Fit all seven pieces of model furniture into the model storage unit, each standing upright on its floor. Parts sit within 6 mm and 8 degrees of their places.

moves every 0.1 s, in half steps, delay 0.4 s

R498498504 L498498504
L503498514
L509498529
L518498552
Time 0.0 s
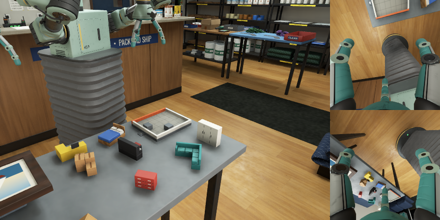C527 R352555451500600500550500587142t500418647i571541647m429541647e420507455 L479547513500600500450500413142t500582647i571459647m429459647e495502580

R500496504 L526498578
L535496599
L540496612
L542498614
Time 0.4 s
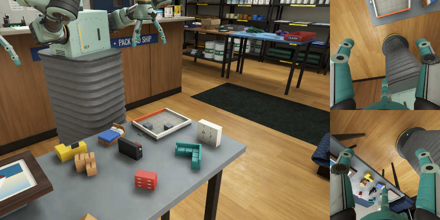C527 R352555451500600500550500587142t500418647i571541647m429541647e420507455 L480547516500600500450500413142t500582647i571459647m429459647e497502583

L540498612
L537498599
L529498585
L523498566
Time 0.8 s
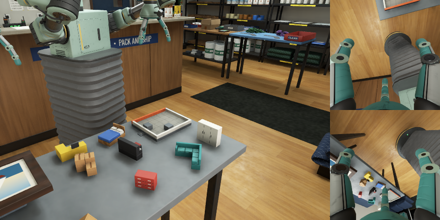C527 R352555451500600500550500587142t500418647i571541647m429541647e420507455 L488547536500600500450500413142t500582647i571459647m429459647e502502601

L515498549
L509498529
L504498516
hold
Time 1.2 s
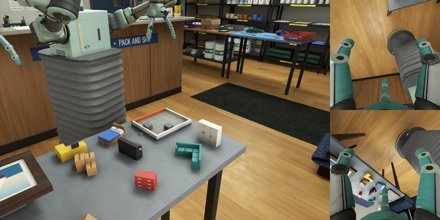C527 R352555451500600500550500587142t500418647i571541647m429541647e420507455 L493547549500600500450500413142t500582647i571459647m429459647e504503617

hold
hold
hold
hold
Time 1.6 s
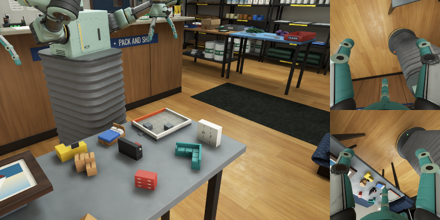C527 R352555451500600500550500587142t500418647i571541647m429541647e420507455 L494547553500600500450500413142t500582647i571459647m429459647e504503621

L496496504
hold
hold
L498496502
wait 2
B501499499
B506494491
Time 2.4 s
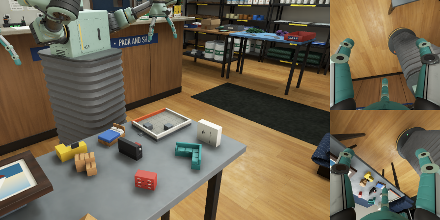C527 R352555451500600500550500587142t500418647i571541647m429541647e420507455 L494546553500600500450500413142t500582647i571459647m429459647e504503621

B514486477
B524475461
B533466448
B539459438
B543454431
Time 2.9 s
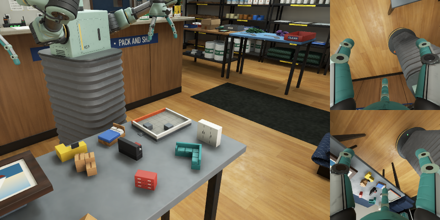C527 R348554450500600499553501585142t500418647i571541647m429541647e418507451 L494546546500600499447499415142t500582647i571459647m429459647e506503614

B544451427
B544452428
L493494511 B540456433
R495496509 B536462441
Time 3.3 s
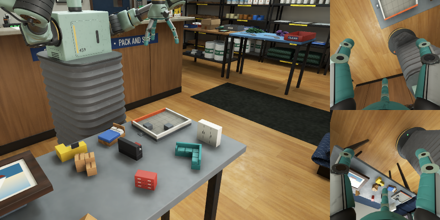C527 R332555432499600500568500574142t500418647i571541647m429541647e401508425 L492547500499600501432500426142t500582647i571459647m429459647e515503571

B529469452
B521478466
B511489482
hold
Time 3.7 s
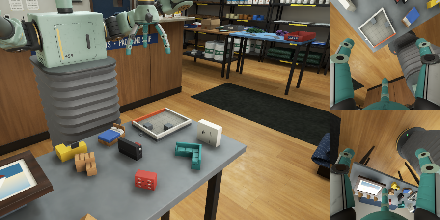C527 R312555422500600500579500561142t500418647i571541647m429541647e376507400 L482547462500600501421500439142t500582647i571459647m429459647e517503522

hold
hold
hold
hold
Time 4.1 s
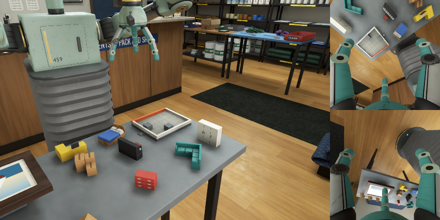C527 R304555419500600500583500556142t500418647i571541647m429541647e367506393 L477546448500600501417500444142t500582647i571459647m429459647e516503506

hold
hold
hold
hold
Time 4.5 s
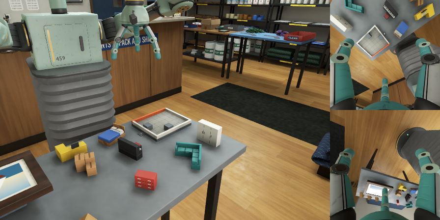C527 R305555420500600500583500556142t500418647i571541647m429541647e368507393 L477547449500600500417500444142t500582647i571459647m429459647e516503505

hold
hold
hold
L504490498500498500500t500495500i495503500m505503500
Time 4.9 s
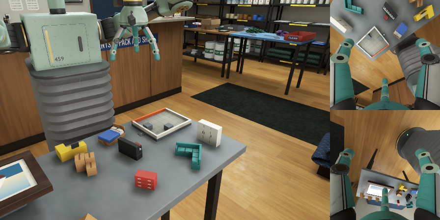C527 R305554420500600500583500556142t500418647i571541647m429541647e367507393 L477546449500600500417500444142t500582647i571459647m429459647e516503505

L512484495500494498500t500488500i489506500m511506500
L523484486502488496500t500488500i490506500m510506500
L536496476504482496500t500490500i491505500m509505500
L550510464505474493500t500494500i491506500m509506500
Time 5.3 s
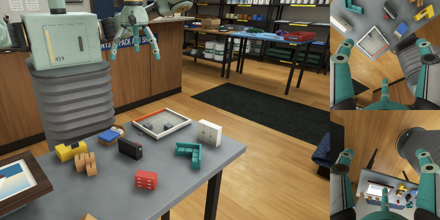C527 R305555419500600500583500556142t500418647i571541647m429541647e368507393 L477546448500600500417500444142t500581647i570460647m430460647e516503505

L563524453505468493500t500495500i490506500m510506500
L575540446507462491500t500495500i490505500m510505500
L580552441509458491500t500494500i490505500m510505500
L582566439509458491500t500493500i490506500m510506500
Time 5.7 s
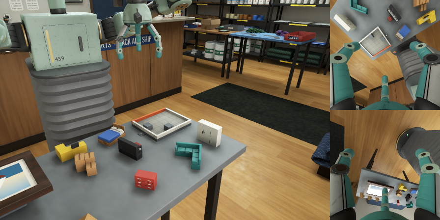C527 R305555420500600500583500556142t500418647i571541647m429541647e368507393 L483545445502600502423503436117t500567647i557467647m443467647e514501504

L584576439509458491500t500492500i490506500m510506500
L584590439509458491500t500491500i490506500m510506500
L584600439509458493500t500491500i490506500m510506500
L582610441509458493500t500491500i496503500m505503500
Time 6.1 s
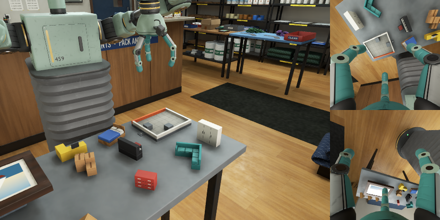C527 R305555419500600500583500556142t500418647i571541647m429541647e368507393 L498555433505599510443511418091t500559647i544475647m456475647e512504497

L578618443510460495500t500490500i495503500m505503500
L569620450510466495500t500488500
L556618460508472495500t500496499i491505498m508505498
L539604472504480498500t500498500i499500500m501500500
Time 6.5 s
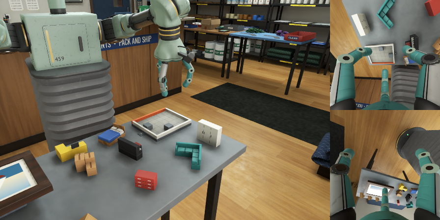C527 R305555419500600500583500556142t500418647i571541647m429541647e367507393 L513573422506598518466519408069t500548647i535480647m466480647e508514485

L524590483502486498500t500497500
L517578490500490498500
L510578497
L504580504m499500500
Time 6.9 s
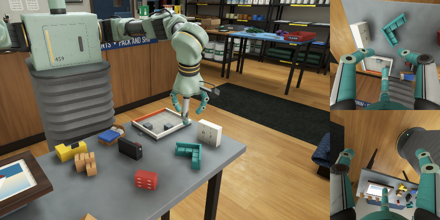C527 R305555419500600500583500556142t500418647i571541647m429541647e367507393 L523593415503597524483524404057t500541647i530483646m470483646e499530470

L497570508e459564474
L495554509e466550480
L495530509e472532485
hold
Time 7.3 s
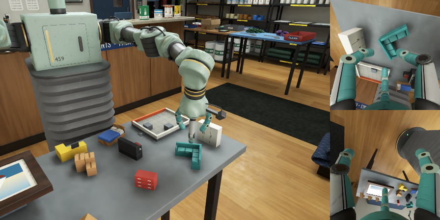C527 R305555419500600500583500556142t500418647i571541647m429541647e367507393 L525605414503597524486524404058t500537647i532481647m468481647e491542463

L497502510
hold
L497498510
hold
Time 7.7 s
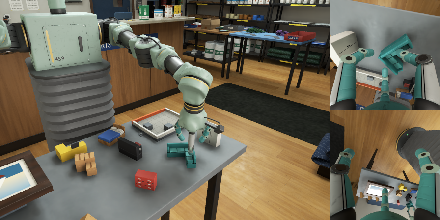C527 R305555419500600500583500556142t500418647i571541647m429541647e367507393 L525613414504597524486524404058t500537647i532481647m468482647e487548461

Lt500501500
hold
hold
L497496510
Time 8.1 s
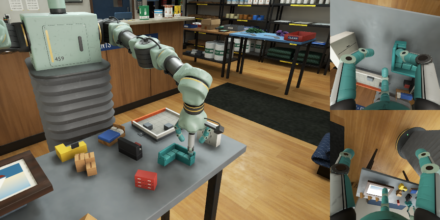C527 R305555419500600500583500556142t500418647i571541647m429541647e367507393 L525613414504597524486524404058t500536647i532481647m468482647e487548461

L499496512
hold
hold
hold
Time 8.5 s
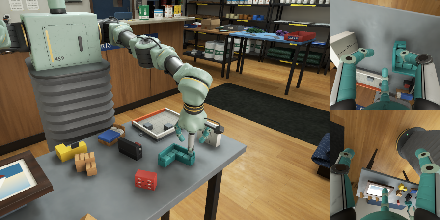C527 R305555419500600500583500556142t500418647i571541647m429541647e367507393 L525613414504597524486524404058t500537647i532481647m468482647e487548461

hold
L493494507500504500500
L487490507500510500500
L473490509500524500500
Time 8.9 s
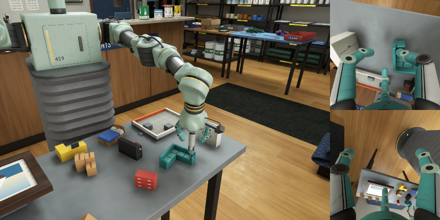C527 R305555419500600500583500556142t500418647i571541647m429541647e367507393 L525613414504597524486524404058t500537647i532481647m468482647e489547462

L461492512500538500500e559464544
L453494513500548502500e544468536
L451496509500550502500
L454498507500544502500
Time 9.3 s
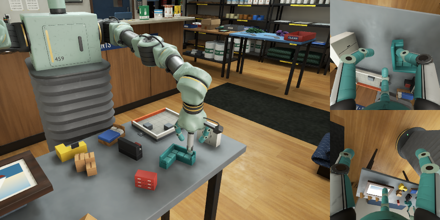C527 R305555419500600500583500556142t500418647i571541647m429541647e367507393 L523612414505597524481525405058t500537647i532481647m468482647e493545465

L468502505500530500500
L484504504500516500500
L494510505
L498510504
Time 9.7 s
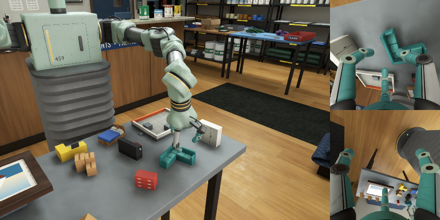C527 R305555420500600500583500556142t500418647i571541647m429541647e367507393 L516612415511597522455525414058t500537647i532481647m468482647e501540471

hold
hold
hold
hold
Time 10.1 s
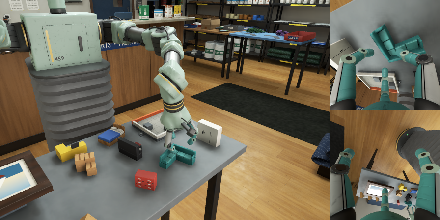C527 R305555419500600500583500556142t500418647i571541647m429541647e367507393 L514614415513597521449525418058t500537647i532481647m468482647e501540472

hold
L500500502
hold
hold
L498498502
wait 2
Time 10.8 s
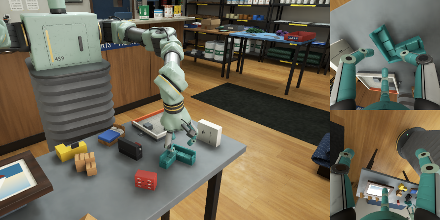C527 R305555419500600500583500556142t500418647i571541647m429541647e367507393 L514614415513597521449525418058t500537647i532481647m468482647e501540471

L504498504
L508502503498500500500
L514510500
L516518500
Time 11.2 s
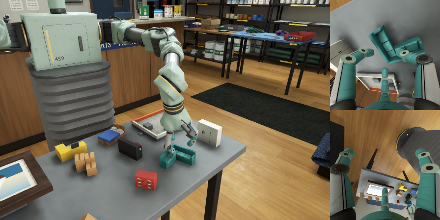C527 R305555419500600500583500556142t500418647i571541647m429541647e367507393 L514614414513597521449525418058t500537647i532481647m468482647e501540471

L512528501
L508538503
L509546505
L509550509t500506503
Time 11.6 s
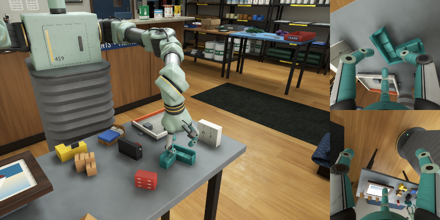C527 R305555419500600500583500556142t500418647i571541647m429541647e367507393 L515616414512597520449524417058t500536646i532481647m468482647e500542471

L511548511t500509504
Lt500512506
L514546515t500515506i500503499
Lt500517507m501502499
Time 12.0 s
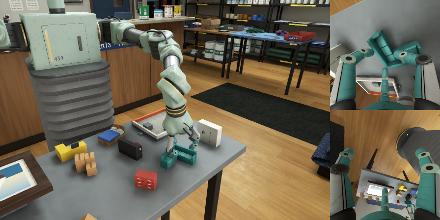C527 R304555420500600500583500556142t500418647i571541647m429541647e368507393 L515617412511598518448521417053t500529643i532481647m468481647e499544470

L514544517t500520507i500504499m501503499
Lt500521508
Lt500523509i500504500
Lt500500505i492506500m508505500
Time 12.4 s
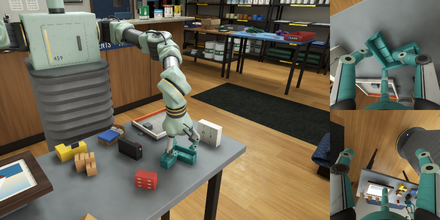C527 R304555420500600500583500556142t500418647i571541647m429541647e369508393 L515617412510598516448519417054t500528642i532479647m467480647e499545470

Lt500493506i489508501m511507501
Lt500492506
Lt500492505
Lt500504507
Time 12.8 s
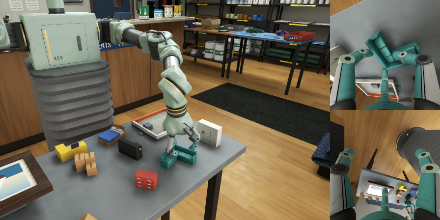C527 R304555420500600500583500556142t500418647i571541647m429541647e369508393 L515617412510598516448519417053t500528644i532480647m468481647e500544470

Lt500515507
Lt500527507
hold
hold
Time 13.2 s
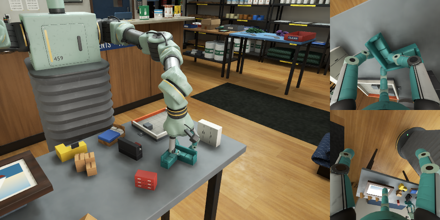C527 R304555419500600500583500556142t500418647i571541647m429541647e369508393 L515618411511598517448520417039t500514645i526479649m473479649e499545470

Lt500514502
Lt500517502
Lt500521502
Lt500525506
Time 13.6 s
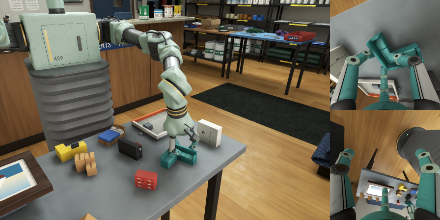C527 R304555420500600500583500556142t500418647i571541647m429541647e369507393 L516618412512598517449520417038t500519645i525483649m475482649e499544470

Lt500525509
L503530512t500517509
L502520516
L501508524506502497500
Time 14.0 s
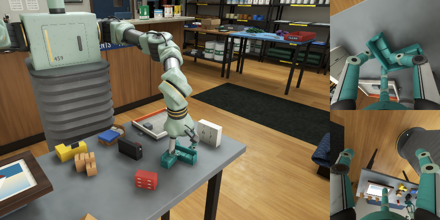C527 R304555420500600500583500556142t500418647i571541647m429541647e368508393 L516619413512598518449521417035t500521639i523484648m477484648e499545470

L500488552506506499500
L497470583506510499500t500504507i498503499m502503499
L492458617504512500500t500498506i498502500m502501500
L492450636504514500500t500490504
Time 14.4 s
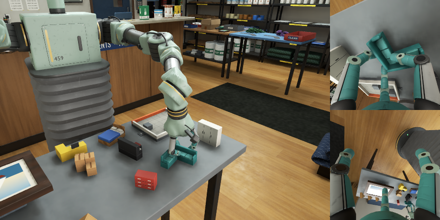C527 R304555419500600500583500556142t500418647i571541647m429541647e368508393 L517618413512598518448522417035t500523641i522486648m477486648e500544471

L491454624502514500500t500495501
L493472581t500499498
Lt500503497
hold
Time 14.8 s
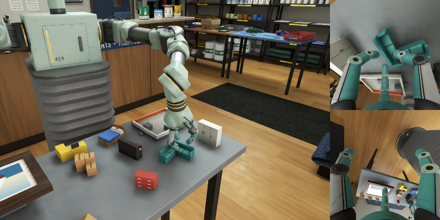C527 R305554419500600500583500556142t500418647i571541647m429541647e367507393 L516613429514597518443523421033t500526649i520489648m479488648e514536487

hold
hold
hold
L500488500500498500500
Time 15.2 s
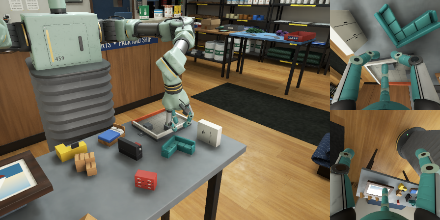C527 R305554420500600500583500556142t500418647i571541647m429541647e367507393 L515609439514597519440524424032t500526647i520489648m480488648e519533495

L503482490500496500500
R500498502 L510480465500490500500
L516484442500486500500
L517490434500482498500
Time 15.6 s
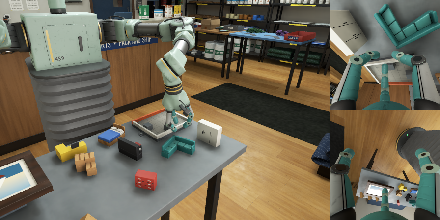C527 R305554420500600500583500556142t500418647i571541647m429541647e367507393 L515609439514597519440524423033t500526647i520489648m480488648e519533495

L514498442500484498500
L508506465
L504514485
L502518498498498500500
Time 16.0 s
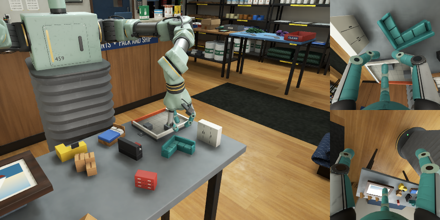C527 R305554420500600500583500556142t500418647i571541647m429541647e368507393 L517607432513597520445524420033t500526647i520489648m480488648e514532488

L500516502
L500510502
hold
hold
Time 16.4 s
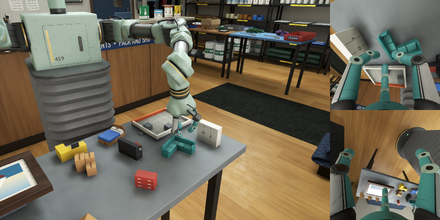C527 R305555419500600500583500556142t500418647i571541647m429541647e367507393 L519608426512597521450524417033t500526647i520489648m480488648e511534483

hold
Lt500511500i510493499m489494499
L500498504
Li511493499m489494499
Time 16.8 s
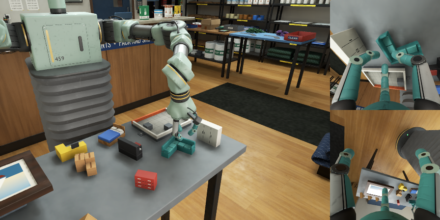C527 R305555419500600500583500556142t500418647i571541647m429541647e367507393 L519610426512597521450524417033t500526647i520489648m480488648e511535483

hold
Li504498500
hold
hold
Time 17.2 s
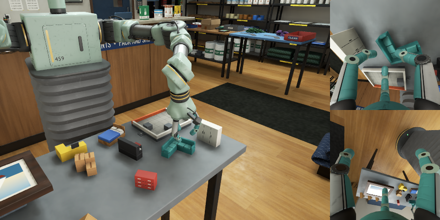C527 R305555419500600500583500556142t500418647i571541647m429541647e367507393 L519610426512597521450524417054t500537647i529483647m470483647e511535483

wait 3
L500502504
L500510504500500498500
L500522504
L498532504
L498540504
L498538504
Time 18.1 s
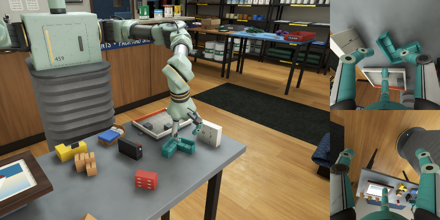C527 R305555419500600500583500556142t500418647i571541647m429541647e367507393 L519611426512597521450524417059t500537647i532481647m467481647e511536483

L500532504
L500518502
hold
hold
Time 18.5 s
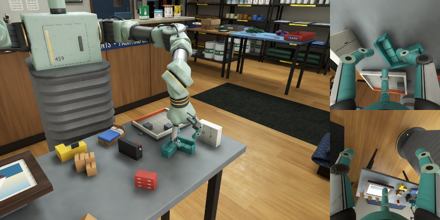C527 R305555419500600500583500556142t500418647i571541647m429541647e367507393 L519617426513597521450524417059t500537647i532481647m467481647e511540482

hold
Lt500490500i491505500m508505500
Lt500489500i489506500m511507500
Li490506500m510506500
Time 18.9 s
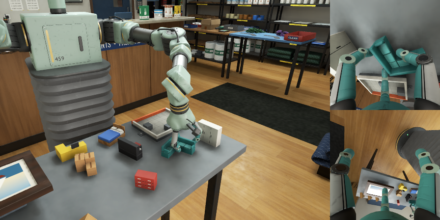C527 R305555419500600500583500556142t500418647i571541647m429541647e367507393 L519620426513597521450524417059t500537647i532481647m467481647e510542482

hold
Lt500495499i494505499m506504499
Lt500492498i493506498m507505499
Lt500490497i492507497m508506498
Lt500489496i493508496m508507497
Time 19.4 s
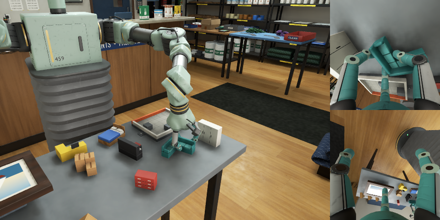C527 R305555419500600500583500556142t500418647i571541647m429541647e367507393 L519620426513597521450524417040t500529647i523486647m476486647e510542482

Lt500487495i494509496m506508496
Lt500486495i496509496m504509496
hold
hold
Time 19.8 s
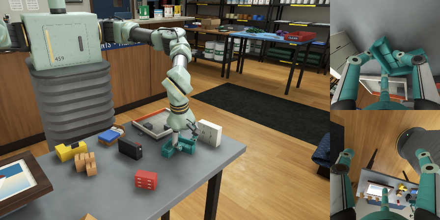C527 R305555419500600500583500556142t500418647i571541647m429541647e367507393 L519620426513597520450524417035t500528647i520487647m481487647e511542482

hold
L500486504
L498474504
L499456508
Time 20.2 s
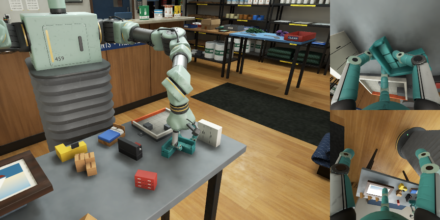C527 R305555419500600500583500556142t500418647i571541647m429541647e367507393 L519620426513597520450524417034t500528647i520487646m481487646e511542482

L496448519500502500500
L495444545500506500500
L492450575500510500500
L490462612500516500500
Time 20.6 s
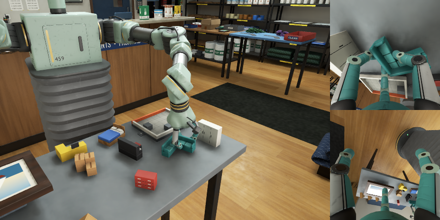C527 R305555419500600500583500556142t500418647i571541647m429541647e367507393 L519617426513597520450524417033t500528647i520487646m481487646e511539482

L488474636500520500500
L486486652500522502500
L485494659502522502500
L482498655502522502500
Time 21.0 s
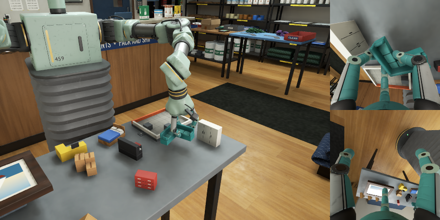C527 R305555419500600500583500556142t500418647i571541647m429541647e367507393 L518609437514597520446524419033t500528647i520488646m481487646e518532493

L483498645502522500500
L485500618502518500500
L490504590500512500500
L494510553
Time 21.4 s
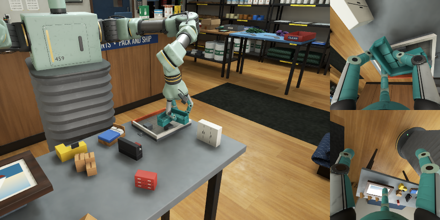C527 R305554420500600500583500556142t500418647i571541647m429541647e367507393 L515607463517597517436524427033t500528647i520488646m481487646e526529517

L497514526
L497516508502502502500
L498514502
L498508500
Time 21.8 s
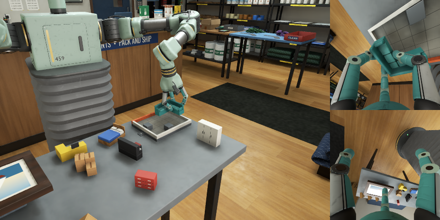C527 R305554420500600500583500556142t500418647i571541647m429541647e368507393 L513608481518597516430524433033t500528647i520488646m481487646e529529532

hold
hold
hold
L500498502
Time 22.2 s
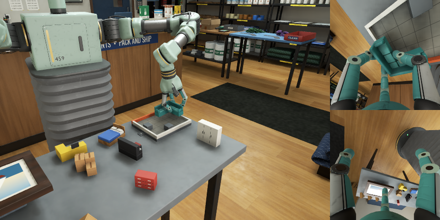C527 R305554419500600500583500556142t500418647i571541647m429541647e368507393 L513611481518597517429524434033t500528647i520488646m481487646e529531532

hold
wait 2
L500498500
hold
hold
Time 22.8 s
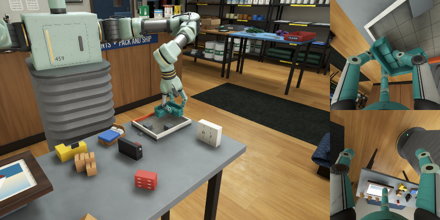C527 R305554420500600500583500556142t500418647i571541647m429541647e368507393 L513611481518597516429524434033t500528647i520488646m481487646e529531532

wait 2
L498500502494500505500
L500506504489498511500
L501510506487498513500
L501512506
L500510502
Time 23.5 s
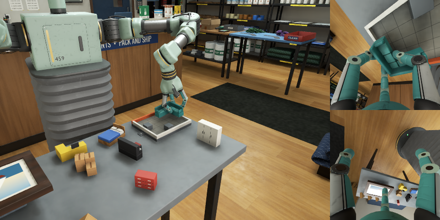C527 R305554420500600500583500556142t500418647i571541647m429541647e368507393 L513611481518597516429524434033t500528647i520488646m481487646e529531533

L500512500
L500512502
L500512504
L501510506
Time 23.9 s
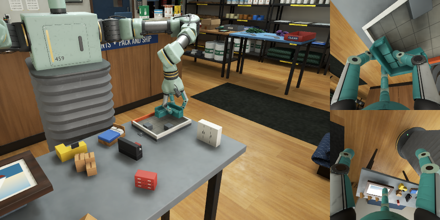C527 R305554420500600500583500556142t500418647i571541647m429541647e368507393 L513613481512599511428516432033t500528647i520488646m481487646e529534538

L501508506
L500508504
hold
L498502500
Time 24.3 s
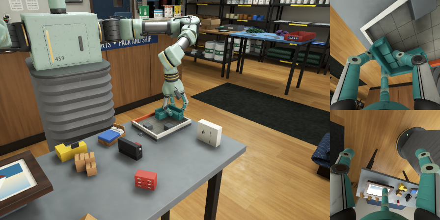C527 R305554419500600500583500556142t500418647i571541647m429541647e368507393 L513616481512599511428516432033t500528647i520488646m481487646e529535538

hold
hold
L498498502
Lt500499500i502500501m498500501
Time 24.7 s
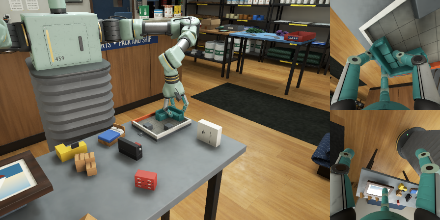C527 R305554420500600500583500556142t500418647i571541647m429541647e368507393 L514618482512599511428516432033t500528647i520488646m481487646e529536538

Li501500501m499500501
Lt500500499i501500500m499500500
L500498502t500501499i501500499m499500499
Lt500502499i502499499m498499499
Lt500503500i504498500m496498500
L498496502t500505500i506497501m493497501
Lt500502500i506498501m493498501
hold
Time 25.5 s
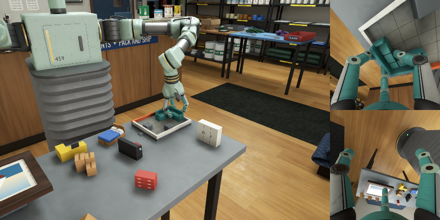C527 R305554420500600500583500556142t500418647i571541647m429541647e368507393 L514618482511599511428516432038t500531647i521486646m480486646e529536538

Lt500499500
hold
Li501500500
L498496502m499500500
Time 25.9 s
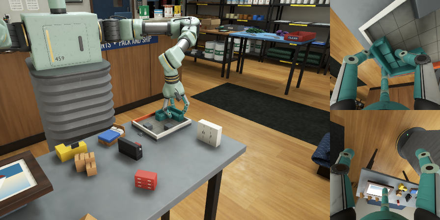C527 R305554420500600500583500556142t500418647i571541647m429541647e368507393 L514618482512599511428516432049t500534647i527484646m473484647e529536538

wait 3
L498484500t500506500i506496500m494497500
L498470500t500515500i513492500m487492500
L496450500t500522500i520489500m481489500
L494442499500496500500t500520500i519489500m482489500
L479442490500484500500
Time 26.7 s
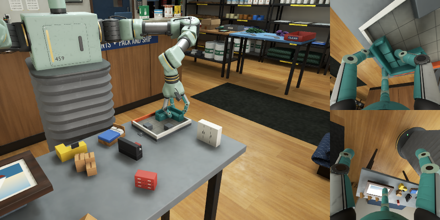C527 R305554420500600500583500556142t500418647i571541647m429541647e368507393 L514616482512599511428516432056t500536647i531482647m469482647e529535538

L457452478498468502500
L427466458496444502500i502499500
L401480442494422505500
L380490430492404503500
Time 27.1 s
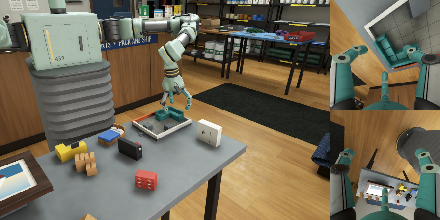C527 R305554420500600500583500556142t500418647i571541647m429541647e368507393 L513608481511599511430515430098t500557647i550471647m451472647e529531539

L369496426492396503500
L365498424490392501500
L363498424490390501500
L363498424490390499500
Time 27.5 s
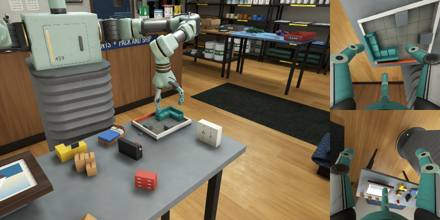C527 R305554420500600500583500556142t500418647i571541647m429541647e368507393 L498604472505599511463512408102t500559647i552470647m449470647e528533526

L363498424490390499500
L368498428490392497500
L376500433492400497500
L399502444494418497500
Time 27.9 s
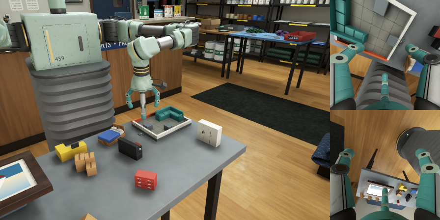C527 R305555419500600500583500556142t500418647i571541647m429541647e368507393 L474604458499600507527507404102t500559647i552470647m449470647e523541504

L425508460496438496500
L457516478498462498500
L481522492
L496524500
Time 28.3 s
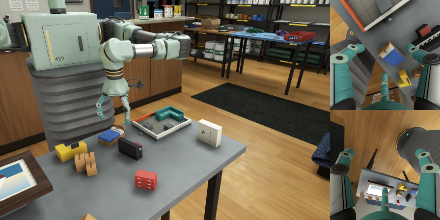C527 R305555419500600500583500556142t500418647i571541647m429541647e368507393 L453604445499600502576502435102t500559647i552470647m449470647e511549484

L500522502498500500500
L500514502
hold
hold
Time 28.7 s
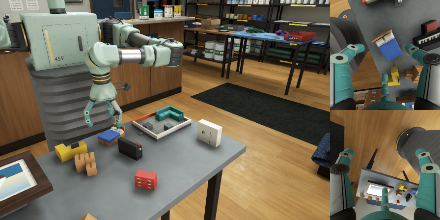C527 R305555419500600500583500556142t500418647i571541647m429541647e368507393 L447608442500600501586500449102t500559647i552470647m449470647e507553479

L500498504
hold
hold
hold
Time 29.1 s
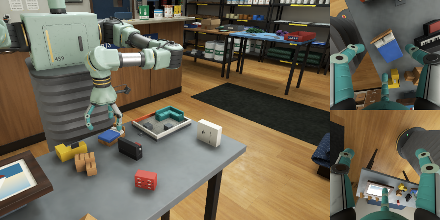C527 R305555419500600500583500556142t500418647i571541647m429541647e368507393 L447610441500600500586500449102t500559647i552470647m449470647e506554479

L502498504
hold
L502498504
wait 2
L502500504
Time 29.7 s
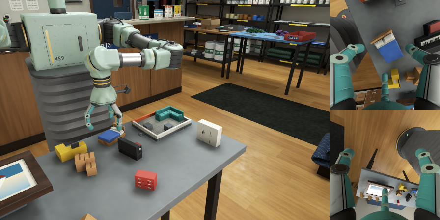C527 R305555419500600500583500556142t500418647i571541647m429541647e368507393 L448610442500600500586500449102t500559647i552470647m449470647e507554479

L502502504
L503510506
L503520506
L503530506
L502538504
L502536504
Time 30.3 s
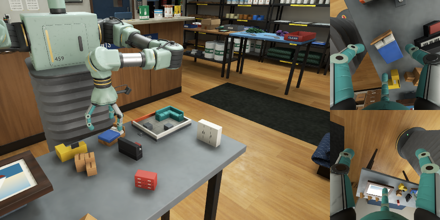C527 R305555419500600500583500556142t500418647i571541647m429541647e368507393 L448611442500600500586500449102t500559647i552470647m449470647e507555479

L500532504
L500518502
hold
hold
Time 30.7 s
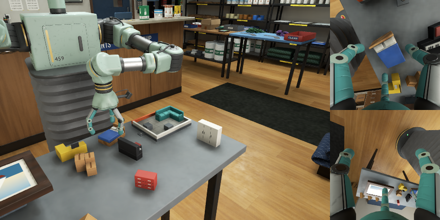C527 R305555419500600500583500556142t500418647i571541647m429541647e368507393 L448617442500600500586500449102t500559647i552470647m449470647e507559481

hold
Lt500490500i491505500m509505500
Li481511500m519511500
Li481511500m518511500
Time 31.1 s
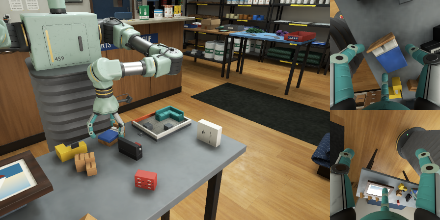C527 R305555419500600500583500556142t500418647i571541647m429541647e368507393 L448620442500600500586500449102t500559647i551470647m449470647e507560481

Lm513508500
Lt500496499i490506499m509506499
Lt500493498i490507498m511508498
Lt500490498i489508498m511509497
Lt500488498i491509497m510510496
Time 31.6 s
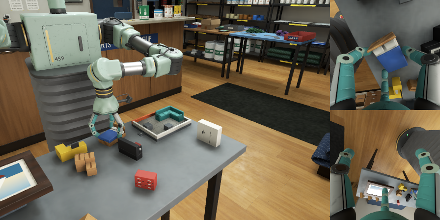C527 R305555419500600500583500556142t500418647i571541647m429541647e368507393 L448620442500600500586500449072t500551647i534480647m465479647e507560481

Lt500485498i494509497m507510496
Lt500482499i499508498m504510497
hold
hold
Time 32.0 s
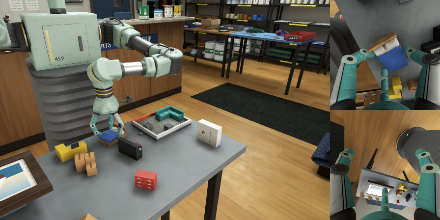C527 R305555419500600500583500556142t500418647i571541647m429541647e368507393 L448620442500600500586500449062t500552646i527482646m472482646e507560481

L505486508500502500500
L511472513500504500500
L531452529500508500500
L552440549500512500500
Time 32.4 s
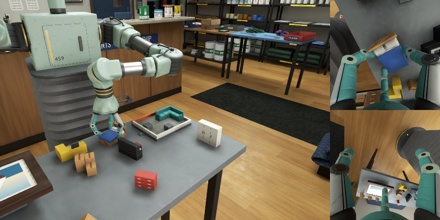C527 R305555419500600500583500556142t500418647i571541647m429541647e368507393 L448620442500600500586500449062t500551647i528482646m472482646e507560481

L580432572498520498500
L598434590498524498500
L609442601500528498500
L607452599500528498500
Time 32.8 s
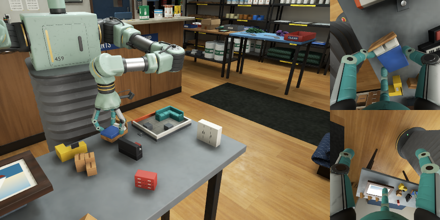C527 R305555419500600500583500556142t500418647i571541647m429541647e368507393 L453613446500600500584500445062t500551647i528482646m472482646e511555485

L592466587500524500500
L570478567500518500500
L543490544500512500500
L522496522
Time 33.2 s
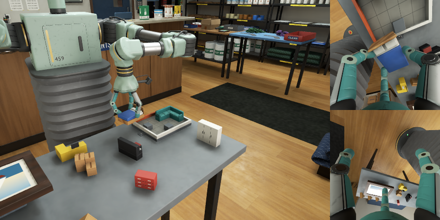C527 R305554420500600500583500556142t500418647i571541647m429541647e368507393 L470603462501600499574499433062t500551647i528482646m472482646e524545507

L509504509
L502510502
L500512502
L498512502
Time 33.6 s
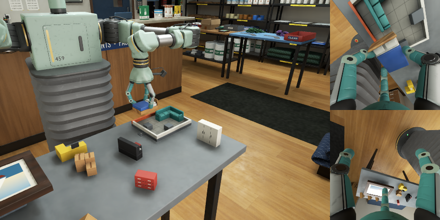C527 R305554420500600500583500556142t500418647i571541647m429541647e368507393 L480601471501600498568498427062t500551647i528482646m472482646e528542522

hold
L498502502500500498500
hold
hold
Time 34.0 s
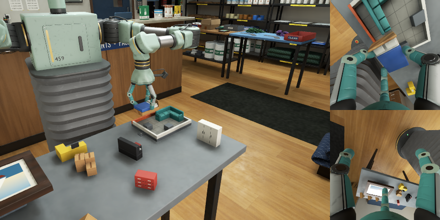C527 R305555419500600500583500556142t500418647i571541647m429541647e368507393 L480603471501600499568498427062t500551647i528482646m472482646e528543523

hold
hold
hold
L498498500
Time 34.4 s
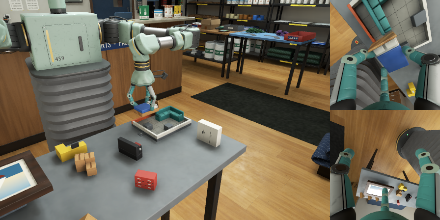C527 R305555419500600500583500556142t500418647i571541647m429541647e368507393 L480604471502600499568498427062t500551647i528482646m472482646e528544522

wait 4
L498500502
L498504500
L498510500
L498512502
L498512502
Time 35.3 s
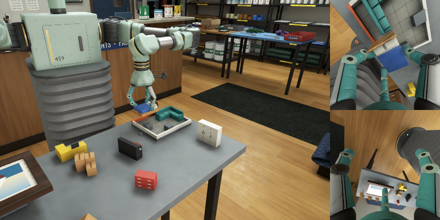C527 R305554419500600500583500556142t500418647i571541647m429541647e368507393 L480604471502600499568498427062t500551647i528482646m472482646e528544522

L498512502
L498512502
L498512502
L500512502
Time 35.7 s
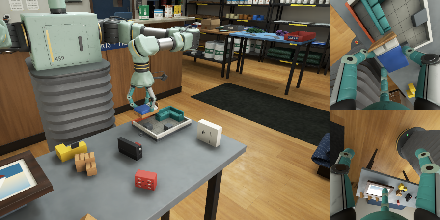C527 R305555419500600500583500556142t500418647i571541647m429541647e368507393 L480606471502600499568498427062t500551647i528482646m472482646e528545522

L500512502
L500512502
L498510502
L498510502
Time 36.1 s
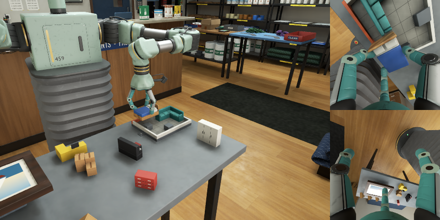C527 R305554419500600500583500556142t500418647i571541647m429541647e368507393 L480608471502600499568498427062t500551647i528482646m472482646e528547522

L498510502
L498512502
L498512502
L498512502
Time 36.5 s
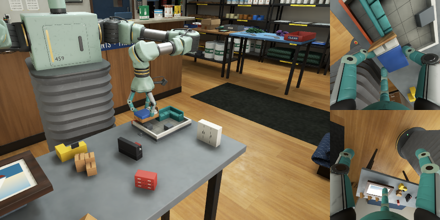C527 R305554419500600500583500556142t500418647i571541647m429541647e368507393 L480611471502600499568498427062t500551647i528482646m472482646e528548522

L498512502
L498512502
L498496502
hold
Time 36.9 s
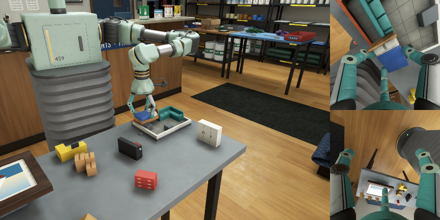C527 R305554419500600500583500556142t500418647i571541647m429541647e368507393 L480614471502600499568498427062t500551647i528482646m472482646e527550522

hold
hold
hold
hold
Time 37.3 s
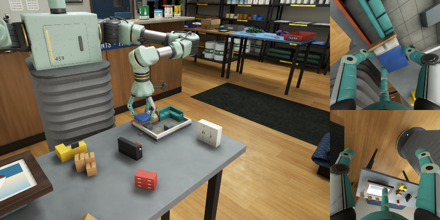C527 R305554420500600500583500556142t500418647i571541647m429541647e368507393 L480615471502600499568498427062t500551647i528482646m473481646e527550522

L498498502
L498502502
L498506502
L498510502
L498512502
L498512502
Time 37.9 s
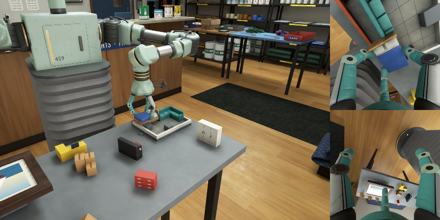C527 R305554419500600500583500556142t500418647i571541647m429541647e368507393 L479614471502600499568498427062t500551647i528482646m473481646e527550522

L498510502
hold
hold
hold
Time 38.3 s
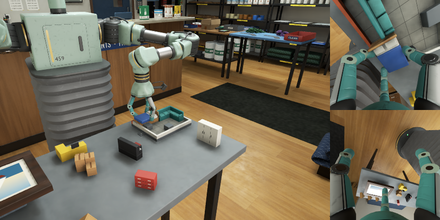C527 R305554419500600500583500556142t500418647i571541647m429541647e368507393 L479616471502600499568498427062t500551647i528482646m473481646e527551522

Lt500499500i502500501m498500501
Lt500499500i500500501m501500500
Lt500501500i501499500m499499500
Lt500502500i502499500m498499500
Lt500503500i504499499m496499500
Lt500507500i512495500m488495500
Lt500510500i517491500m482492501
L498496502t500506500
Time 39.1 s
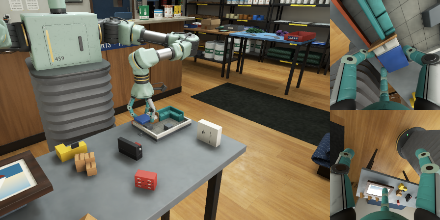C527 R305555419500600500583500556142t500418647i571541647m429541647e368507393 L479617471502600499568498427066t500553647i529481646m472480646e527552522

L498484502t500500499i510495500m490496500
L500470502t500495500
L500450500t500494500m498500500
L502436500500502500500i501500500
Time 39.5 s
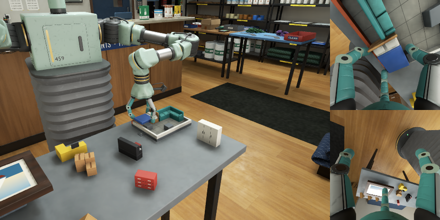C527 R305554419500600500583500556142t500418647i571541647m429541647e368507393 L479617471502600499568498427093t500562647i543474647m457473647e527552522

L515430494502510500500m499500500
L535432484502522502500
L565444467500542502500
L591458452500562502500
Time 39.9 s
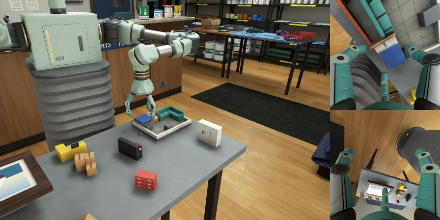C527 R305554419500600500583500556142t500418647i571541647m429541647e368507393 L479610471502600499568498426095t500557647i548472647m453472647e528548522

L614474441500578500500
L626486434500586500500
L633494431500590500500
L633498429500592500500
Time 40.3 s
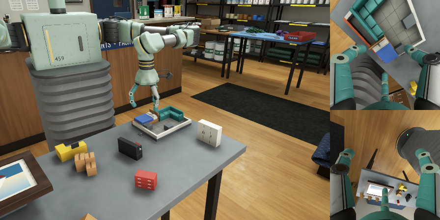C527 R305555419500600500583500556142t500418647i571541647m429541647e368507393 L489600466500600499551499414095t500556647i548472647m452472647e529540525

L633498431500592498500
L633498431500592498500
L628498434500590498500
L620498437500584498500
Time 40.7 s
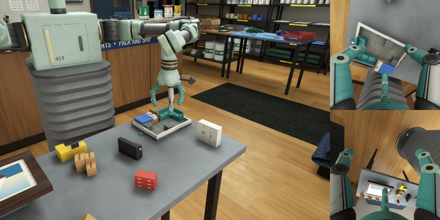C527 R305554419500600500583500556142t500418647i571541647m429541647e368507393 L511599455499600500501500400095t500556647i548472647m452472647e528535523

L597498449498568498500
L573498464498550498500
L540502482500530498500
L517508492
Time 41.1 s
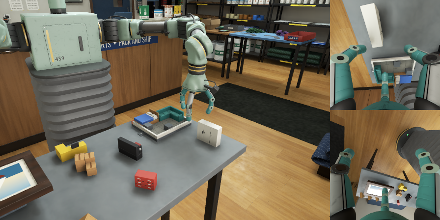C527 R305554419500600500583500556142t500418647i571541647m429541647e368507393 L537599442499600501446500416095t500556647i548472647m452472647e526532513

L504512500
L500514500
L498510502
hold
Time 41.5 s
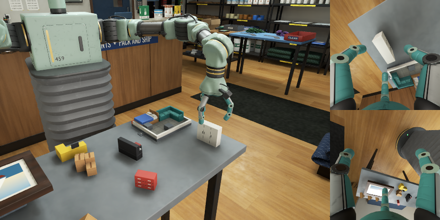C527 R305554419500600500583500556142t500418647i571541647m429541647e367507393 L544600438499600501432500427095t500556647i548472647m452472647e523532505

hold
hold
L498498502498502500500t500497500i497502500m503502500
L498502502t500489500i491505500m509505500
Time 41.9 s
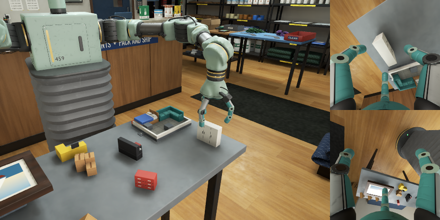C527 R305554420500600500583500556142t500418647i571541647m429541647e367507393 L544602438500600501432500427095t500556647i548472647m452472647e523533505

L498508502t500492500i489507500m511506500
L496516504t500499500i498501500m502501500
L498526504t500499500i498501500m502501500
L498532502t500485497i483510496m517510496
L498532502498500498500t500497500i498501500m502501500
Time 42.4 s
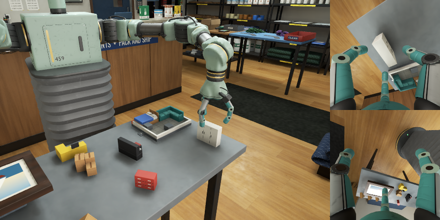C527 R305554420500600500583500556142t500418647i571541647m429541647e367507393 L544603438500600500431500428080t500548647i541476647m459476647e523534505

L498526502t500492499i491505499m509505499
L498516502t500505501i508496501m492496501
L498506502500500500500i506497501m494497501
hold
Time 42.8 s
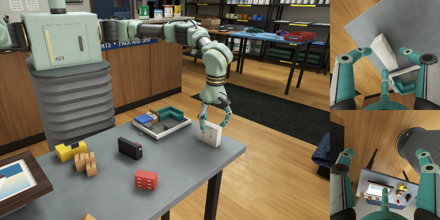C527 R305554420500600500583500556142t500418647i571541647m429541647e367507393 L544608438500600500431500428059t500540646i531482645m469482645e523537505

hold
Lt500501500
Lt500490500i491505500m509505500
Lt500480501i487507500m513507500
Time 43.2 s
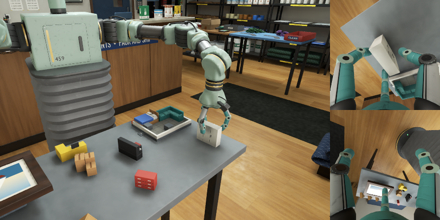C527 R305554420500600500583500556142t500418647i571541647m429541647e367507393 L544611438500600500431500428072t500544646i538478647m462478647e524538505

Lt500480500
hold
hold
Lt500494499i497503499m503503499
Lt500492498i497504498m503504498
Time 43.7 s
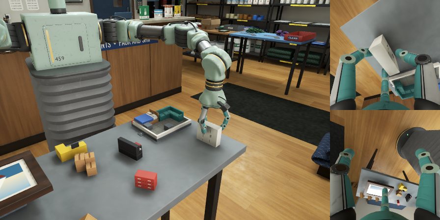C527 R305554420500600500583500556142t500418647i571541647m429541647e367507393 L544611438500600500431500428047t500528647i529483647m471483647e524538505

Lt500490497i496506498m504506498
Lt500489497i496507498m505507498
Lt500488496i495508498m505508498
Lt500488495i495509498m505510498
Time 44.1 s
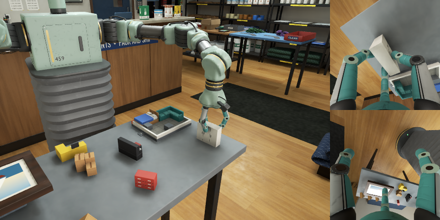C527 R305554420500600500583500556142t500418647i571541647m429541647e367507393 L544611438500600500431500428043t500524647i527483647m473483647e524538505

hold
hold
L495486507500504500500
L487472513500510500500
L471452529500526500500
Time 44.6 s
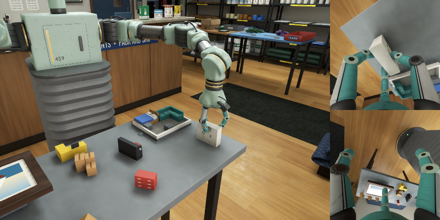C527 R305554420500600500583500556142t500418647i571541647m429541647e367507393 L544611438500600500431500428041t500524647i526484647m474484647e524538505

L453440549500546500500
L429432574500570500500
L412432594500588500500
L399438605500600500500
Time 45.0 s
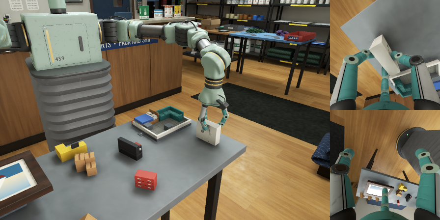C527 R305554419500600500583500556142t500418647i571541647m429541647e367507393 L541606441500600500425500434041t500524647i526484647m473484647e524536508

L395448610500606502500
L393462610502608502500
L393476610502606502500
L395486606502604500500
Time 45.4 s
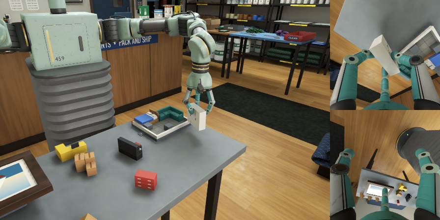C527 R305554420500600500583500556142t500418647i571541647m429541647e367507393 L529596454501600499404500473041t500524647i526484647m473484647e528528524

L400492601502598502500
L417496585502584502500
L435498567500564502500
L460498540500540502500
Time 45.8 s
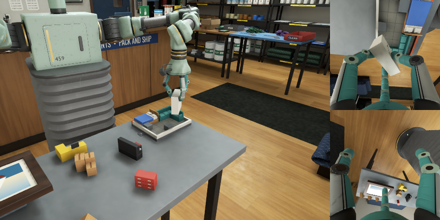C527 R305554420500600500583500556142t500418647i571541647m429541647e368507393 L508591474500600499409501542041t500524647i526484647m473484647e528524540

L478500522500522502500
L491506509
L496510502
L498512502
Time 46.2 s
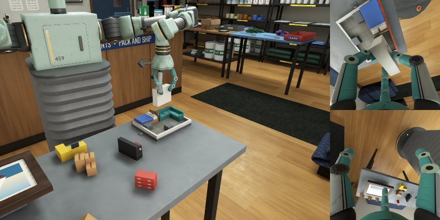C527 R305554420500600500583500556142t500418647i571541647m429541647e368507393 L498591484500600499429500571041t500524647i526484647m473484647e528525548

L498510502
L498506502
hold
hold
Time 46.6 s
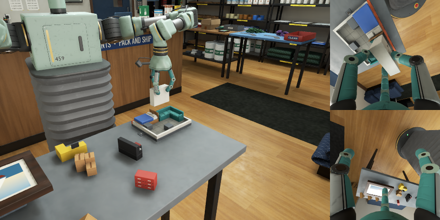C527 R305554419500600500583500556142t500418647i571541647m429541647e368507393 L497593485499600500432500573041t500524647i526484647m473484647e528525548

hold
L500500500502500500500
L502504500504500502500
L502508502506500501500
L500510502
L498512502
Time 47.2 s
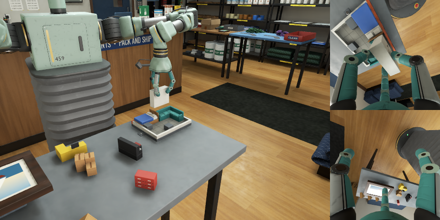C527 R305554420500600500583500556142t500418647i571541647m429541647e368507393 L497594485499600500432499573041t500524647i526484647m473484647e528526548

L498512502
L498512502
L498510502
L498512502
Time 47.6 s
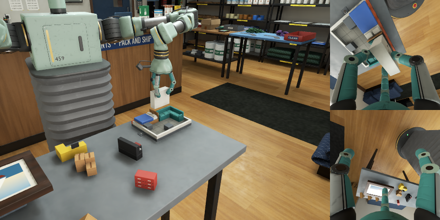C527 R305554420500600500583500556142t500418647i571541647m429541647e368507393 L497596485498600503432497573041t500524647i526484647m473484647e528526546

L498512502
L498512502
L500510500
L500510500
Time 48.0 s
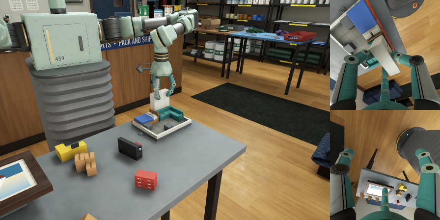C527 R305554420500600500583500556142t500418647i571541647m429541647e368507393 L497599485498600503432497573041t500524647i526484647m473484647e528528546

L498512500
L498512502
L498512502
L498510502
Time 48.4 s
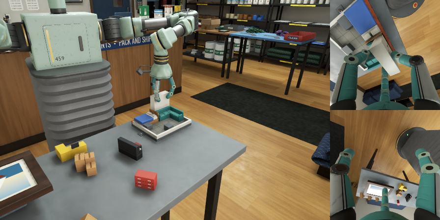C527 R305554420500600500583500556142t500418647i571541647m429541647e368507393 L497601485498600503432497573041t500524647i526484647m473484647e528529546

L498510502
L498512502
L500512500
L500512500
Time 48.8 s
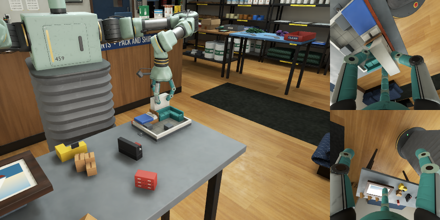C527 R305554420500600500583500556142t500418647i571541647m429541647e368507393 L497604485498600503432497573041t500524647i526484647m473484647e529530545

L500510500
L498508502
L498506502
hold
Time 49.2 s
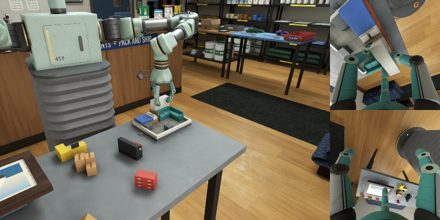C527 R305554420500600500583500556142t500418647i571541647m429541647e368507393 L497606485498600503432497573041t500524647i526484647m473484647e529531545

hold
L498498502
hold
hold
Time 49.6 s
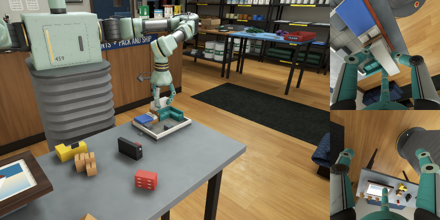C527 R305554420500600500583500556142t500418647i571541647m429541647e368507393 L497608485498600503432497573041t500524647i526484647m473484647e529532545

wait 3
L500498500t500499500i500501500m500501500
L500496500t500499500i500501500m500501500
Lt500501500i501500500m499500500
Lt500501500i502499500m498499500
Lt500503500i503499500m497499500
Lt500504499i504498500m496498500
Lt500515499i511494500m489494500
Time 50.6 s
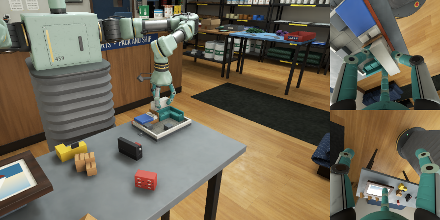C527 R305554420500600500583500556142t500418647i571541647m429541647e368507393 L498608485498600503432497573043t500526648i527483647m473484647e529532545

Li509496500m492496500
L498488502t500510499i505498499m496498499
L498476500i500501499
L496460498i499501500
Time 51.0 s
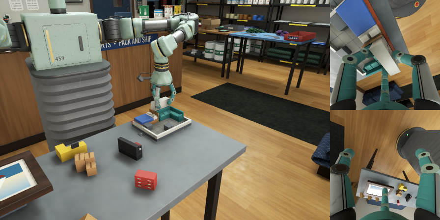C527 R305554420500600500583500556142t500418647i571541647m429541647e368507393 L498608485498600503432497573060t500535647i533480647m466480647e529532545

L493450495
L478450482500502500500t500499500
L460458464
L435472439
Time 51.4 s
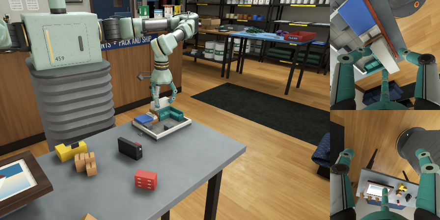C527 R305554420500600500583500556142t500418647i571541647m429541647e368507393 L497605485498600503432497573067t500542646i536479646m464479646e529530545

L415484419
L399492404498502500500
L392494397
L390496395
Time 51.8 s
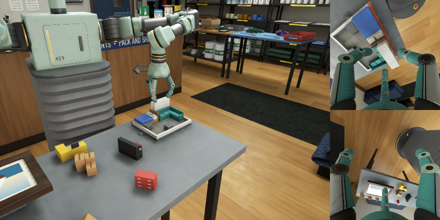C527 R305554420500600500583500556142t500418647i571541647m429541647e368507393 L492597479498600503433497574066t500541646i536479647m464479646e529526537

L390496397498502500500
L390498397
L390498397496502500500
L392498397
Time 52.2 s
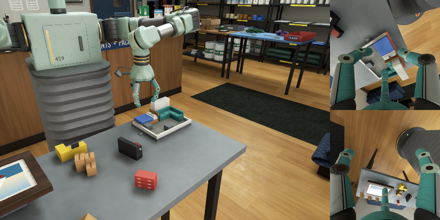C527 R305555419500600500583500556142t500418647i571541647m429541647e368507393 L475597461499600502433497574066t500541646i536479647m464479646e524525509

L392498397
L393498399498502498500
L393500399
L397504402
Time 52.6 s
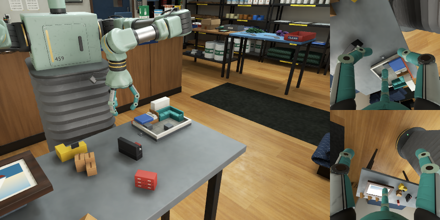C527 R305555419500600500583500556142t500418647i571541647m429541647e368507393 L456597443499600502434498575066t500541646i536479647m464479646e511525484

L406510410496502500500
L424518428
L444526448
L467534469
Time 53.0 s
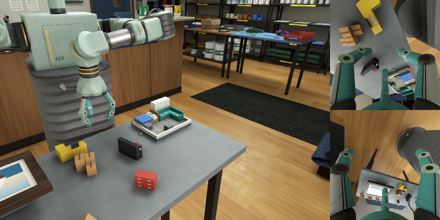C527 R305555419500600500583500556142t500418647i571541647m429541647e368507393 L438597424500600502435499576066t500541646i536479647m464479646e493526465

L485540488
L496538498
L500530502
L502518502
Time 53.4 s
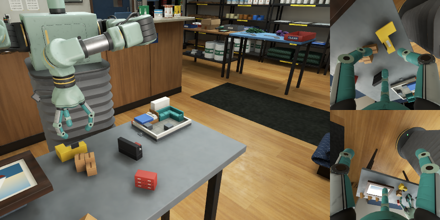C527 R305555419500600500583500556142t500418647i571541647m429541647e368507393 L427601413500600501435500576066t500541646i536479647m464479646e480529457

hold
L500500504
hold
hold
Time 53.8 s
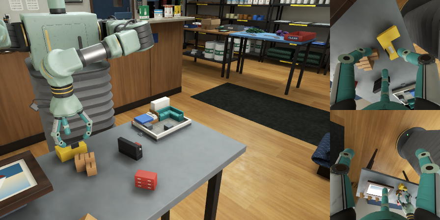C527 R305555419500600500583500556142t500418647i571541647m429541647e368507393 L426608412500600500435500576066t500541646i536479647m464479646e479533456

hold
hold
hold
L502496504
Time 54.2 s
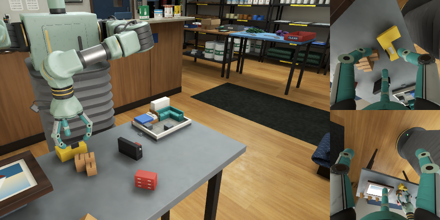C527 R305555419500600500583500556142t500418647i571541647m429541647e368507393 L426608412500600500435500576066t500541646i536479647m464479646e479534456

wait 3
Lt500504500i495503500m505503500
Li488507501m511506501
hold
Li488507500m511507501
Li489506499m511507499
hold
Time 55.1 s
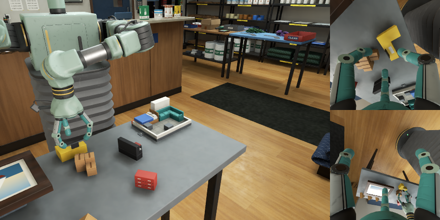C527 R305555419500600500583500556142t500418647i571541647m429541647e368507393 L426608412500600500435500576064t500543646i534481647m466480646e479533456

Lm506503499
hold
hold
L502500504
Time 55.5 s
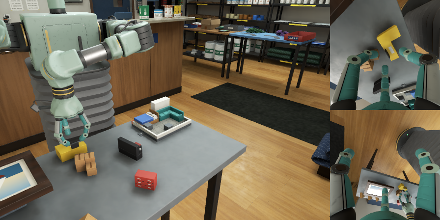C527 R305555419500600500583500556142t500418647i571541647m429541647e368507393 L426608412500600500435500576045t500545646i520489647m479488647e479533456

L504504504
L507514505
L507524505500498500500
L507536505
L504544504
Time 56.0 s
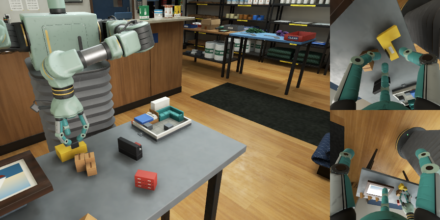C527 R305555419500600500583500556142t500418647i571541647m429541647e368507393 L426608412500600500435500576039t500545646i517490647m483490646e480534456

L502544502
L500536502
L500522502
hold
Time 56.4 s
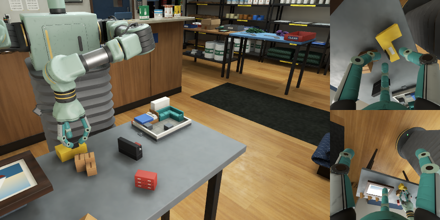C527 R305555419500600500583500556142t500418647i571541647m429541647e368507393 L427613413500600500435500576039t500545646i516490647m483490646e480537456

hold
hold
Lt500490500i492505500m508505500
Lt500487500i491506500m509505500
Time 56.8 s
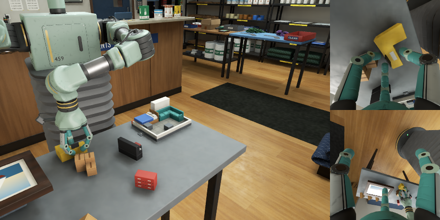C527 R305555419500600500583500556142t500418647i571541647m429541647e368507393 L427619412500600500434500576039t500545646i516490647m483490646e480541456

Lt500489500m509505500
Lt500494500i495503499
Lt500492499i494504498m507505498
L500498504t500489499i492505497m508508497
Lt500487498i491507496m508510496
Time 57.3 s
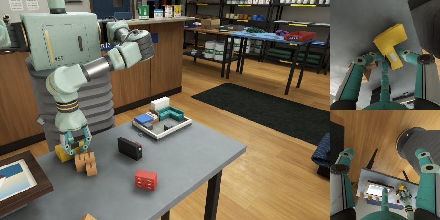C527 R305555419500600500583500556142t500418647i571541647m429541647e368507393 L427619412500600500435500576025t500536647i511494647m489493647e480541456

Lt500485497i491509495m508511494
Lt500483495i491510494m507513492
Lt500482493i492512493m505513493
hold
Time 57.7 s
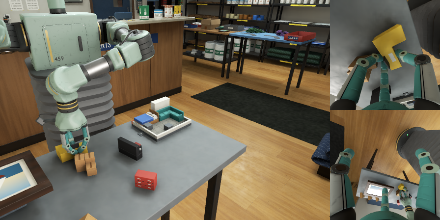C527 R305555419500600500583500556142t500418647i571541647m429541647e368507393 L427619412500600500435500576019t500534648i507494648m493494648e480541456

hold
hold
L500486504t500497499i501502499m501502499
L502472504500496500500t500496499i502503499m502503498e504490502
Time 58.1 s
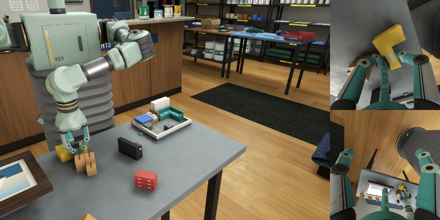C527 R305555419500600500583500556142t500418647i571541647m429541647e368507393 L427619412500600500435500576018t500534647i506495647m492495648e480541456

L509452507500482500500t500493498i503504498m503504497e511480505
L517438512500464500500t500490497i502506498m503506496e519474510
L530428519500440500500t500487496i501507497m503507496e534470518
L541430526500418500500t500485495i499507498m502509497
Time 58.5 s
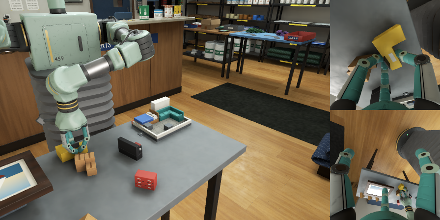C527 R305555419500600500583500556142t500418647i571541647m429541647e368507393 L427618413500600500434500575020t500535647i507494647m492494647e480540456

L550438531500400500500
L554452534500390500500
L556464534500386500500
L556474532500386500500
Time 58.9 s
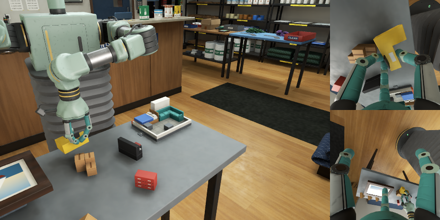C527 R305554419500600500583500556142t500418647i571541647m429541647e368507393 L432607415500600500415500552019t500535647i509495646m494494646e485535459

L556484532500384500500
L556492534500384500500
L556496534500384500500e546534539
L556498534500386500500
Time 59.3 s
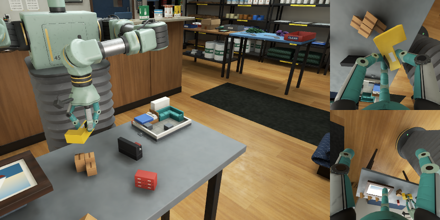C527 R305555419500600500583500556142t500418647i571541647m429541647e368507393 L441600420500600500401500488019t500534647i509495647m494494646e495534466

L556498534500386500500
L556496534500386500500
L556496534500384500500
L556498534500384500500
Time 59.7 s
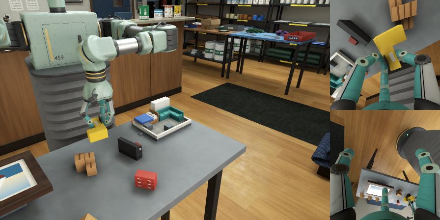C527 R305555419500600500583500556142t500418647i571541647m429541647e367507393 L451599426500600500431500427019t500534647i509495647m494494646e503539473

L556498532500384500500
L556498534500386500500
L556498534500386500500e529536547
L556498534500386500500
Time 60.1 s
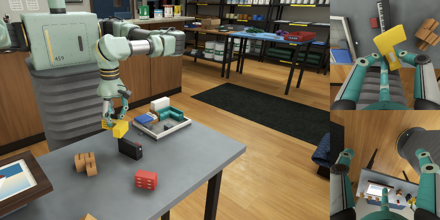C527 R305555419500600500583500556142t500418647i571541647m429541647e368507393 L461599432500600499502499400019t500534647i509495647m494494646e510543481

L556498532500384500500
L556496532500386500500
L556498534500386500500
L556498534500386500500
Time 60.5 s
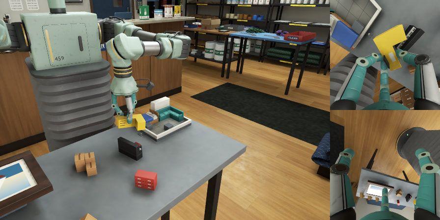C527 R305555419500600500583500556142t500418647i571541647m429541647e367507393 L470599437500600499558499419019t500534647i509495647m494494646e516549490

L556498534500384500500e519516546
L554496532500386500500e519510546
L554496532500388500500e519500546
L552498531500392500500e517506546
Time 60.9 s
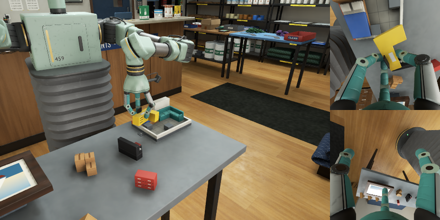C527 R305555419500600500583500556142t500418647i571541647m429541647e368507393 L481599443500600499599500483019t500534647i509495647m494494646e520554499

L543498528500408500500e514500539
L535498522500428500500e509498527
L522498514500456500500e506494515
L511500507502476500500
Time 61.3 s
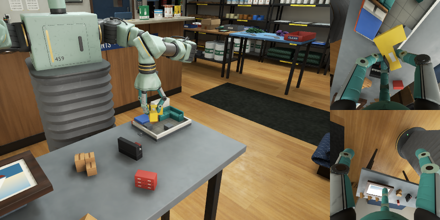C527 R305554419500600500583500556142t500418647i571541647m429541647e368507393 L489599448500600500591500541019t500534647i509495647m494494646e523555508

L502506504
L498510502
L498512502
L498510502
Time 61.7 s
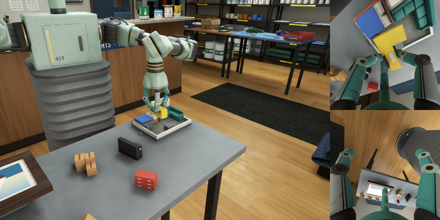C527 R305554420500600500583500556142t500418647i571541647m429541647e368507393 L494599451500600500573500569019t500534647i509495647m494494646e524555512

L500506502498500500500
hold
hold
L498498502
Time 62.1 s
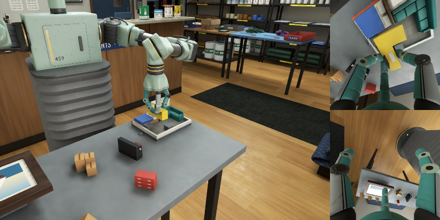C527 R305555419500600500583500556142t500418647i571541647m429541647e368507393 L494602451500600501572499569019t500534647i509495647m494494646e524556512

hold
hold
hold
hold
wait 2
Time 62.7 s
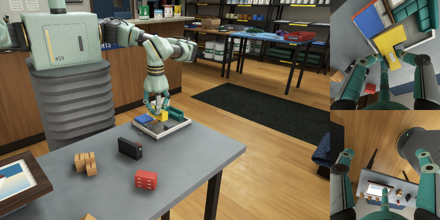C527 R305555419500600500583500556142t500418647i571541647m429541647e368507393 L494602451500600500572500570019t500534647i509495647m494494646e524557513

L498500500502498500500
L498504498508496501500
L500508498512494501500
L500510498514492502500
L500512500
L500512500506496501500
L500512502
L500512502
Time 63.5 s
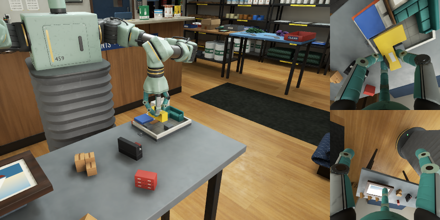C527 R305554420500600500583500556142t500418647i571541647m429541647e368507393 L494603450500600505570497571019t500534647i509495647m494494646e523556510

L500512502
L500512502
L498510502
L498510502
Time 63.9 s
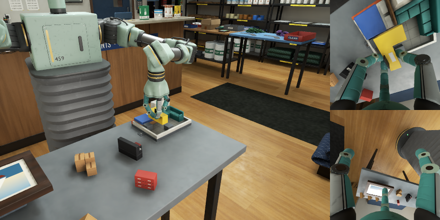C527 R305555419500600500583500556142t500418647i571541647m429541647e368507393 L494606450499600508568495573019t500534647i509495647m494494646e523557509

L498510502
L500512502
L500512502
L500512502
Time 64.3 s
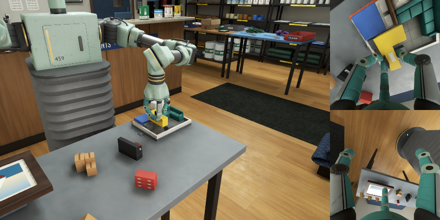C527 R305555419500600500583500556142t500418647i571541647m429541647e368507393 L494608450499600508568495573019t500534647i509495647m494494646e523559509

L500512502
L500512502
L498512502
L498512502
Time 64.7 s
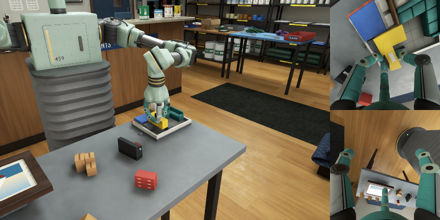C527 R305555419500600500583500556142t500418647i571541647m429541647e368507393 L494611450499600508569495573019t500534647i509495647m494494646e522560509

L498510502
L498510504
L498510504
L498510504
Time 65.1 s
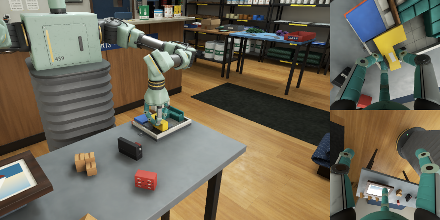C527 R305555419500600500583500556142t500418647i571541647m429541647e368507393 L494614450499600508568495573019t500534647i509495647m494494646e522562510

L498508502
hold
hold
L500498502t500496499i496501500m498503501
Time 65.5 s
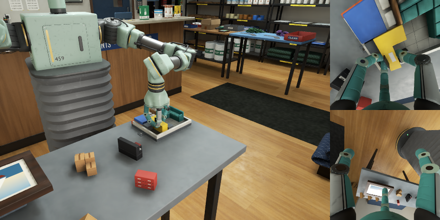C527 R305555419500600500583500556142t500418647i571541647m429541647e368507393 L494616450499600508568495573019t500534647i509495647m494494646e522563510

Lt500493499i495502500m497504501
Lt500491499i493503500m496506502
L500498502t500488498i493504499m496508501
Lt500485497i493506497m497509500
Lt500483495i495507495m498511498
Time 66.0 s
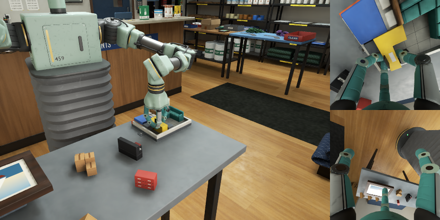C527 R305555420500600500583500556142t500418647i571541647m429541647e368507393 L494616450499600508568495573020t500535647i508495647m494494647e522564510

Lt500512499i507496500m493496500
Lt500521498i509495500m491495499
Lt500522498i510494501
L498498502t500511499i507496501m494496500
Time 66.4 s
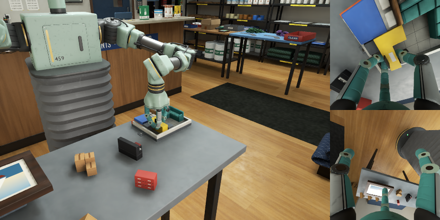C527 R305555420500600500583500556142t500418647i571541647m429541647e368507393 L494616450499600508569495573019t500534648i506495648m492494649e522564510

Lt500495501i502500500m499499500
Lt500489501i500502499m501501500
Lt500490500i499502498m502502499
hold
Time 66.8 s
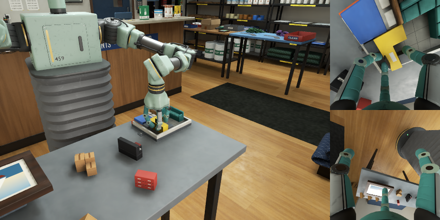C527 R305555419500600500583500556142t500418647i571541647m429541647e368507393 L494617450499600508568495573046t500555646i515490649m484490648e522564510

Li500500499
Lt500499500
hold
hold
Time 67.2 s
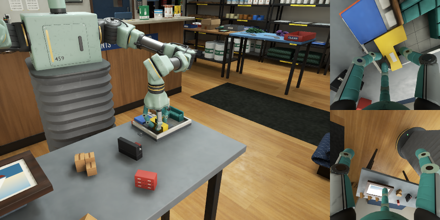C527 R305555419500600500583500556142t500418647i571541647m429541647e368507393 L494617450499600508568495573036t500544647i514491647m485491647e522564510

L500484502
L500470502
L498452502
L494444501500504500500
L483448488498518500500
L465458474498536500500
L438474450498564500500
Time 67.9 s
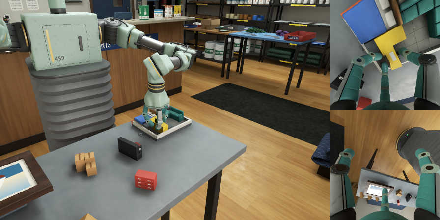C527 R305555419500600500583500556142t500418647i571541647m429541647e368507393 L494614450499600508568495573036t500543647i515491647m485491647e522561510

L416484433496588500500
L401492418496606500500
L394494413496612502500
L390496409496616502500
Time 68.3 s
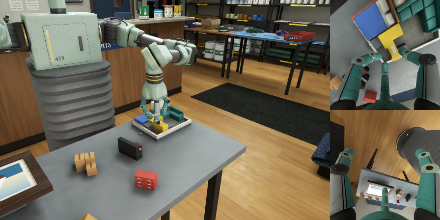C527 R305554420500600500583500556142t500418647i571541647m429541647e368507393 L490606447500600508577496563036t500543647i515491647m485491647e521556503

L390498409494618505500
L390498411494618505500
L392496411496618504500
L396496415496614504500
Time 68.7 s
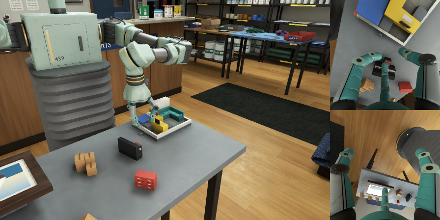C527 R305555419500600500583500556142t500418647i571541647m429541647e368507393 L474605433503600505600497507036t500543647i515491647m485491647e511551484

L403496418498608504500
L421500434498588504500e417490441
L440502450498566504500e435500459
L465510474498540502500
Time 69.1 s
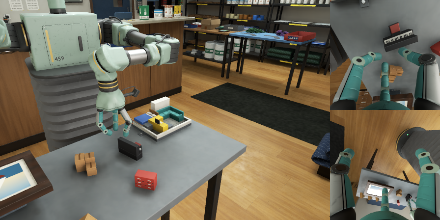C527 R305555419500600500583500556142t500418647i571541647m429541647e368507393 L455605416503600501580499440036t500543647i515491647m485491647e496545468

L485516490498520502500
L496520500
L500520504
L500512504
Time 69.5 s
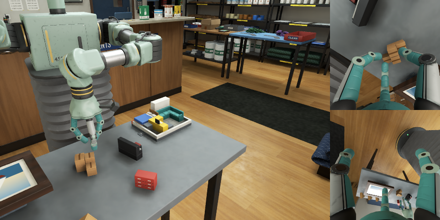C527 R305555419500600500583500556142t500418647i571541647m429541647e368507393 L442605404501600501541500409036t500543647i515491647m485491647e485544459

hold
hold
hold
hold
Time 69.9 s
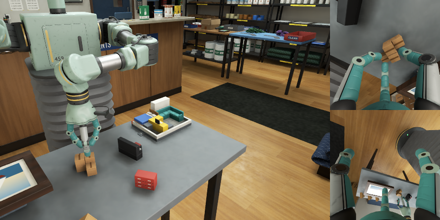C527 R305555419500600500583500556142t500418647i571541647m429541647e368507393 L440609403500600500536500407036t500543647i515491647m485491647e484546459

hold
hold
L502496504
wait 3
L502500504
L502506504
L502516504
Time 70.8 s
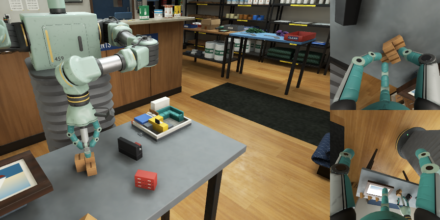C527 R305555419500600500583500556142t500418647i571541647m429541647e368507393 L441609403500600500536500407036t500543647i515491647m485491647e484547459

L500524504
L500528504
L500526504
L500518504
hold
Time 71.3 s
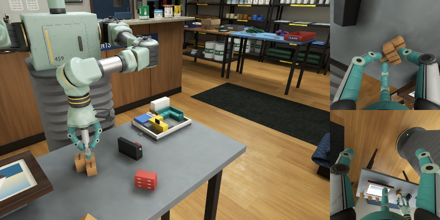C527 R305555419500600500583500556142t500418647i571541647m429541647e368507393 L441612403500600500536500407036t500543647i515491647m485491647e484548459

hold
hold
Lt500489500i492505500m508505500
hold
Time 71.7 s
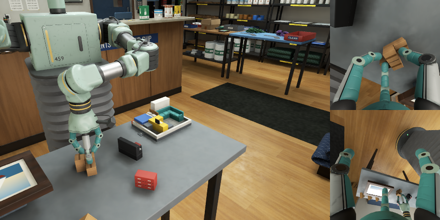C527 R305555419500600500583500556142t500418647i571541647m429541647e368507393 L441616403500600500536500407036t500543647i515491647m485491647e484551459

hold
Lt500493500i495503499m505503499
Lt500490499i494505498m506504498
Lt500487497i493507496m508506496
Lt500486496i493509495m509508495
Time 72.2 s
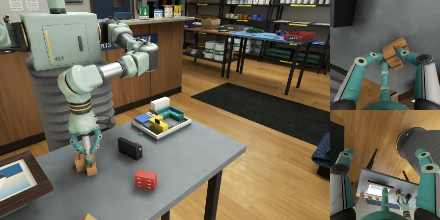C527 R305555419500600500583500556142t500418647i571541647m429541647e368507393 L441616403500600500536500407023t500536647i509494648m490494648e484551459

L500498502t500484495i493511493m509510494
Lt500483493i494513492m508511492
hold
hold
hold
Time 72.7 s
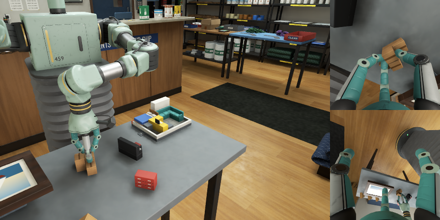C527 R305555419500600500583500556142t500418647i571541647m429541647e368507393 L441616403500600500536500407019t500534648i507494648m493494648e484551459

hold
L500484504
L505470508500502500500
L518448520500510500500
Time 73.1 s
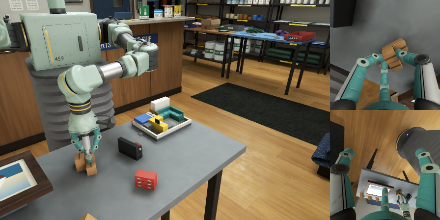C527 R305555419500600500583500556142t500418647i571541647m429541647e368507393 L441616403500600500536500407018t500534647i508495646m494495646e484551459

L536432536500518500500
L565420559500532500500
L587418579500542500500
L605422595500550500500
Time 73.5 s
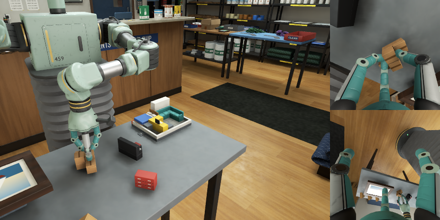C527 R305555419500600500583500556142t500418647i571541647m429541647e368507393 L442611405500600500533500406018t500534647i508495646m494495646e485548460

L612432603500556500500
L614444606500558500500e596456608
L616458608502558500500
L616472606502556500500
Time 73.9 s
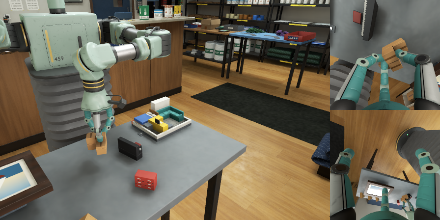C527 R305555419500600500583500556142t500418647i571541647m429541647e368507393 L455599416500600500513500401018t500534647i508495646m494495646e500537470

L616482606502556500500
L614490606500558500500
L614496606500558500500
L614498604500558500500
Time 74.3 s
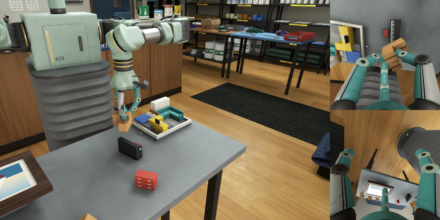C527 R305555419500600500583500556142t500418647i571541647m429541647e367507393 L474591434500600500478500402018t500534647i508495646m494495646e516530491

L609502601502554500500
L594506586502548500500
L572512569502538500500
L545518543500524500500
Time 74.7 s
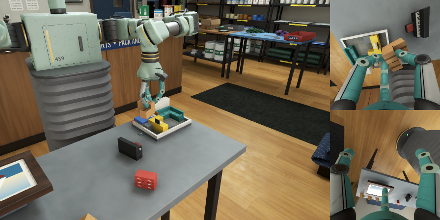C527 R305554420500600500583500556142t500418647i571541647m429541647e367507393 L494590453500600499447499415018t500534647i508495646m494495646e526527516

L523524524500514500500
L507530509
L500530504
L498526500
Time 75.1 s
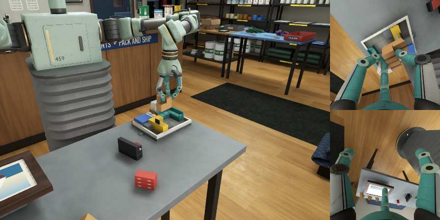C527 R305554420500600500583500556142t500418647i571541647m429541647e368507393 L509593466499600500427499431018t500534647i508495646m494495646e529528533

L498518502
L498510502
hold
hold
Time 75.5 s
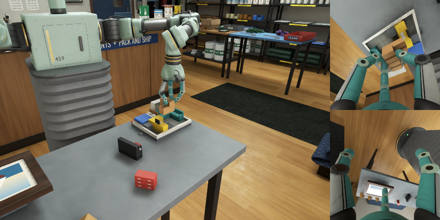C527 R305554419500600500583500556142t500418647i571541647m429541647e368507393 L509598467499600500426500433018t500534647i508495646m494495646e529531534

hold
hold
hold
L498496500
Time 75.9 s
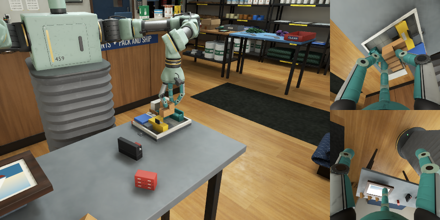C527 R305554420500600500583500556142t500418647i571541647m429541647e368507393 L509599467499600500426500433018t500534647i508495646m494495646e529531534

L496496498
hold
hold
L498498502
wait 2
L498500502
L500504504498498502500
L500508504498496502500
L501510506496494504500
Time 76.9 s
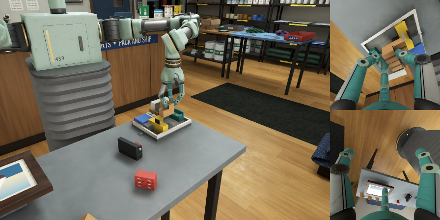C527 R305554420500600500583500556142t500418647i571541647m429541647e368507393 L509599467499600500426500433018t500534647i508495646m494495646e529531534

L498510504498496502500
L498512504
L498512502
L498512502
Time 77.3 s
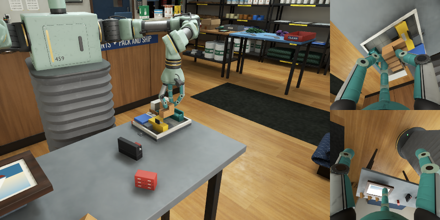C527 R305554420500600500583500556142t500418647i571541647m429541647e368507393 L509601467498600499428498431018t500534647i508495646m494495646e529533535

L498512502
L498510502
L498510502
L498510502
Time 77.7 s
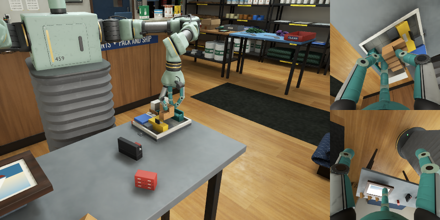C527 R305554420500600500583500556142t500418647i571541647m429541647e368507393 L509603467498600499428497431018t500534647i508495646m494495646e529534535

L498512502
L498512502
L500512500
L500512500
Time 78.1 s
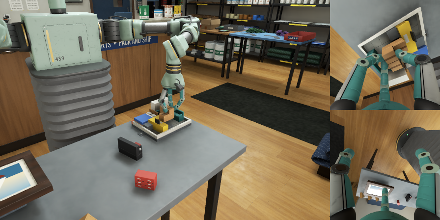C527 R305554420500600500583500556142t500418647i571541647m429541647e368507393 L509606467498600499428497431018t500534647i508495646m494495646e529535535

L500512500
L498510502
L498510502
L496510502
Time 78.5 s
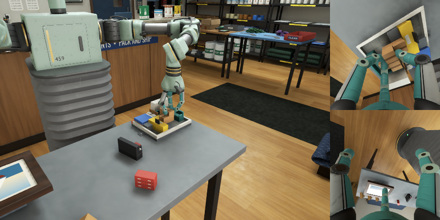C527 R305554420500600500583500556142t500418647i571541647m429541647e368507393 L509609467498600499428497431018t500534647i508495646m494495646e529537535

L496512502
L496512502
L496510502
L498506502
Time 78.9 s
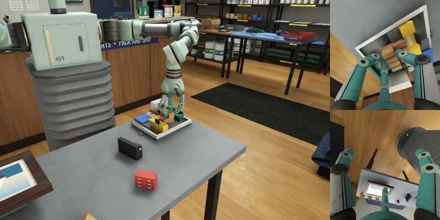C527 R305554420500600500583500556142t500418647i571541647m429541647e368507393 L509611467498600499428497431018t500534647i508495646m494495646e529538534

L498502502
hold
hold
Lt500513500i509495500m491495500
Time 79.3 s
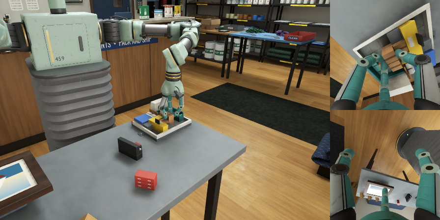C527 R305554420500600500583500556142t500418647i571541647m429541647e368507393 L509613467498600499428497431018t500534647i508495646m494495646e529539534

Lt500521498i509495499
Lt500523498i509495499m491495499
Lt500510499i507496500m492496500
Lt500495501i501499501m497499501
Lt500489502i499501502m499501502
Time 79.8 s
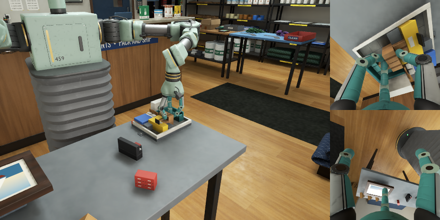C527 R305554420500600500583500556142t500418647i571541647m429541647e368507393 L509613467498600499428497431037t500548646i514492645m488492645e529539534

Lt500491501i497502501m501502501
Lt500495500
Lm501501500
hold
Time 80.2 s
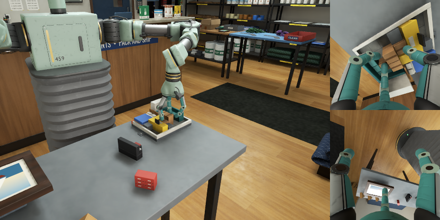C527 R305554420500600500583500556142t500418647i571541647m429541647e368507393 L509613467498600499428497431043t500549646i517490646m484490646e529539534

hold
L498486502
L498472500500498500500
L496458496500490500500
L489452489500478500500
L479458476500454500500
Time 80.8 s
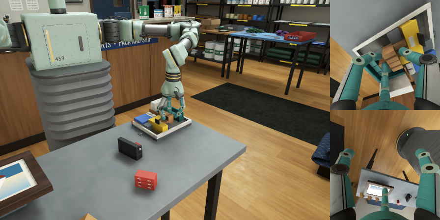C527 R305554420500600500583500556142t500418647i571541647m429541647e368507393 L509613467498600499428497431036t500544646i515491646m485491646e529539534

L468470461500430500500
L460482448500406500500
L454492443500392500500
L451496439500386500500
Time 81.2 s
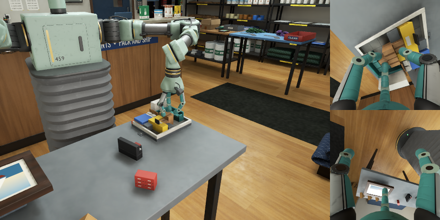C527 R305554420500600500583500556142t500418647i571541647m429541647e368507393 L508607466498600498433497425036t500544646i515491646m485491646e529536533

L449498437500382500500
L449496437502382500500
L449498437502380500500
L451496437500382500500
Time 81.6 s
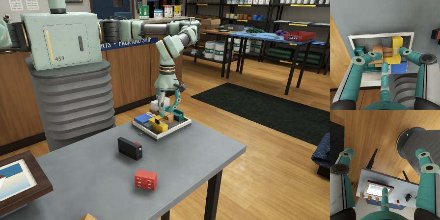C527 R305554419500600500583500556142t500418647i571541647m429541647e368507393 L500604456499600498491498400036t500544646i515491646m485491646e528539522

L451498437500382500500
L451498439500382500500
L451498437500380502500
L451498437500380502500
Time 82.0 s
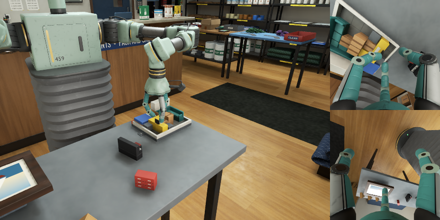C527 R305554419500600500583500556142t500418647i571541647m429541647e368507393 L493604446500600499551499414036t500544646i515491646m485491646e524543507

L451498437498382500500
L451498439500382500500
L451498439500382500500
L453498441498386502500
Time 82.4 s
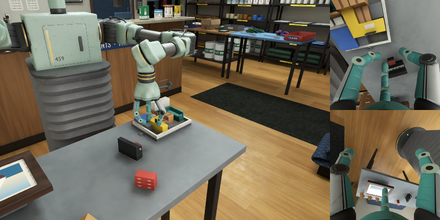C527 R305555419500600500583500556142t500418647i571541647m429541647e368507393 L485604434501600499595499468036t500544646i515491646m485491646e518548494

L456496444498394502500
L465498455498412500500e459506454
L474498469500434500500
L486502483498460500500
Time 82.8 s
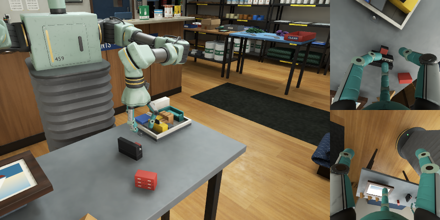C527 R305555419500600500583500556142t500418647i571541647m429541647e368507393 L476604423501600500593499537036t500544646i515491646m485491646e509553482

L493508493
L498512500498494500500
L500514502
hold
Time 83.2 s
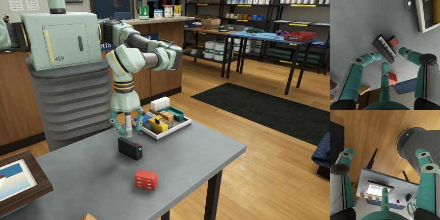C527 R305555419500600500583500556142t500418647i571541647m429541647e367507393 L471604415500600500563500577036t500544646i515491646m485491646e504554476

hold
hold
L500498504
hold
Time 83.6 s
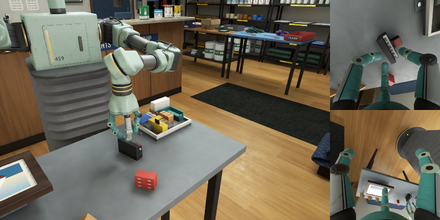C527 R305555419500600500583500556142t500418647i571541647m429541647e368507393 L470606414500600500559500580036t500544646i515491646m485491646e503556476

hold
hold
L502498504
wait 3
Lt500491500i510494500m489494500
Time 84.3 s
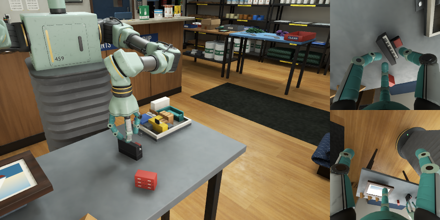C527 R305555419500600500583500556142t500418647i571541647m429541647e367507393 L470607414500600500560500580036t500544646i515491646m485491646e503556476

Lt500488500i511493500
Li512493500m489494500
hold
Lm497498500
hold
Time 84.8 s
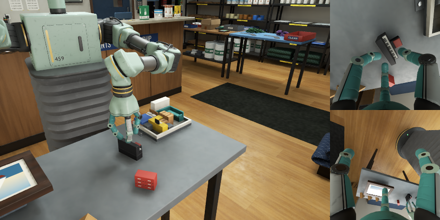C527 R305555419500600500583500556142t500418647i571541647m429541647e368507393 L470607414500600500560500580042t500537646i521488646m478488646e503556476

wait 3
L502500504
L503506506502500500500
L503518506
L503528506
L502534504
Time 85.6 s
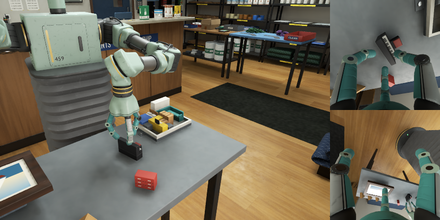C527 R305555419500600500583500556142t500418647i571541647m429541647e368507393 L470607414500600500560500580048t500532646i528484646m472484647e503556476

L502532504
L500522504
L500510504
hold
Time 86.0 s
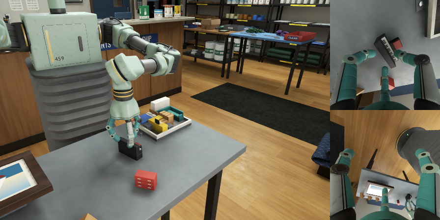C527 R305555419500600500583500556142t500418647i571541647m429541647e368507393 L471611414500600501560499580048t500532646i528484646m472484647e503559477

hold
hold
Lt500485500i489507500m511506500
hold
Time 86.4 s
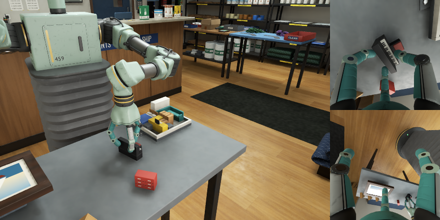C527 R305555419500600500583500556142t500418647i571541647m429541647e368507393 L471615415500600501560499580048t500532646i528484646m472484647e503561477

Lt500488500i490506500
hold
Lt500497500i496502500m503503500
Lt500495499i495503499m504504499
Lt500494499i495504499m505505499
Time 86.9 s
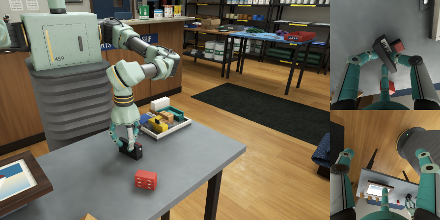C527 R305555419500600500583500556142t500418647i571541647m429541647e368507393 L471615415500600501560499580026t500519647i519489647m481489647e503561477

Lt500493498i495505498m505506498
Lt500492497i496506497m505506497
Lt500492496i498506496m504507496
hold
hold
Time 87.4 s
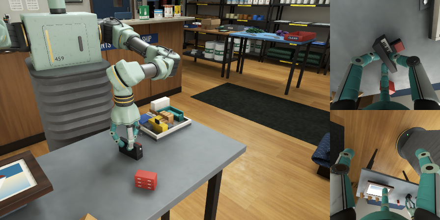C527 R305555419500600500583500556142t500418647i571541647m429541647e368507393 L471614415500600501560499580021t500518648i515490647m484490647e503561477

hold
L503486506500508500500
L507472509500522500500
L516452516500546500500
L525438525498568500500
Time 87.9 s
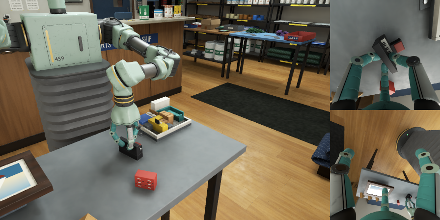C527 R305555419500600500583500556142t500418647i571541647m429541647e368507393 L471615415500600501560499580020t500518647i515490645m485490646e503561477

L532430533500588500500
L536430538500602500500
L537434540500610500500
L539444540500612500500
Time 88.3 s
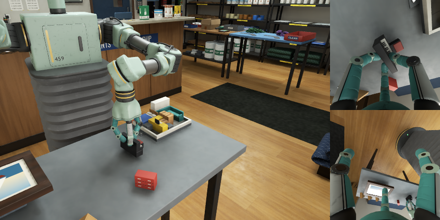C527 R305555419500600500583500556142t500418647i571541647m429541647e368507393 L474607417501600500580499560020t500518647i515491645m485491646e506555478

L539456540500612500500
L539468540500612500500
L539480540500614500500
L539490542500614498500
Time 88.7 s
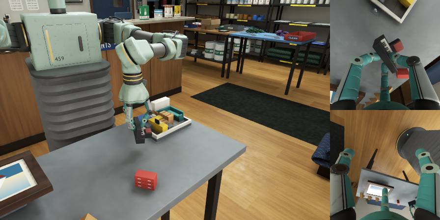C527 R305555419500600500583500556142t500418647i571541647m429541647e367507393 L479597423501600500600499508020t500518647i515491645m485491646e513543485

L539496540500614498500
L539498540500612500500
L539496540500612500500
L539498540500612500500
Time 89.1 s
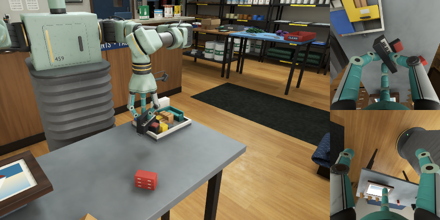C527 R305555419500600500583500556142t500418647i571541647m429541647e367507393 L487594430501600499578499437020t500518647i515491645m485491646e518535493

L539496540500614500500
L539498540498614500500
L539496540498614500500
L539498540498614500500
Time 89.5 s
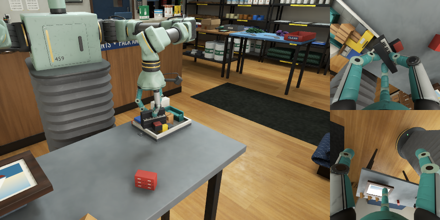C527 R305555419500600500583500556142t500418647i571541647m429541647e368507393 L493594436500600499530499404020t500518647i515491645m485491646e522531501

L538496538500614498500
L536498538500614498500
L536496538500614500500
L537498540500612500500
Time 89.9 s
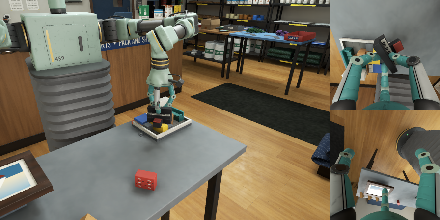C527 R305555419500600500583500556142t500418647i571541647m429541647e368507393 L499594443499600498463498407020t500518647i515491645m485491646e524528510

L539496540500612500500
L539498540500614500500
L538498538500614500500
L536498538500614500500
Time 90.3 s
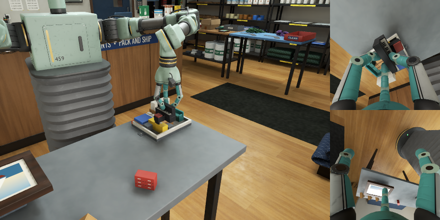C527 R305555419500600500583500556142t500418647i571541647m429541647e368507393 L507594450498600499409498459020t500518647i515491645m485491646e526525517

L536496538500610500500
L534496537500606500500
L529498531500588500500
L521498524500568500500
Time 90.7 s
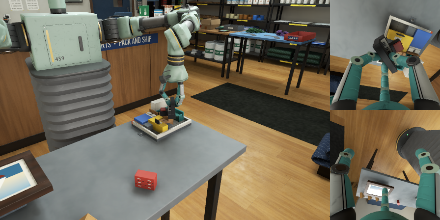C527 R305554420500600500583500556142t500418647i571541647m429541647e368507393 L512594456498600500401498517020t500518647i515491645m485491646e527523524

L512500515500542500500
L505504508500524500500
L500510504
L500514502
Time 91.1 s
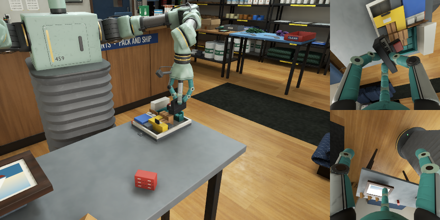C527 R305554420500600500583500556142t500418647i571541647m429541647e368507393 L518594461498600501425498566020t500518647i515491645m485491646e527522530

L498516502
L498514502
hold
hold
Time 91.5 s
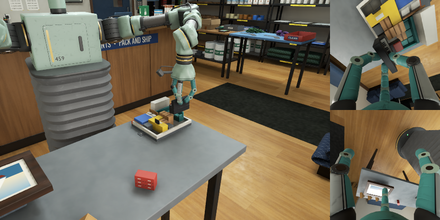C527 R305554419500600500583500556142t500418647i571541647m429541647e368507393 L519596462498600501432498574020t500518647i515491645m485491646e528522531

hold
hold
hold
hold
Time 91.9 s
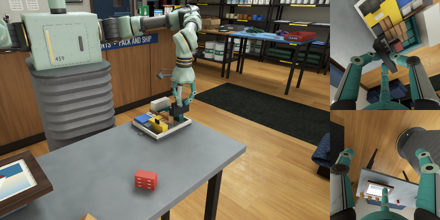C527 R305554420500600500583500556142t500418647i571541647m429541647e368507393 L519598462498600501432498573020t500518647i515491645m485491646e528523530

L498496500
hold
L496496500
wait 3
L500498500
L502500498502500500500
L504504496506498501500
L506506495508498503500
L507508493511498505500
L506508495
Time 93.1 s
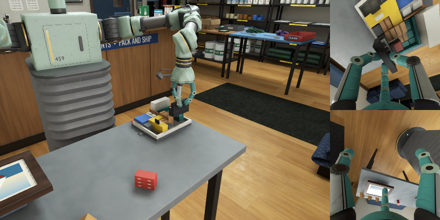C527 R305554420500600500583500556142t500418647i571541647m429541647e368507393 L518598462498600501432498573020t500518647i515491645m485491646e528523530

L502508498
L500510502502500500500
L500510502
L500512502
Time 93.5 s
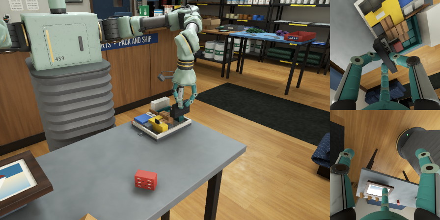C527 R305554419500600500583500556142t500418647i571541647m429541647e368507393 L520599461496600507431492572020t500518647i515491645m485491646e527524525

L498512502
L498512502
L498510502
L498510502
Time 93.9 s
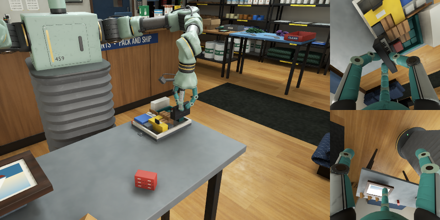C527 R305554420500600500583500556142t500418647i571541647m429541647e368507393 L520602461496600508431492572020t500518647i515491645m485491646e527525524

L498512502
L498512502
L498512502
L498510502
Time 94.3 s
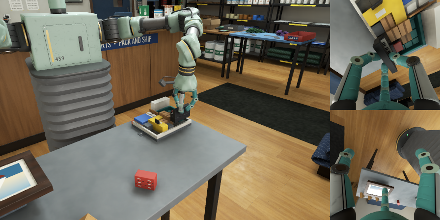C527 R305554420500600500583500556142t500418647i571541647m429541647e368507393 L520604461496600508431491572020t500518647i515491645m485491646e528526524

L496508502
L493504507
L491500509500502500500
L491502509
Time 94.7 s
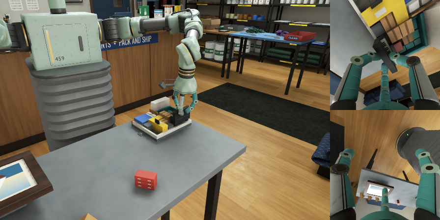C527 R305554420500600500583500556142t500418647i571541647m429541647e368507393 L520607461496600508431492572020t500518647i515491645m485491646e528527524

L495506507
L496510504
L498512502
L500512500
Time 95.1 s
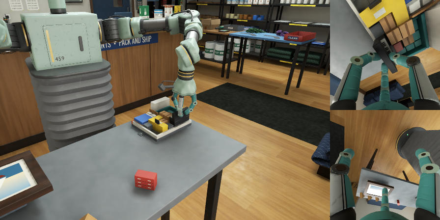C527 R305554420500600500583500556142t500418647i571541647m429541647e368507393 L519608462496600508432491573020t500518647i515491645m485491646e528528524

L500512500
L500508500
L498506502
L498504502
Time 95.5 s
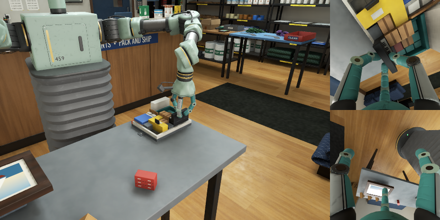C527 R305554420500600500583500556142t500418647i571541647m429541647e368507393 L519610462496600508432491573020t500518647i515491645m485491646e528529524

hold
hold
Lt500499500i501500502m499500501
L500498500i500500501m499500500
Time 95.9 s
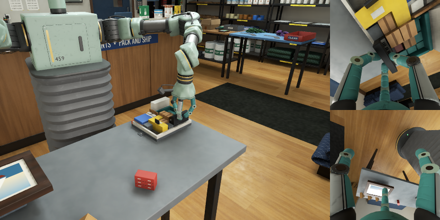C527 R305554420500600500583500556142t500418647i571541647m429541647e368507393 L519612462496600508432491573020t500518647i515491645m485491646e528530524

Lt500501500i501500500
Lt500502500i502500499m498500500
Lt500503499i503499499m497499500
Lt500504499i504498500m496498500
Lt500507499i507496501m494497500
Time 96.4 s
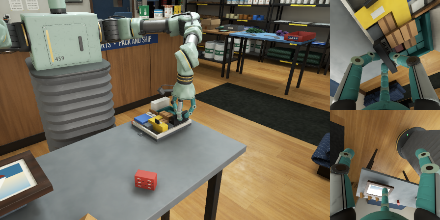C527 R305554420500600500583500556142t500418647i571541647m429541647e368507393 L519612462496600508432491573022t500520648i515490646m484490646e528530524

Lt500505500i505498501
hold
L498496502
L498486502
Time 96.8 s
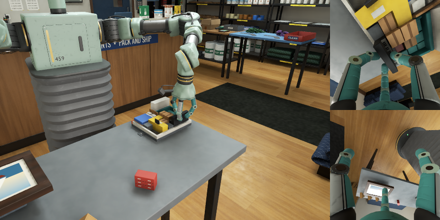C527 R305554420500600500583500556142t500418647i571541647m429541647e368507393 L519612462496600508432491573034t500526647i521487646m479488646e528530524

L498474502
L498454502i501499501
L498442502
L498438502
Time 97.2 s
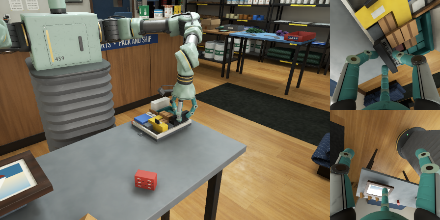C527 R305554420500600500583500556142t500418647i571541647m429541647e368507393 L519611462496600508432491573037t500527647i522487646m477487646e528530524

L498442502
L498454502
L498466502
L500480502
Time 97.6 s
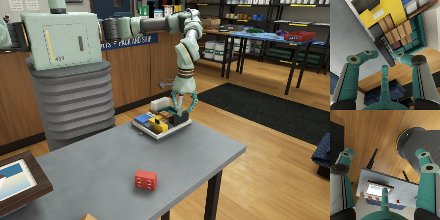C527 R305554420500600500583500556142t500418647i571541647m429541647e368507393 L519602462496600508432492573038t500527647i523486647m477487646e528526525

hold
hold
hold
hold
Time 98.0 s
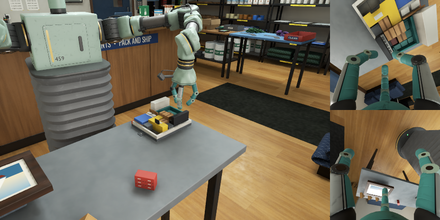C527 R305554420500600500583500556142t500418647i571541647m429541647e368507393 L519597462496600508432491573038t500527647i523486647m477487646e527522526

B507495492
B518487478
B528479465
B530477463
L493498489 B524481471
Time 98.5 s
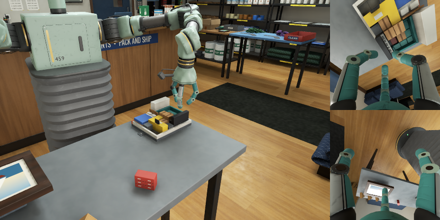C527 R305554420500600500583500555142t500418647i571541647m429541647e367507393 L519597461496600507432492573038t500527647i523486647m477487646e527522524

B512491486
L500492522
hold
hold
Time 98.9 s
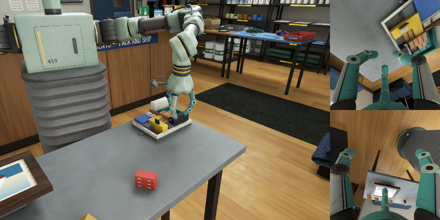C527 R295555411500600501588500547142t500418647i571541647m429541647e355508381 L512597432497600509440491579038t500527647i523486647m477487646e526522496

hold
hold
hold
hold
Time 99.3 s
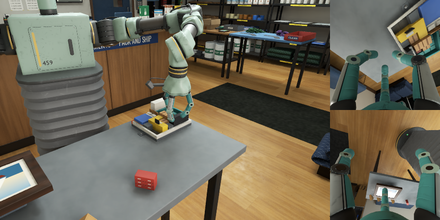C527 R294553416500600499588501547142t500418647i571541647m429541647e353506381 L512596436497600507440492579038t500527647i523486647m477487646e527522497

hold
hold
hold
hold
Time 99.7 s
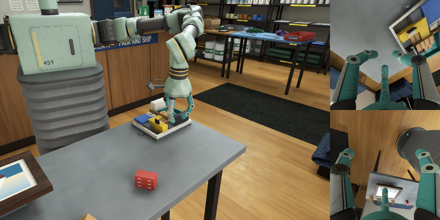C527 R294555412500600501588500547142t500418647i571541647m429541647e354507381 L511597432497600509440491580038t500527647i523486647m477487646e526522495

L498498496
L495490487500496500500
L489480473498490500500
L482478442498478498500
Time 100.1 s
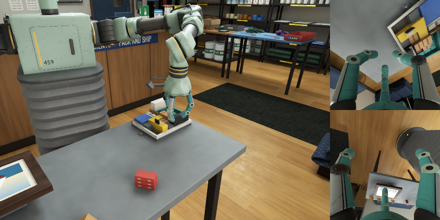C527 R294554414500600500588500547142t500418647i571541647m429541647e354507381 L511597433497600508440492580038t500527647i523486647m477487646e526522496

L472482412496468496500
L463492381496458496500
L459498364494454497500
L456504354494450497500
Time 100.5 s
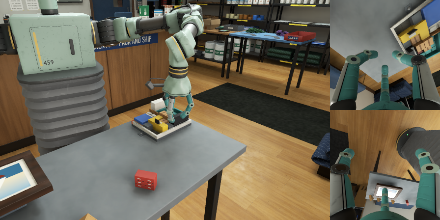C527 R294554413500600500588500547142t500418647i571541647m429541647e354507381 L510595428496600507436492576038t500527647i523486647m477487646e525521492

L456510354493450495500
L457520360495450494500
L460528370495454494500
L469540395495464494500
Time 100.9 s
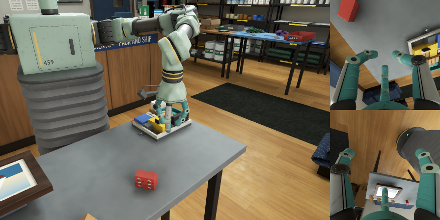C527 R294555413500600500588500547142t500418647i571541647m429541647e354507381 L504594406497600504418495557038t500527647i523486647m477487646e517523472

L478548424496474496500
L490552459496484496500
L496552482
L500544498
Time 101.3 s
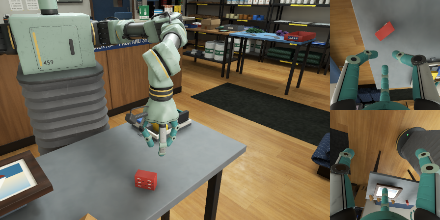C527 R294555413500600500588500547142t500418647i571541647m429541647e353507381 L497600380499600502405499530038t500527647i523486647m477487646e502529451

L500532504
L500518504
L500506504
hold
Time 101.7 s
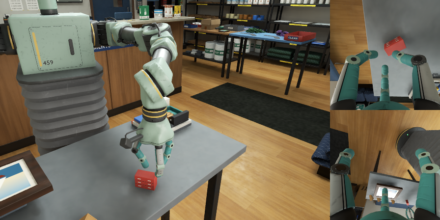C527 R294555413500600500588500547142t500418647i571541647m429541647e353507381 L496608376500600500403500525038t500527647i523486647m477487646e496536446

hold
hold
hold
hold
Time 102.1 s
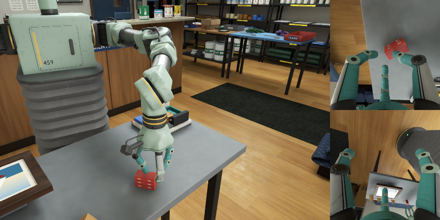C527 R294555413500600500588500547142t500418647i571541647m429541647e353507381 L496611376500600500403500525038t500527647i523486647m477487646e496537446

hold
L501496506
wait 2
L500498504
L500498504
hold
Lt500522500i493504500m506504501
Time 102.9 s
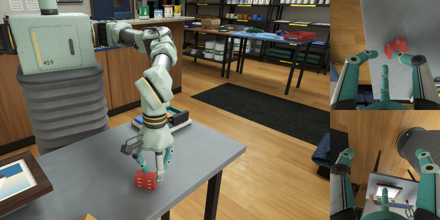C527 R294555413500600500588500547142t500418647i571541647m429541647e353507381 L496611376500600500403500525038t500527647i523486647m477487646e497537446

Lt500531502
Lt500531500m506503500
Lt500522499
Lt500517498
Lt500512499
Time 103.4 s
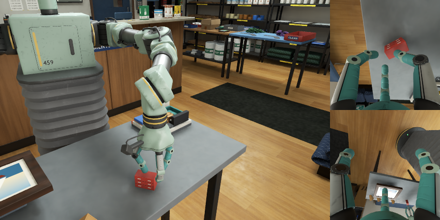C527 R294555413500600500588500547142t500418647i571541647m429541647e353507381 L497611376500600500403500525046t500551649i518489647m481489647e497537446

Lt500509500
Lt500506500
hold
hold
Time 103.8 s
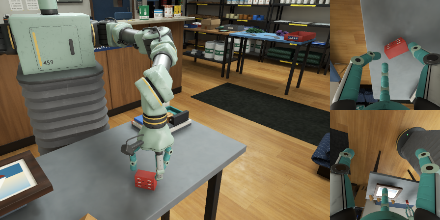C527 R294555413500600500588500547142t500418647i571541647m429541647e353507381 L497611376500600500403500525057t500570647i517490647m483490647e497537446

hold
L501500506
L503504508500500502500
L503514510
L503522508
L501528506
L500526504
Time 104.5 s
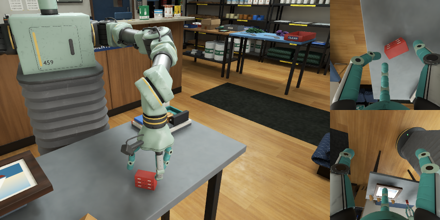C527 R294555413500600500588500547142t500418647i571541647m429541647e353507381 L497611376500600500403500525061t500576647i517490647m484490647e497537446

L498516504
hold
hold
hold
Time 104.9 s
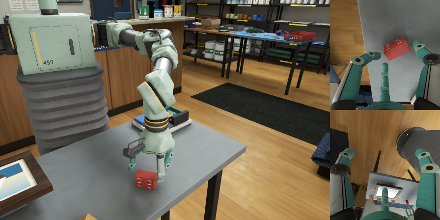C527 R294555413500600500588500547142t500418647i571541647m429541647e353507381 L497616377500600500403499525061t500576647i517490647m484490647e497540446

L500498504t500491500i492505500m508505500
Lt500485500i490506500m509506500
hold
Li495503499
Lt500492499i495504498m506504499
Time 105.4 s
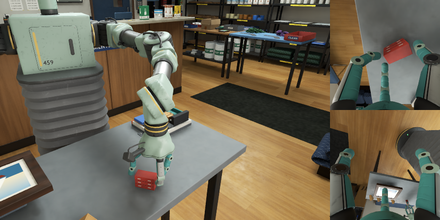C527 R294555413500600500588500547142t500418647i571541647m429541647e353507381 L497617377500600500403500525060t500576647i516490647m484490647e497541446

Lt500491499i493506496m508506497
Lt500491500i492508495m509509496
Li492511493m509510494
Lt500491503i492512493m508512493
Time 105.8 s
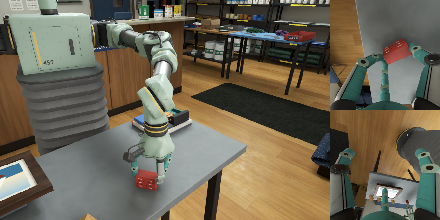C527 R294555413500600500588500547142t500418647i571541647m429541647e353507381 L497617377500600500403500525042t500565647i509494648m491494648e497541446

Lt500490504i492512492m506511493
hold
hold
hold
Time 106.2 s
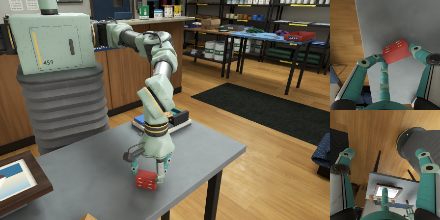C527 R294555413500600500588500547142t500418647i571541647m429541647e353507381 L497617377500600500403500525039t500565645i507495647m494495648e497541446

L501486510
L500474518500504500500
L502454540500510500500
L501440566500516500500
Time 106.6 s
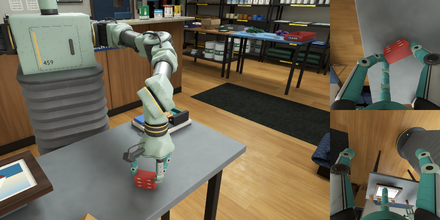C527 R294555413500600500588500547142t500418647i571541647m429541647e353507381 L497617377500600500403499525039t500569647i507498645m493498646e497541446

L505430600500524500500
R501496506 L503430624500530500500
L505436642500534500500
L502444649500536500500
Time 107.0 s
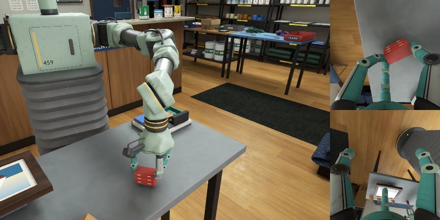C527 R294555413500600500588500547142t500418647i571541647m429541647e353507381 L497611382500600500405500530039t500569647i507498645m493498646e503536451

L504456650500536500500
L502466649502538502500
L503480644502536502500
L503488637502534502500
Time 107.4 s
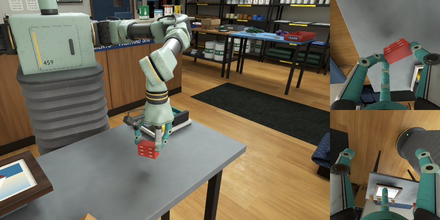C527 R294554414500600500588500547142t500418647i571541647m429541647e353507381 L497601401500600500411500545039t500569647i507498645m493498646e517525471

L502496612502528500500
L501498584502520500500
L499500550502512500500
L499502526
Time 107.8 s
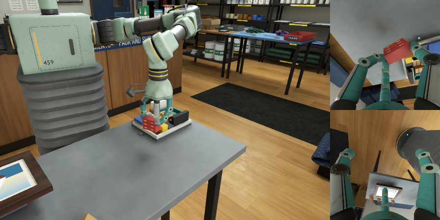C527 R294554414500600500588500547142t500418647i571541647m429541647e353507381 L497596429500600499424500565039t500569647i507498645m493498646e525522493

L499506510
L498510502
L498512502
L498510502
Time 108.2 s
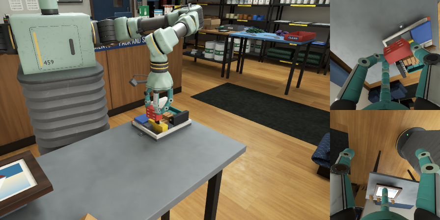C527 R294554414500600500588500547142t500418647i571541647m429541647e354507381 L497596440500600500431500572039t500569647i507498645m493498646e528522503

L500506502
hold
hold
hold
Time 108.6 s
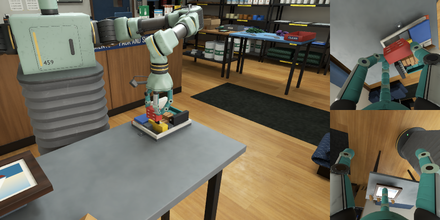C527 R294554414500600500588500547142t500418647i571541647m429541647e354507381 L497598441500600500431500572039t500569647i507498645m493498646e528523502

hold
hold
L498498500
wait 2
L498496500
hold
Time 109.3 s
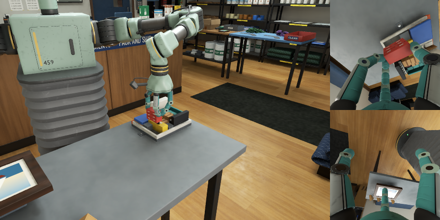C527 R294554414500600500588500547142t500418647i571541647m429541647e354507381 L497599441500600500431500572039t500569647i507498645m493498646e528524502

hold
L498498502
L498500502502502500500
L500506500504502502500
L502508500506502503500
L502512500507502505500
L502512500
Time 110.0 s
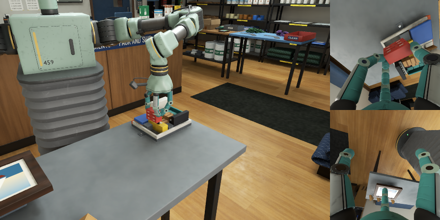C527 R294554414500600500588500547142t500418647i571541647m429541647e354507381 L497599440500600501431499573039t500569647i507498645m493498646e528523502

L500512500
L500510502
L500510502500502500500
L498512502
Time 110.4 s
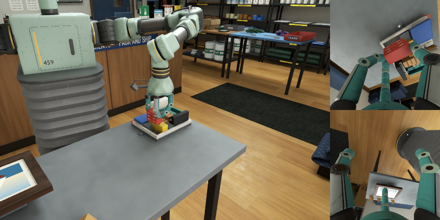C527 R294554414500600500588500547142t500418647i571541647m429541647e354507381 L498601440498600504432495573039t500569647i507498645m493498646e527524500

L498512502
L498512502
L500512502
L500512502
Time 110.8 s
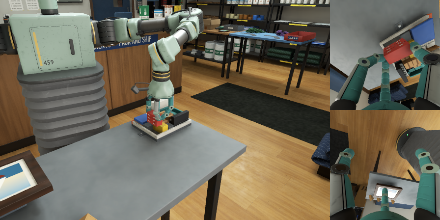C527 R294554414500600500588500547142t500418647i571541647m429541647e354507381 L498604440497600505433495574039t500569647i507498645m493498646e528526499

L498512502
L498512502
L498512500
L500510500
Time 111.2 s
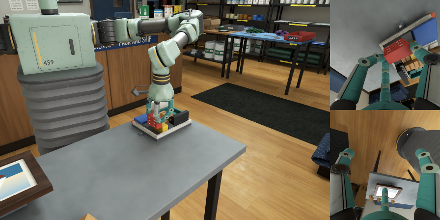C527 R294554414500600500588500547142t500418647i571541647m429541647e354507381 L498606440497600505433495574039t500569647i507498645m493498646e528527499

L500510502
L498510502
L498512502
L498512502
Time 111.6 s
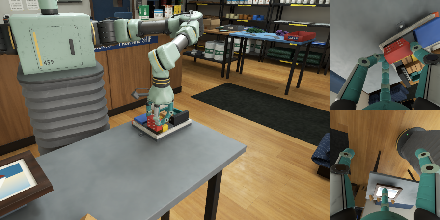C527 R294554414500600500588500547142t500418647i571541647m429541647e354507381 L498609440497600505433495574039t500569647i507498645m493498646e528528498

L498512502
L498512502
L498512502
L500512502
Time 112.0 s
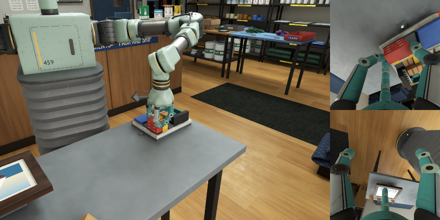C527 R294554414500600500588500547142t500418647i571541647m429541647e354507381 L498611440497600505433495574039t500569647i507498645m493498646e528530498

L500510502
L500508502
L498504502
hold
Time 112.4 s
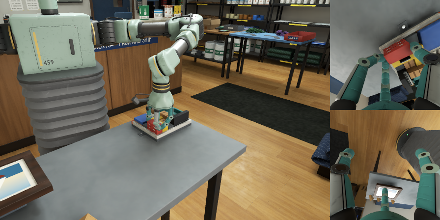C527 R294554414500600500588500547142t500418647i571541647m429541647e354507381 L498613440497600505433495574039t500569647i507498645m493498646e528531498

hold
Lt500512498i509495500m491495500
Lt500514497
Lt500516496i509495500m491495500
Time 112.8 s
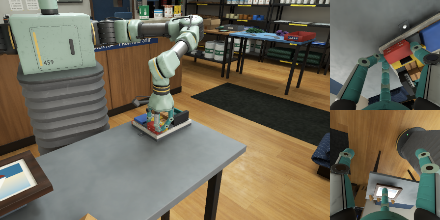C527 R294554414500600500588500547142t500418647i571541647m429541647e354507381 L498615440497600505433495574039t500569647i507498645m493498646e528532497

Lt500512496i508495500m492495500
Lt500500501i502497501m498497500
Lt500492502m500498501
Lt500490503
Lt500493502i498500501m502500501
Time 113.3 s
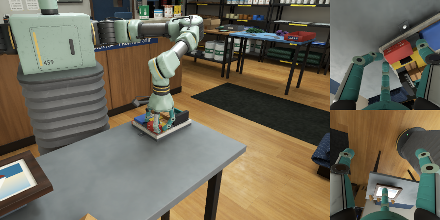C527 R294554414500600500588500547142t500418647i571541647m429541647e354507381 L498615440497600505433495574064t500585644i515493645m484493645e528532497

Lt500496501
hold
hold
hold
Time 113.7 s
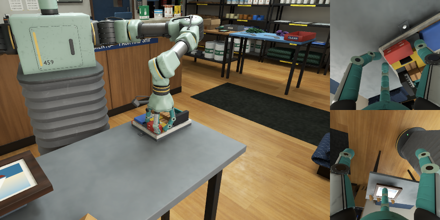C527 R294554414500600500588500547142t500418647i571541647m429541647e354507381 L498615440497600505433495574060t500577646i516491646m484491647e528532497

L498472502
L498442502
L490398505
L483368510
L470346517498500498500
L458342525496500498500
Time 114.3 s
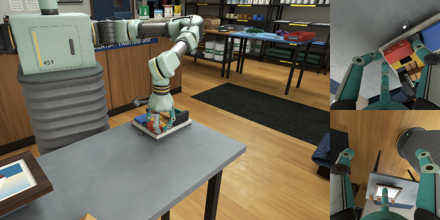C527 R294554414500600500588500547142t500418647i571541647m429541647e354507381 L498611440497600504433495574057t500575647i515491647m485491647e528530498

L447352530496500496500
L441372532
L443400530498500498500
L452426525498500498500
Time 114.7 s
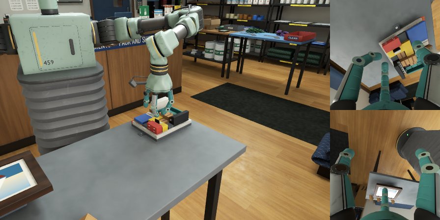C527 R294554414500600500588500547142t500418647i571541647m429541647e354507381 L495590442498600503433496574057t500575647i515491647m485491647e527518503

L466454520
L477474514
hold
hold
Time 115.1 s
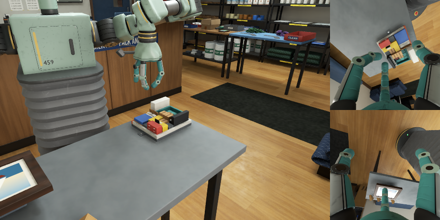C527 R294554414500600500588500547142t500418647i571541647m429541647e354507381 L485569446499600501433499574057t500575647i515491647m485491647e524508505

L498498502498500500500
hold
hold
Lt500503501i510494500m490495500
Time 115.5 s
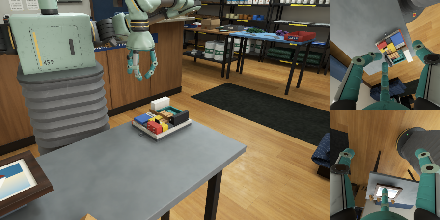C527 R294554414500600500588500547142t500418647i571541647m429541647e354507381 L481565448500600501433500574057t500575647i515491647m485491647e523506504

Lt500502501i512493500m488493500
Lt500503501i521488505m479488505
Lt500506499i521488504m479488504
Lt500507498i521488502m479488502
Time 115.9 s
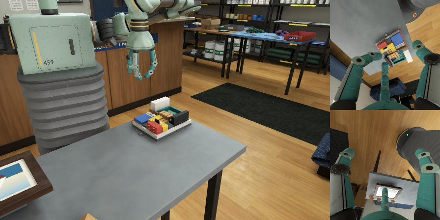C527 R294554414500600500588500547142t500418647i571541647m429541647e354507381 L481565448500600500433500574057t500575647i515491647m485491647e523506505

Lt500506498i522488499m479488499
Li522488498m479488498
Li517490498m483490498
Li513493498m487492498
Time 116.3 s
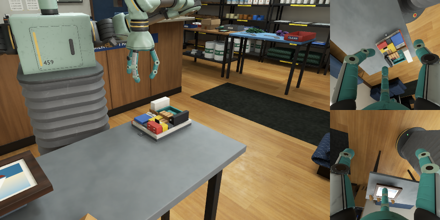C527 R294554414500600500588500547142t500418647i571541647m429541647e354507381 L481565448500600500433500574099t500582647i539477651m461477651e523506505

Li510494498m490494498
Lt500498500i508495498m491495498
Lt500497501i507496498m493496498
hold
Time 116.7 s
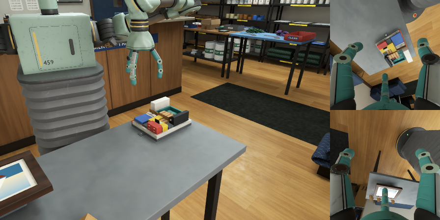C527 R294554414500600500588500547142t500418647i571541647m429541647e354507381 L481565448500600500433500574132t500585646i560466649m441466649e523506505

hold
hold
hold
hold
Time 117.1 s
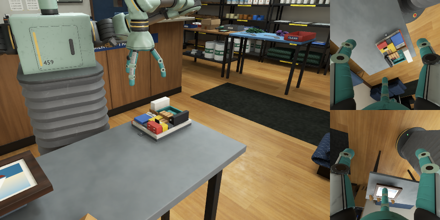C527 R294554414500600500588500547142t500418647i571541647m429541647e354507381 L481565448500600500433500574142t500583646i570460647m430460647e523506505

hold
hold
hold
hold
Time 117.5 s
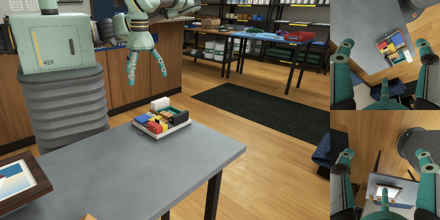C527 R294554414500600500588500547142t500418647i571541647m429541647e354507381 L481565448500600500433500574142t500582647i571459646m429459647e523506505

hold
hold
hold
hold
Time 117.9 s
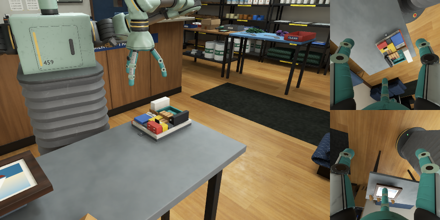C527 R294554414500600500588500547142t500418647i571541647m429541647e354507381 L481565448500600500433500574142t500582647i571459646m429459647e523506505

done
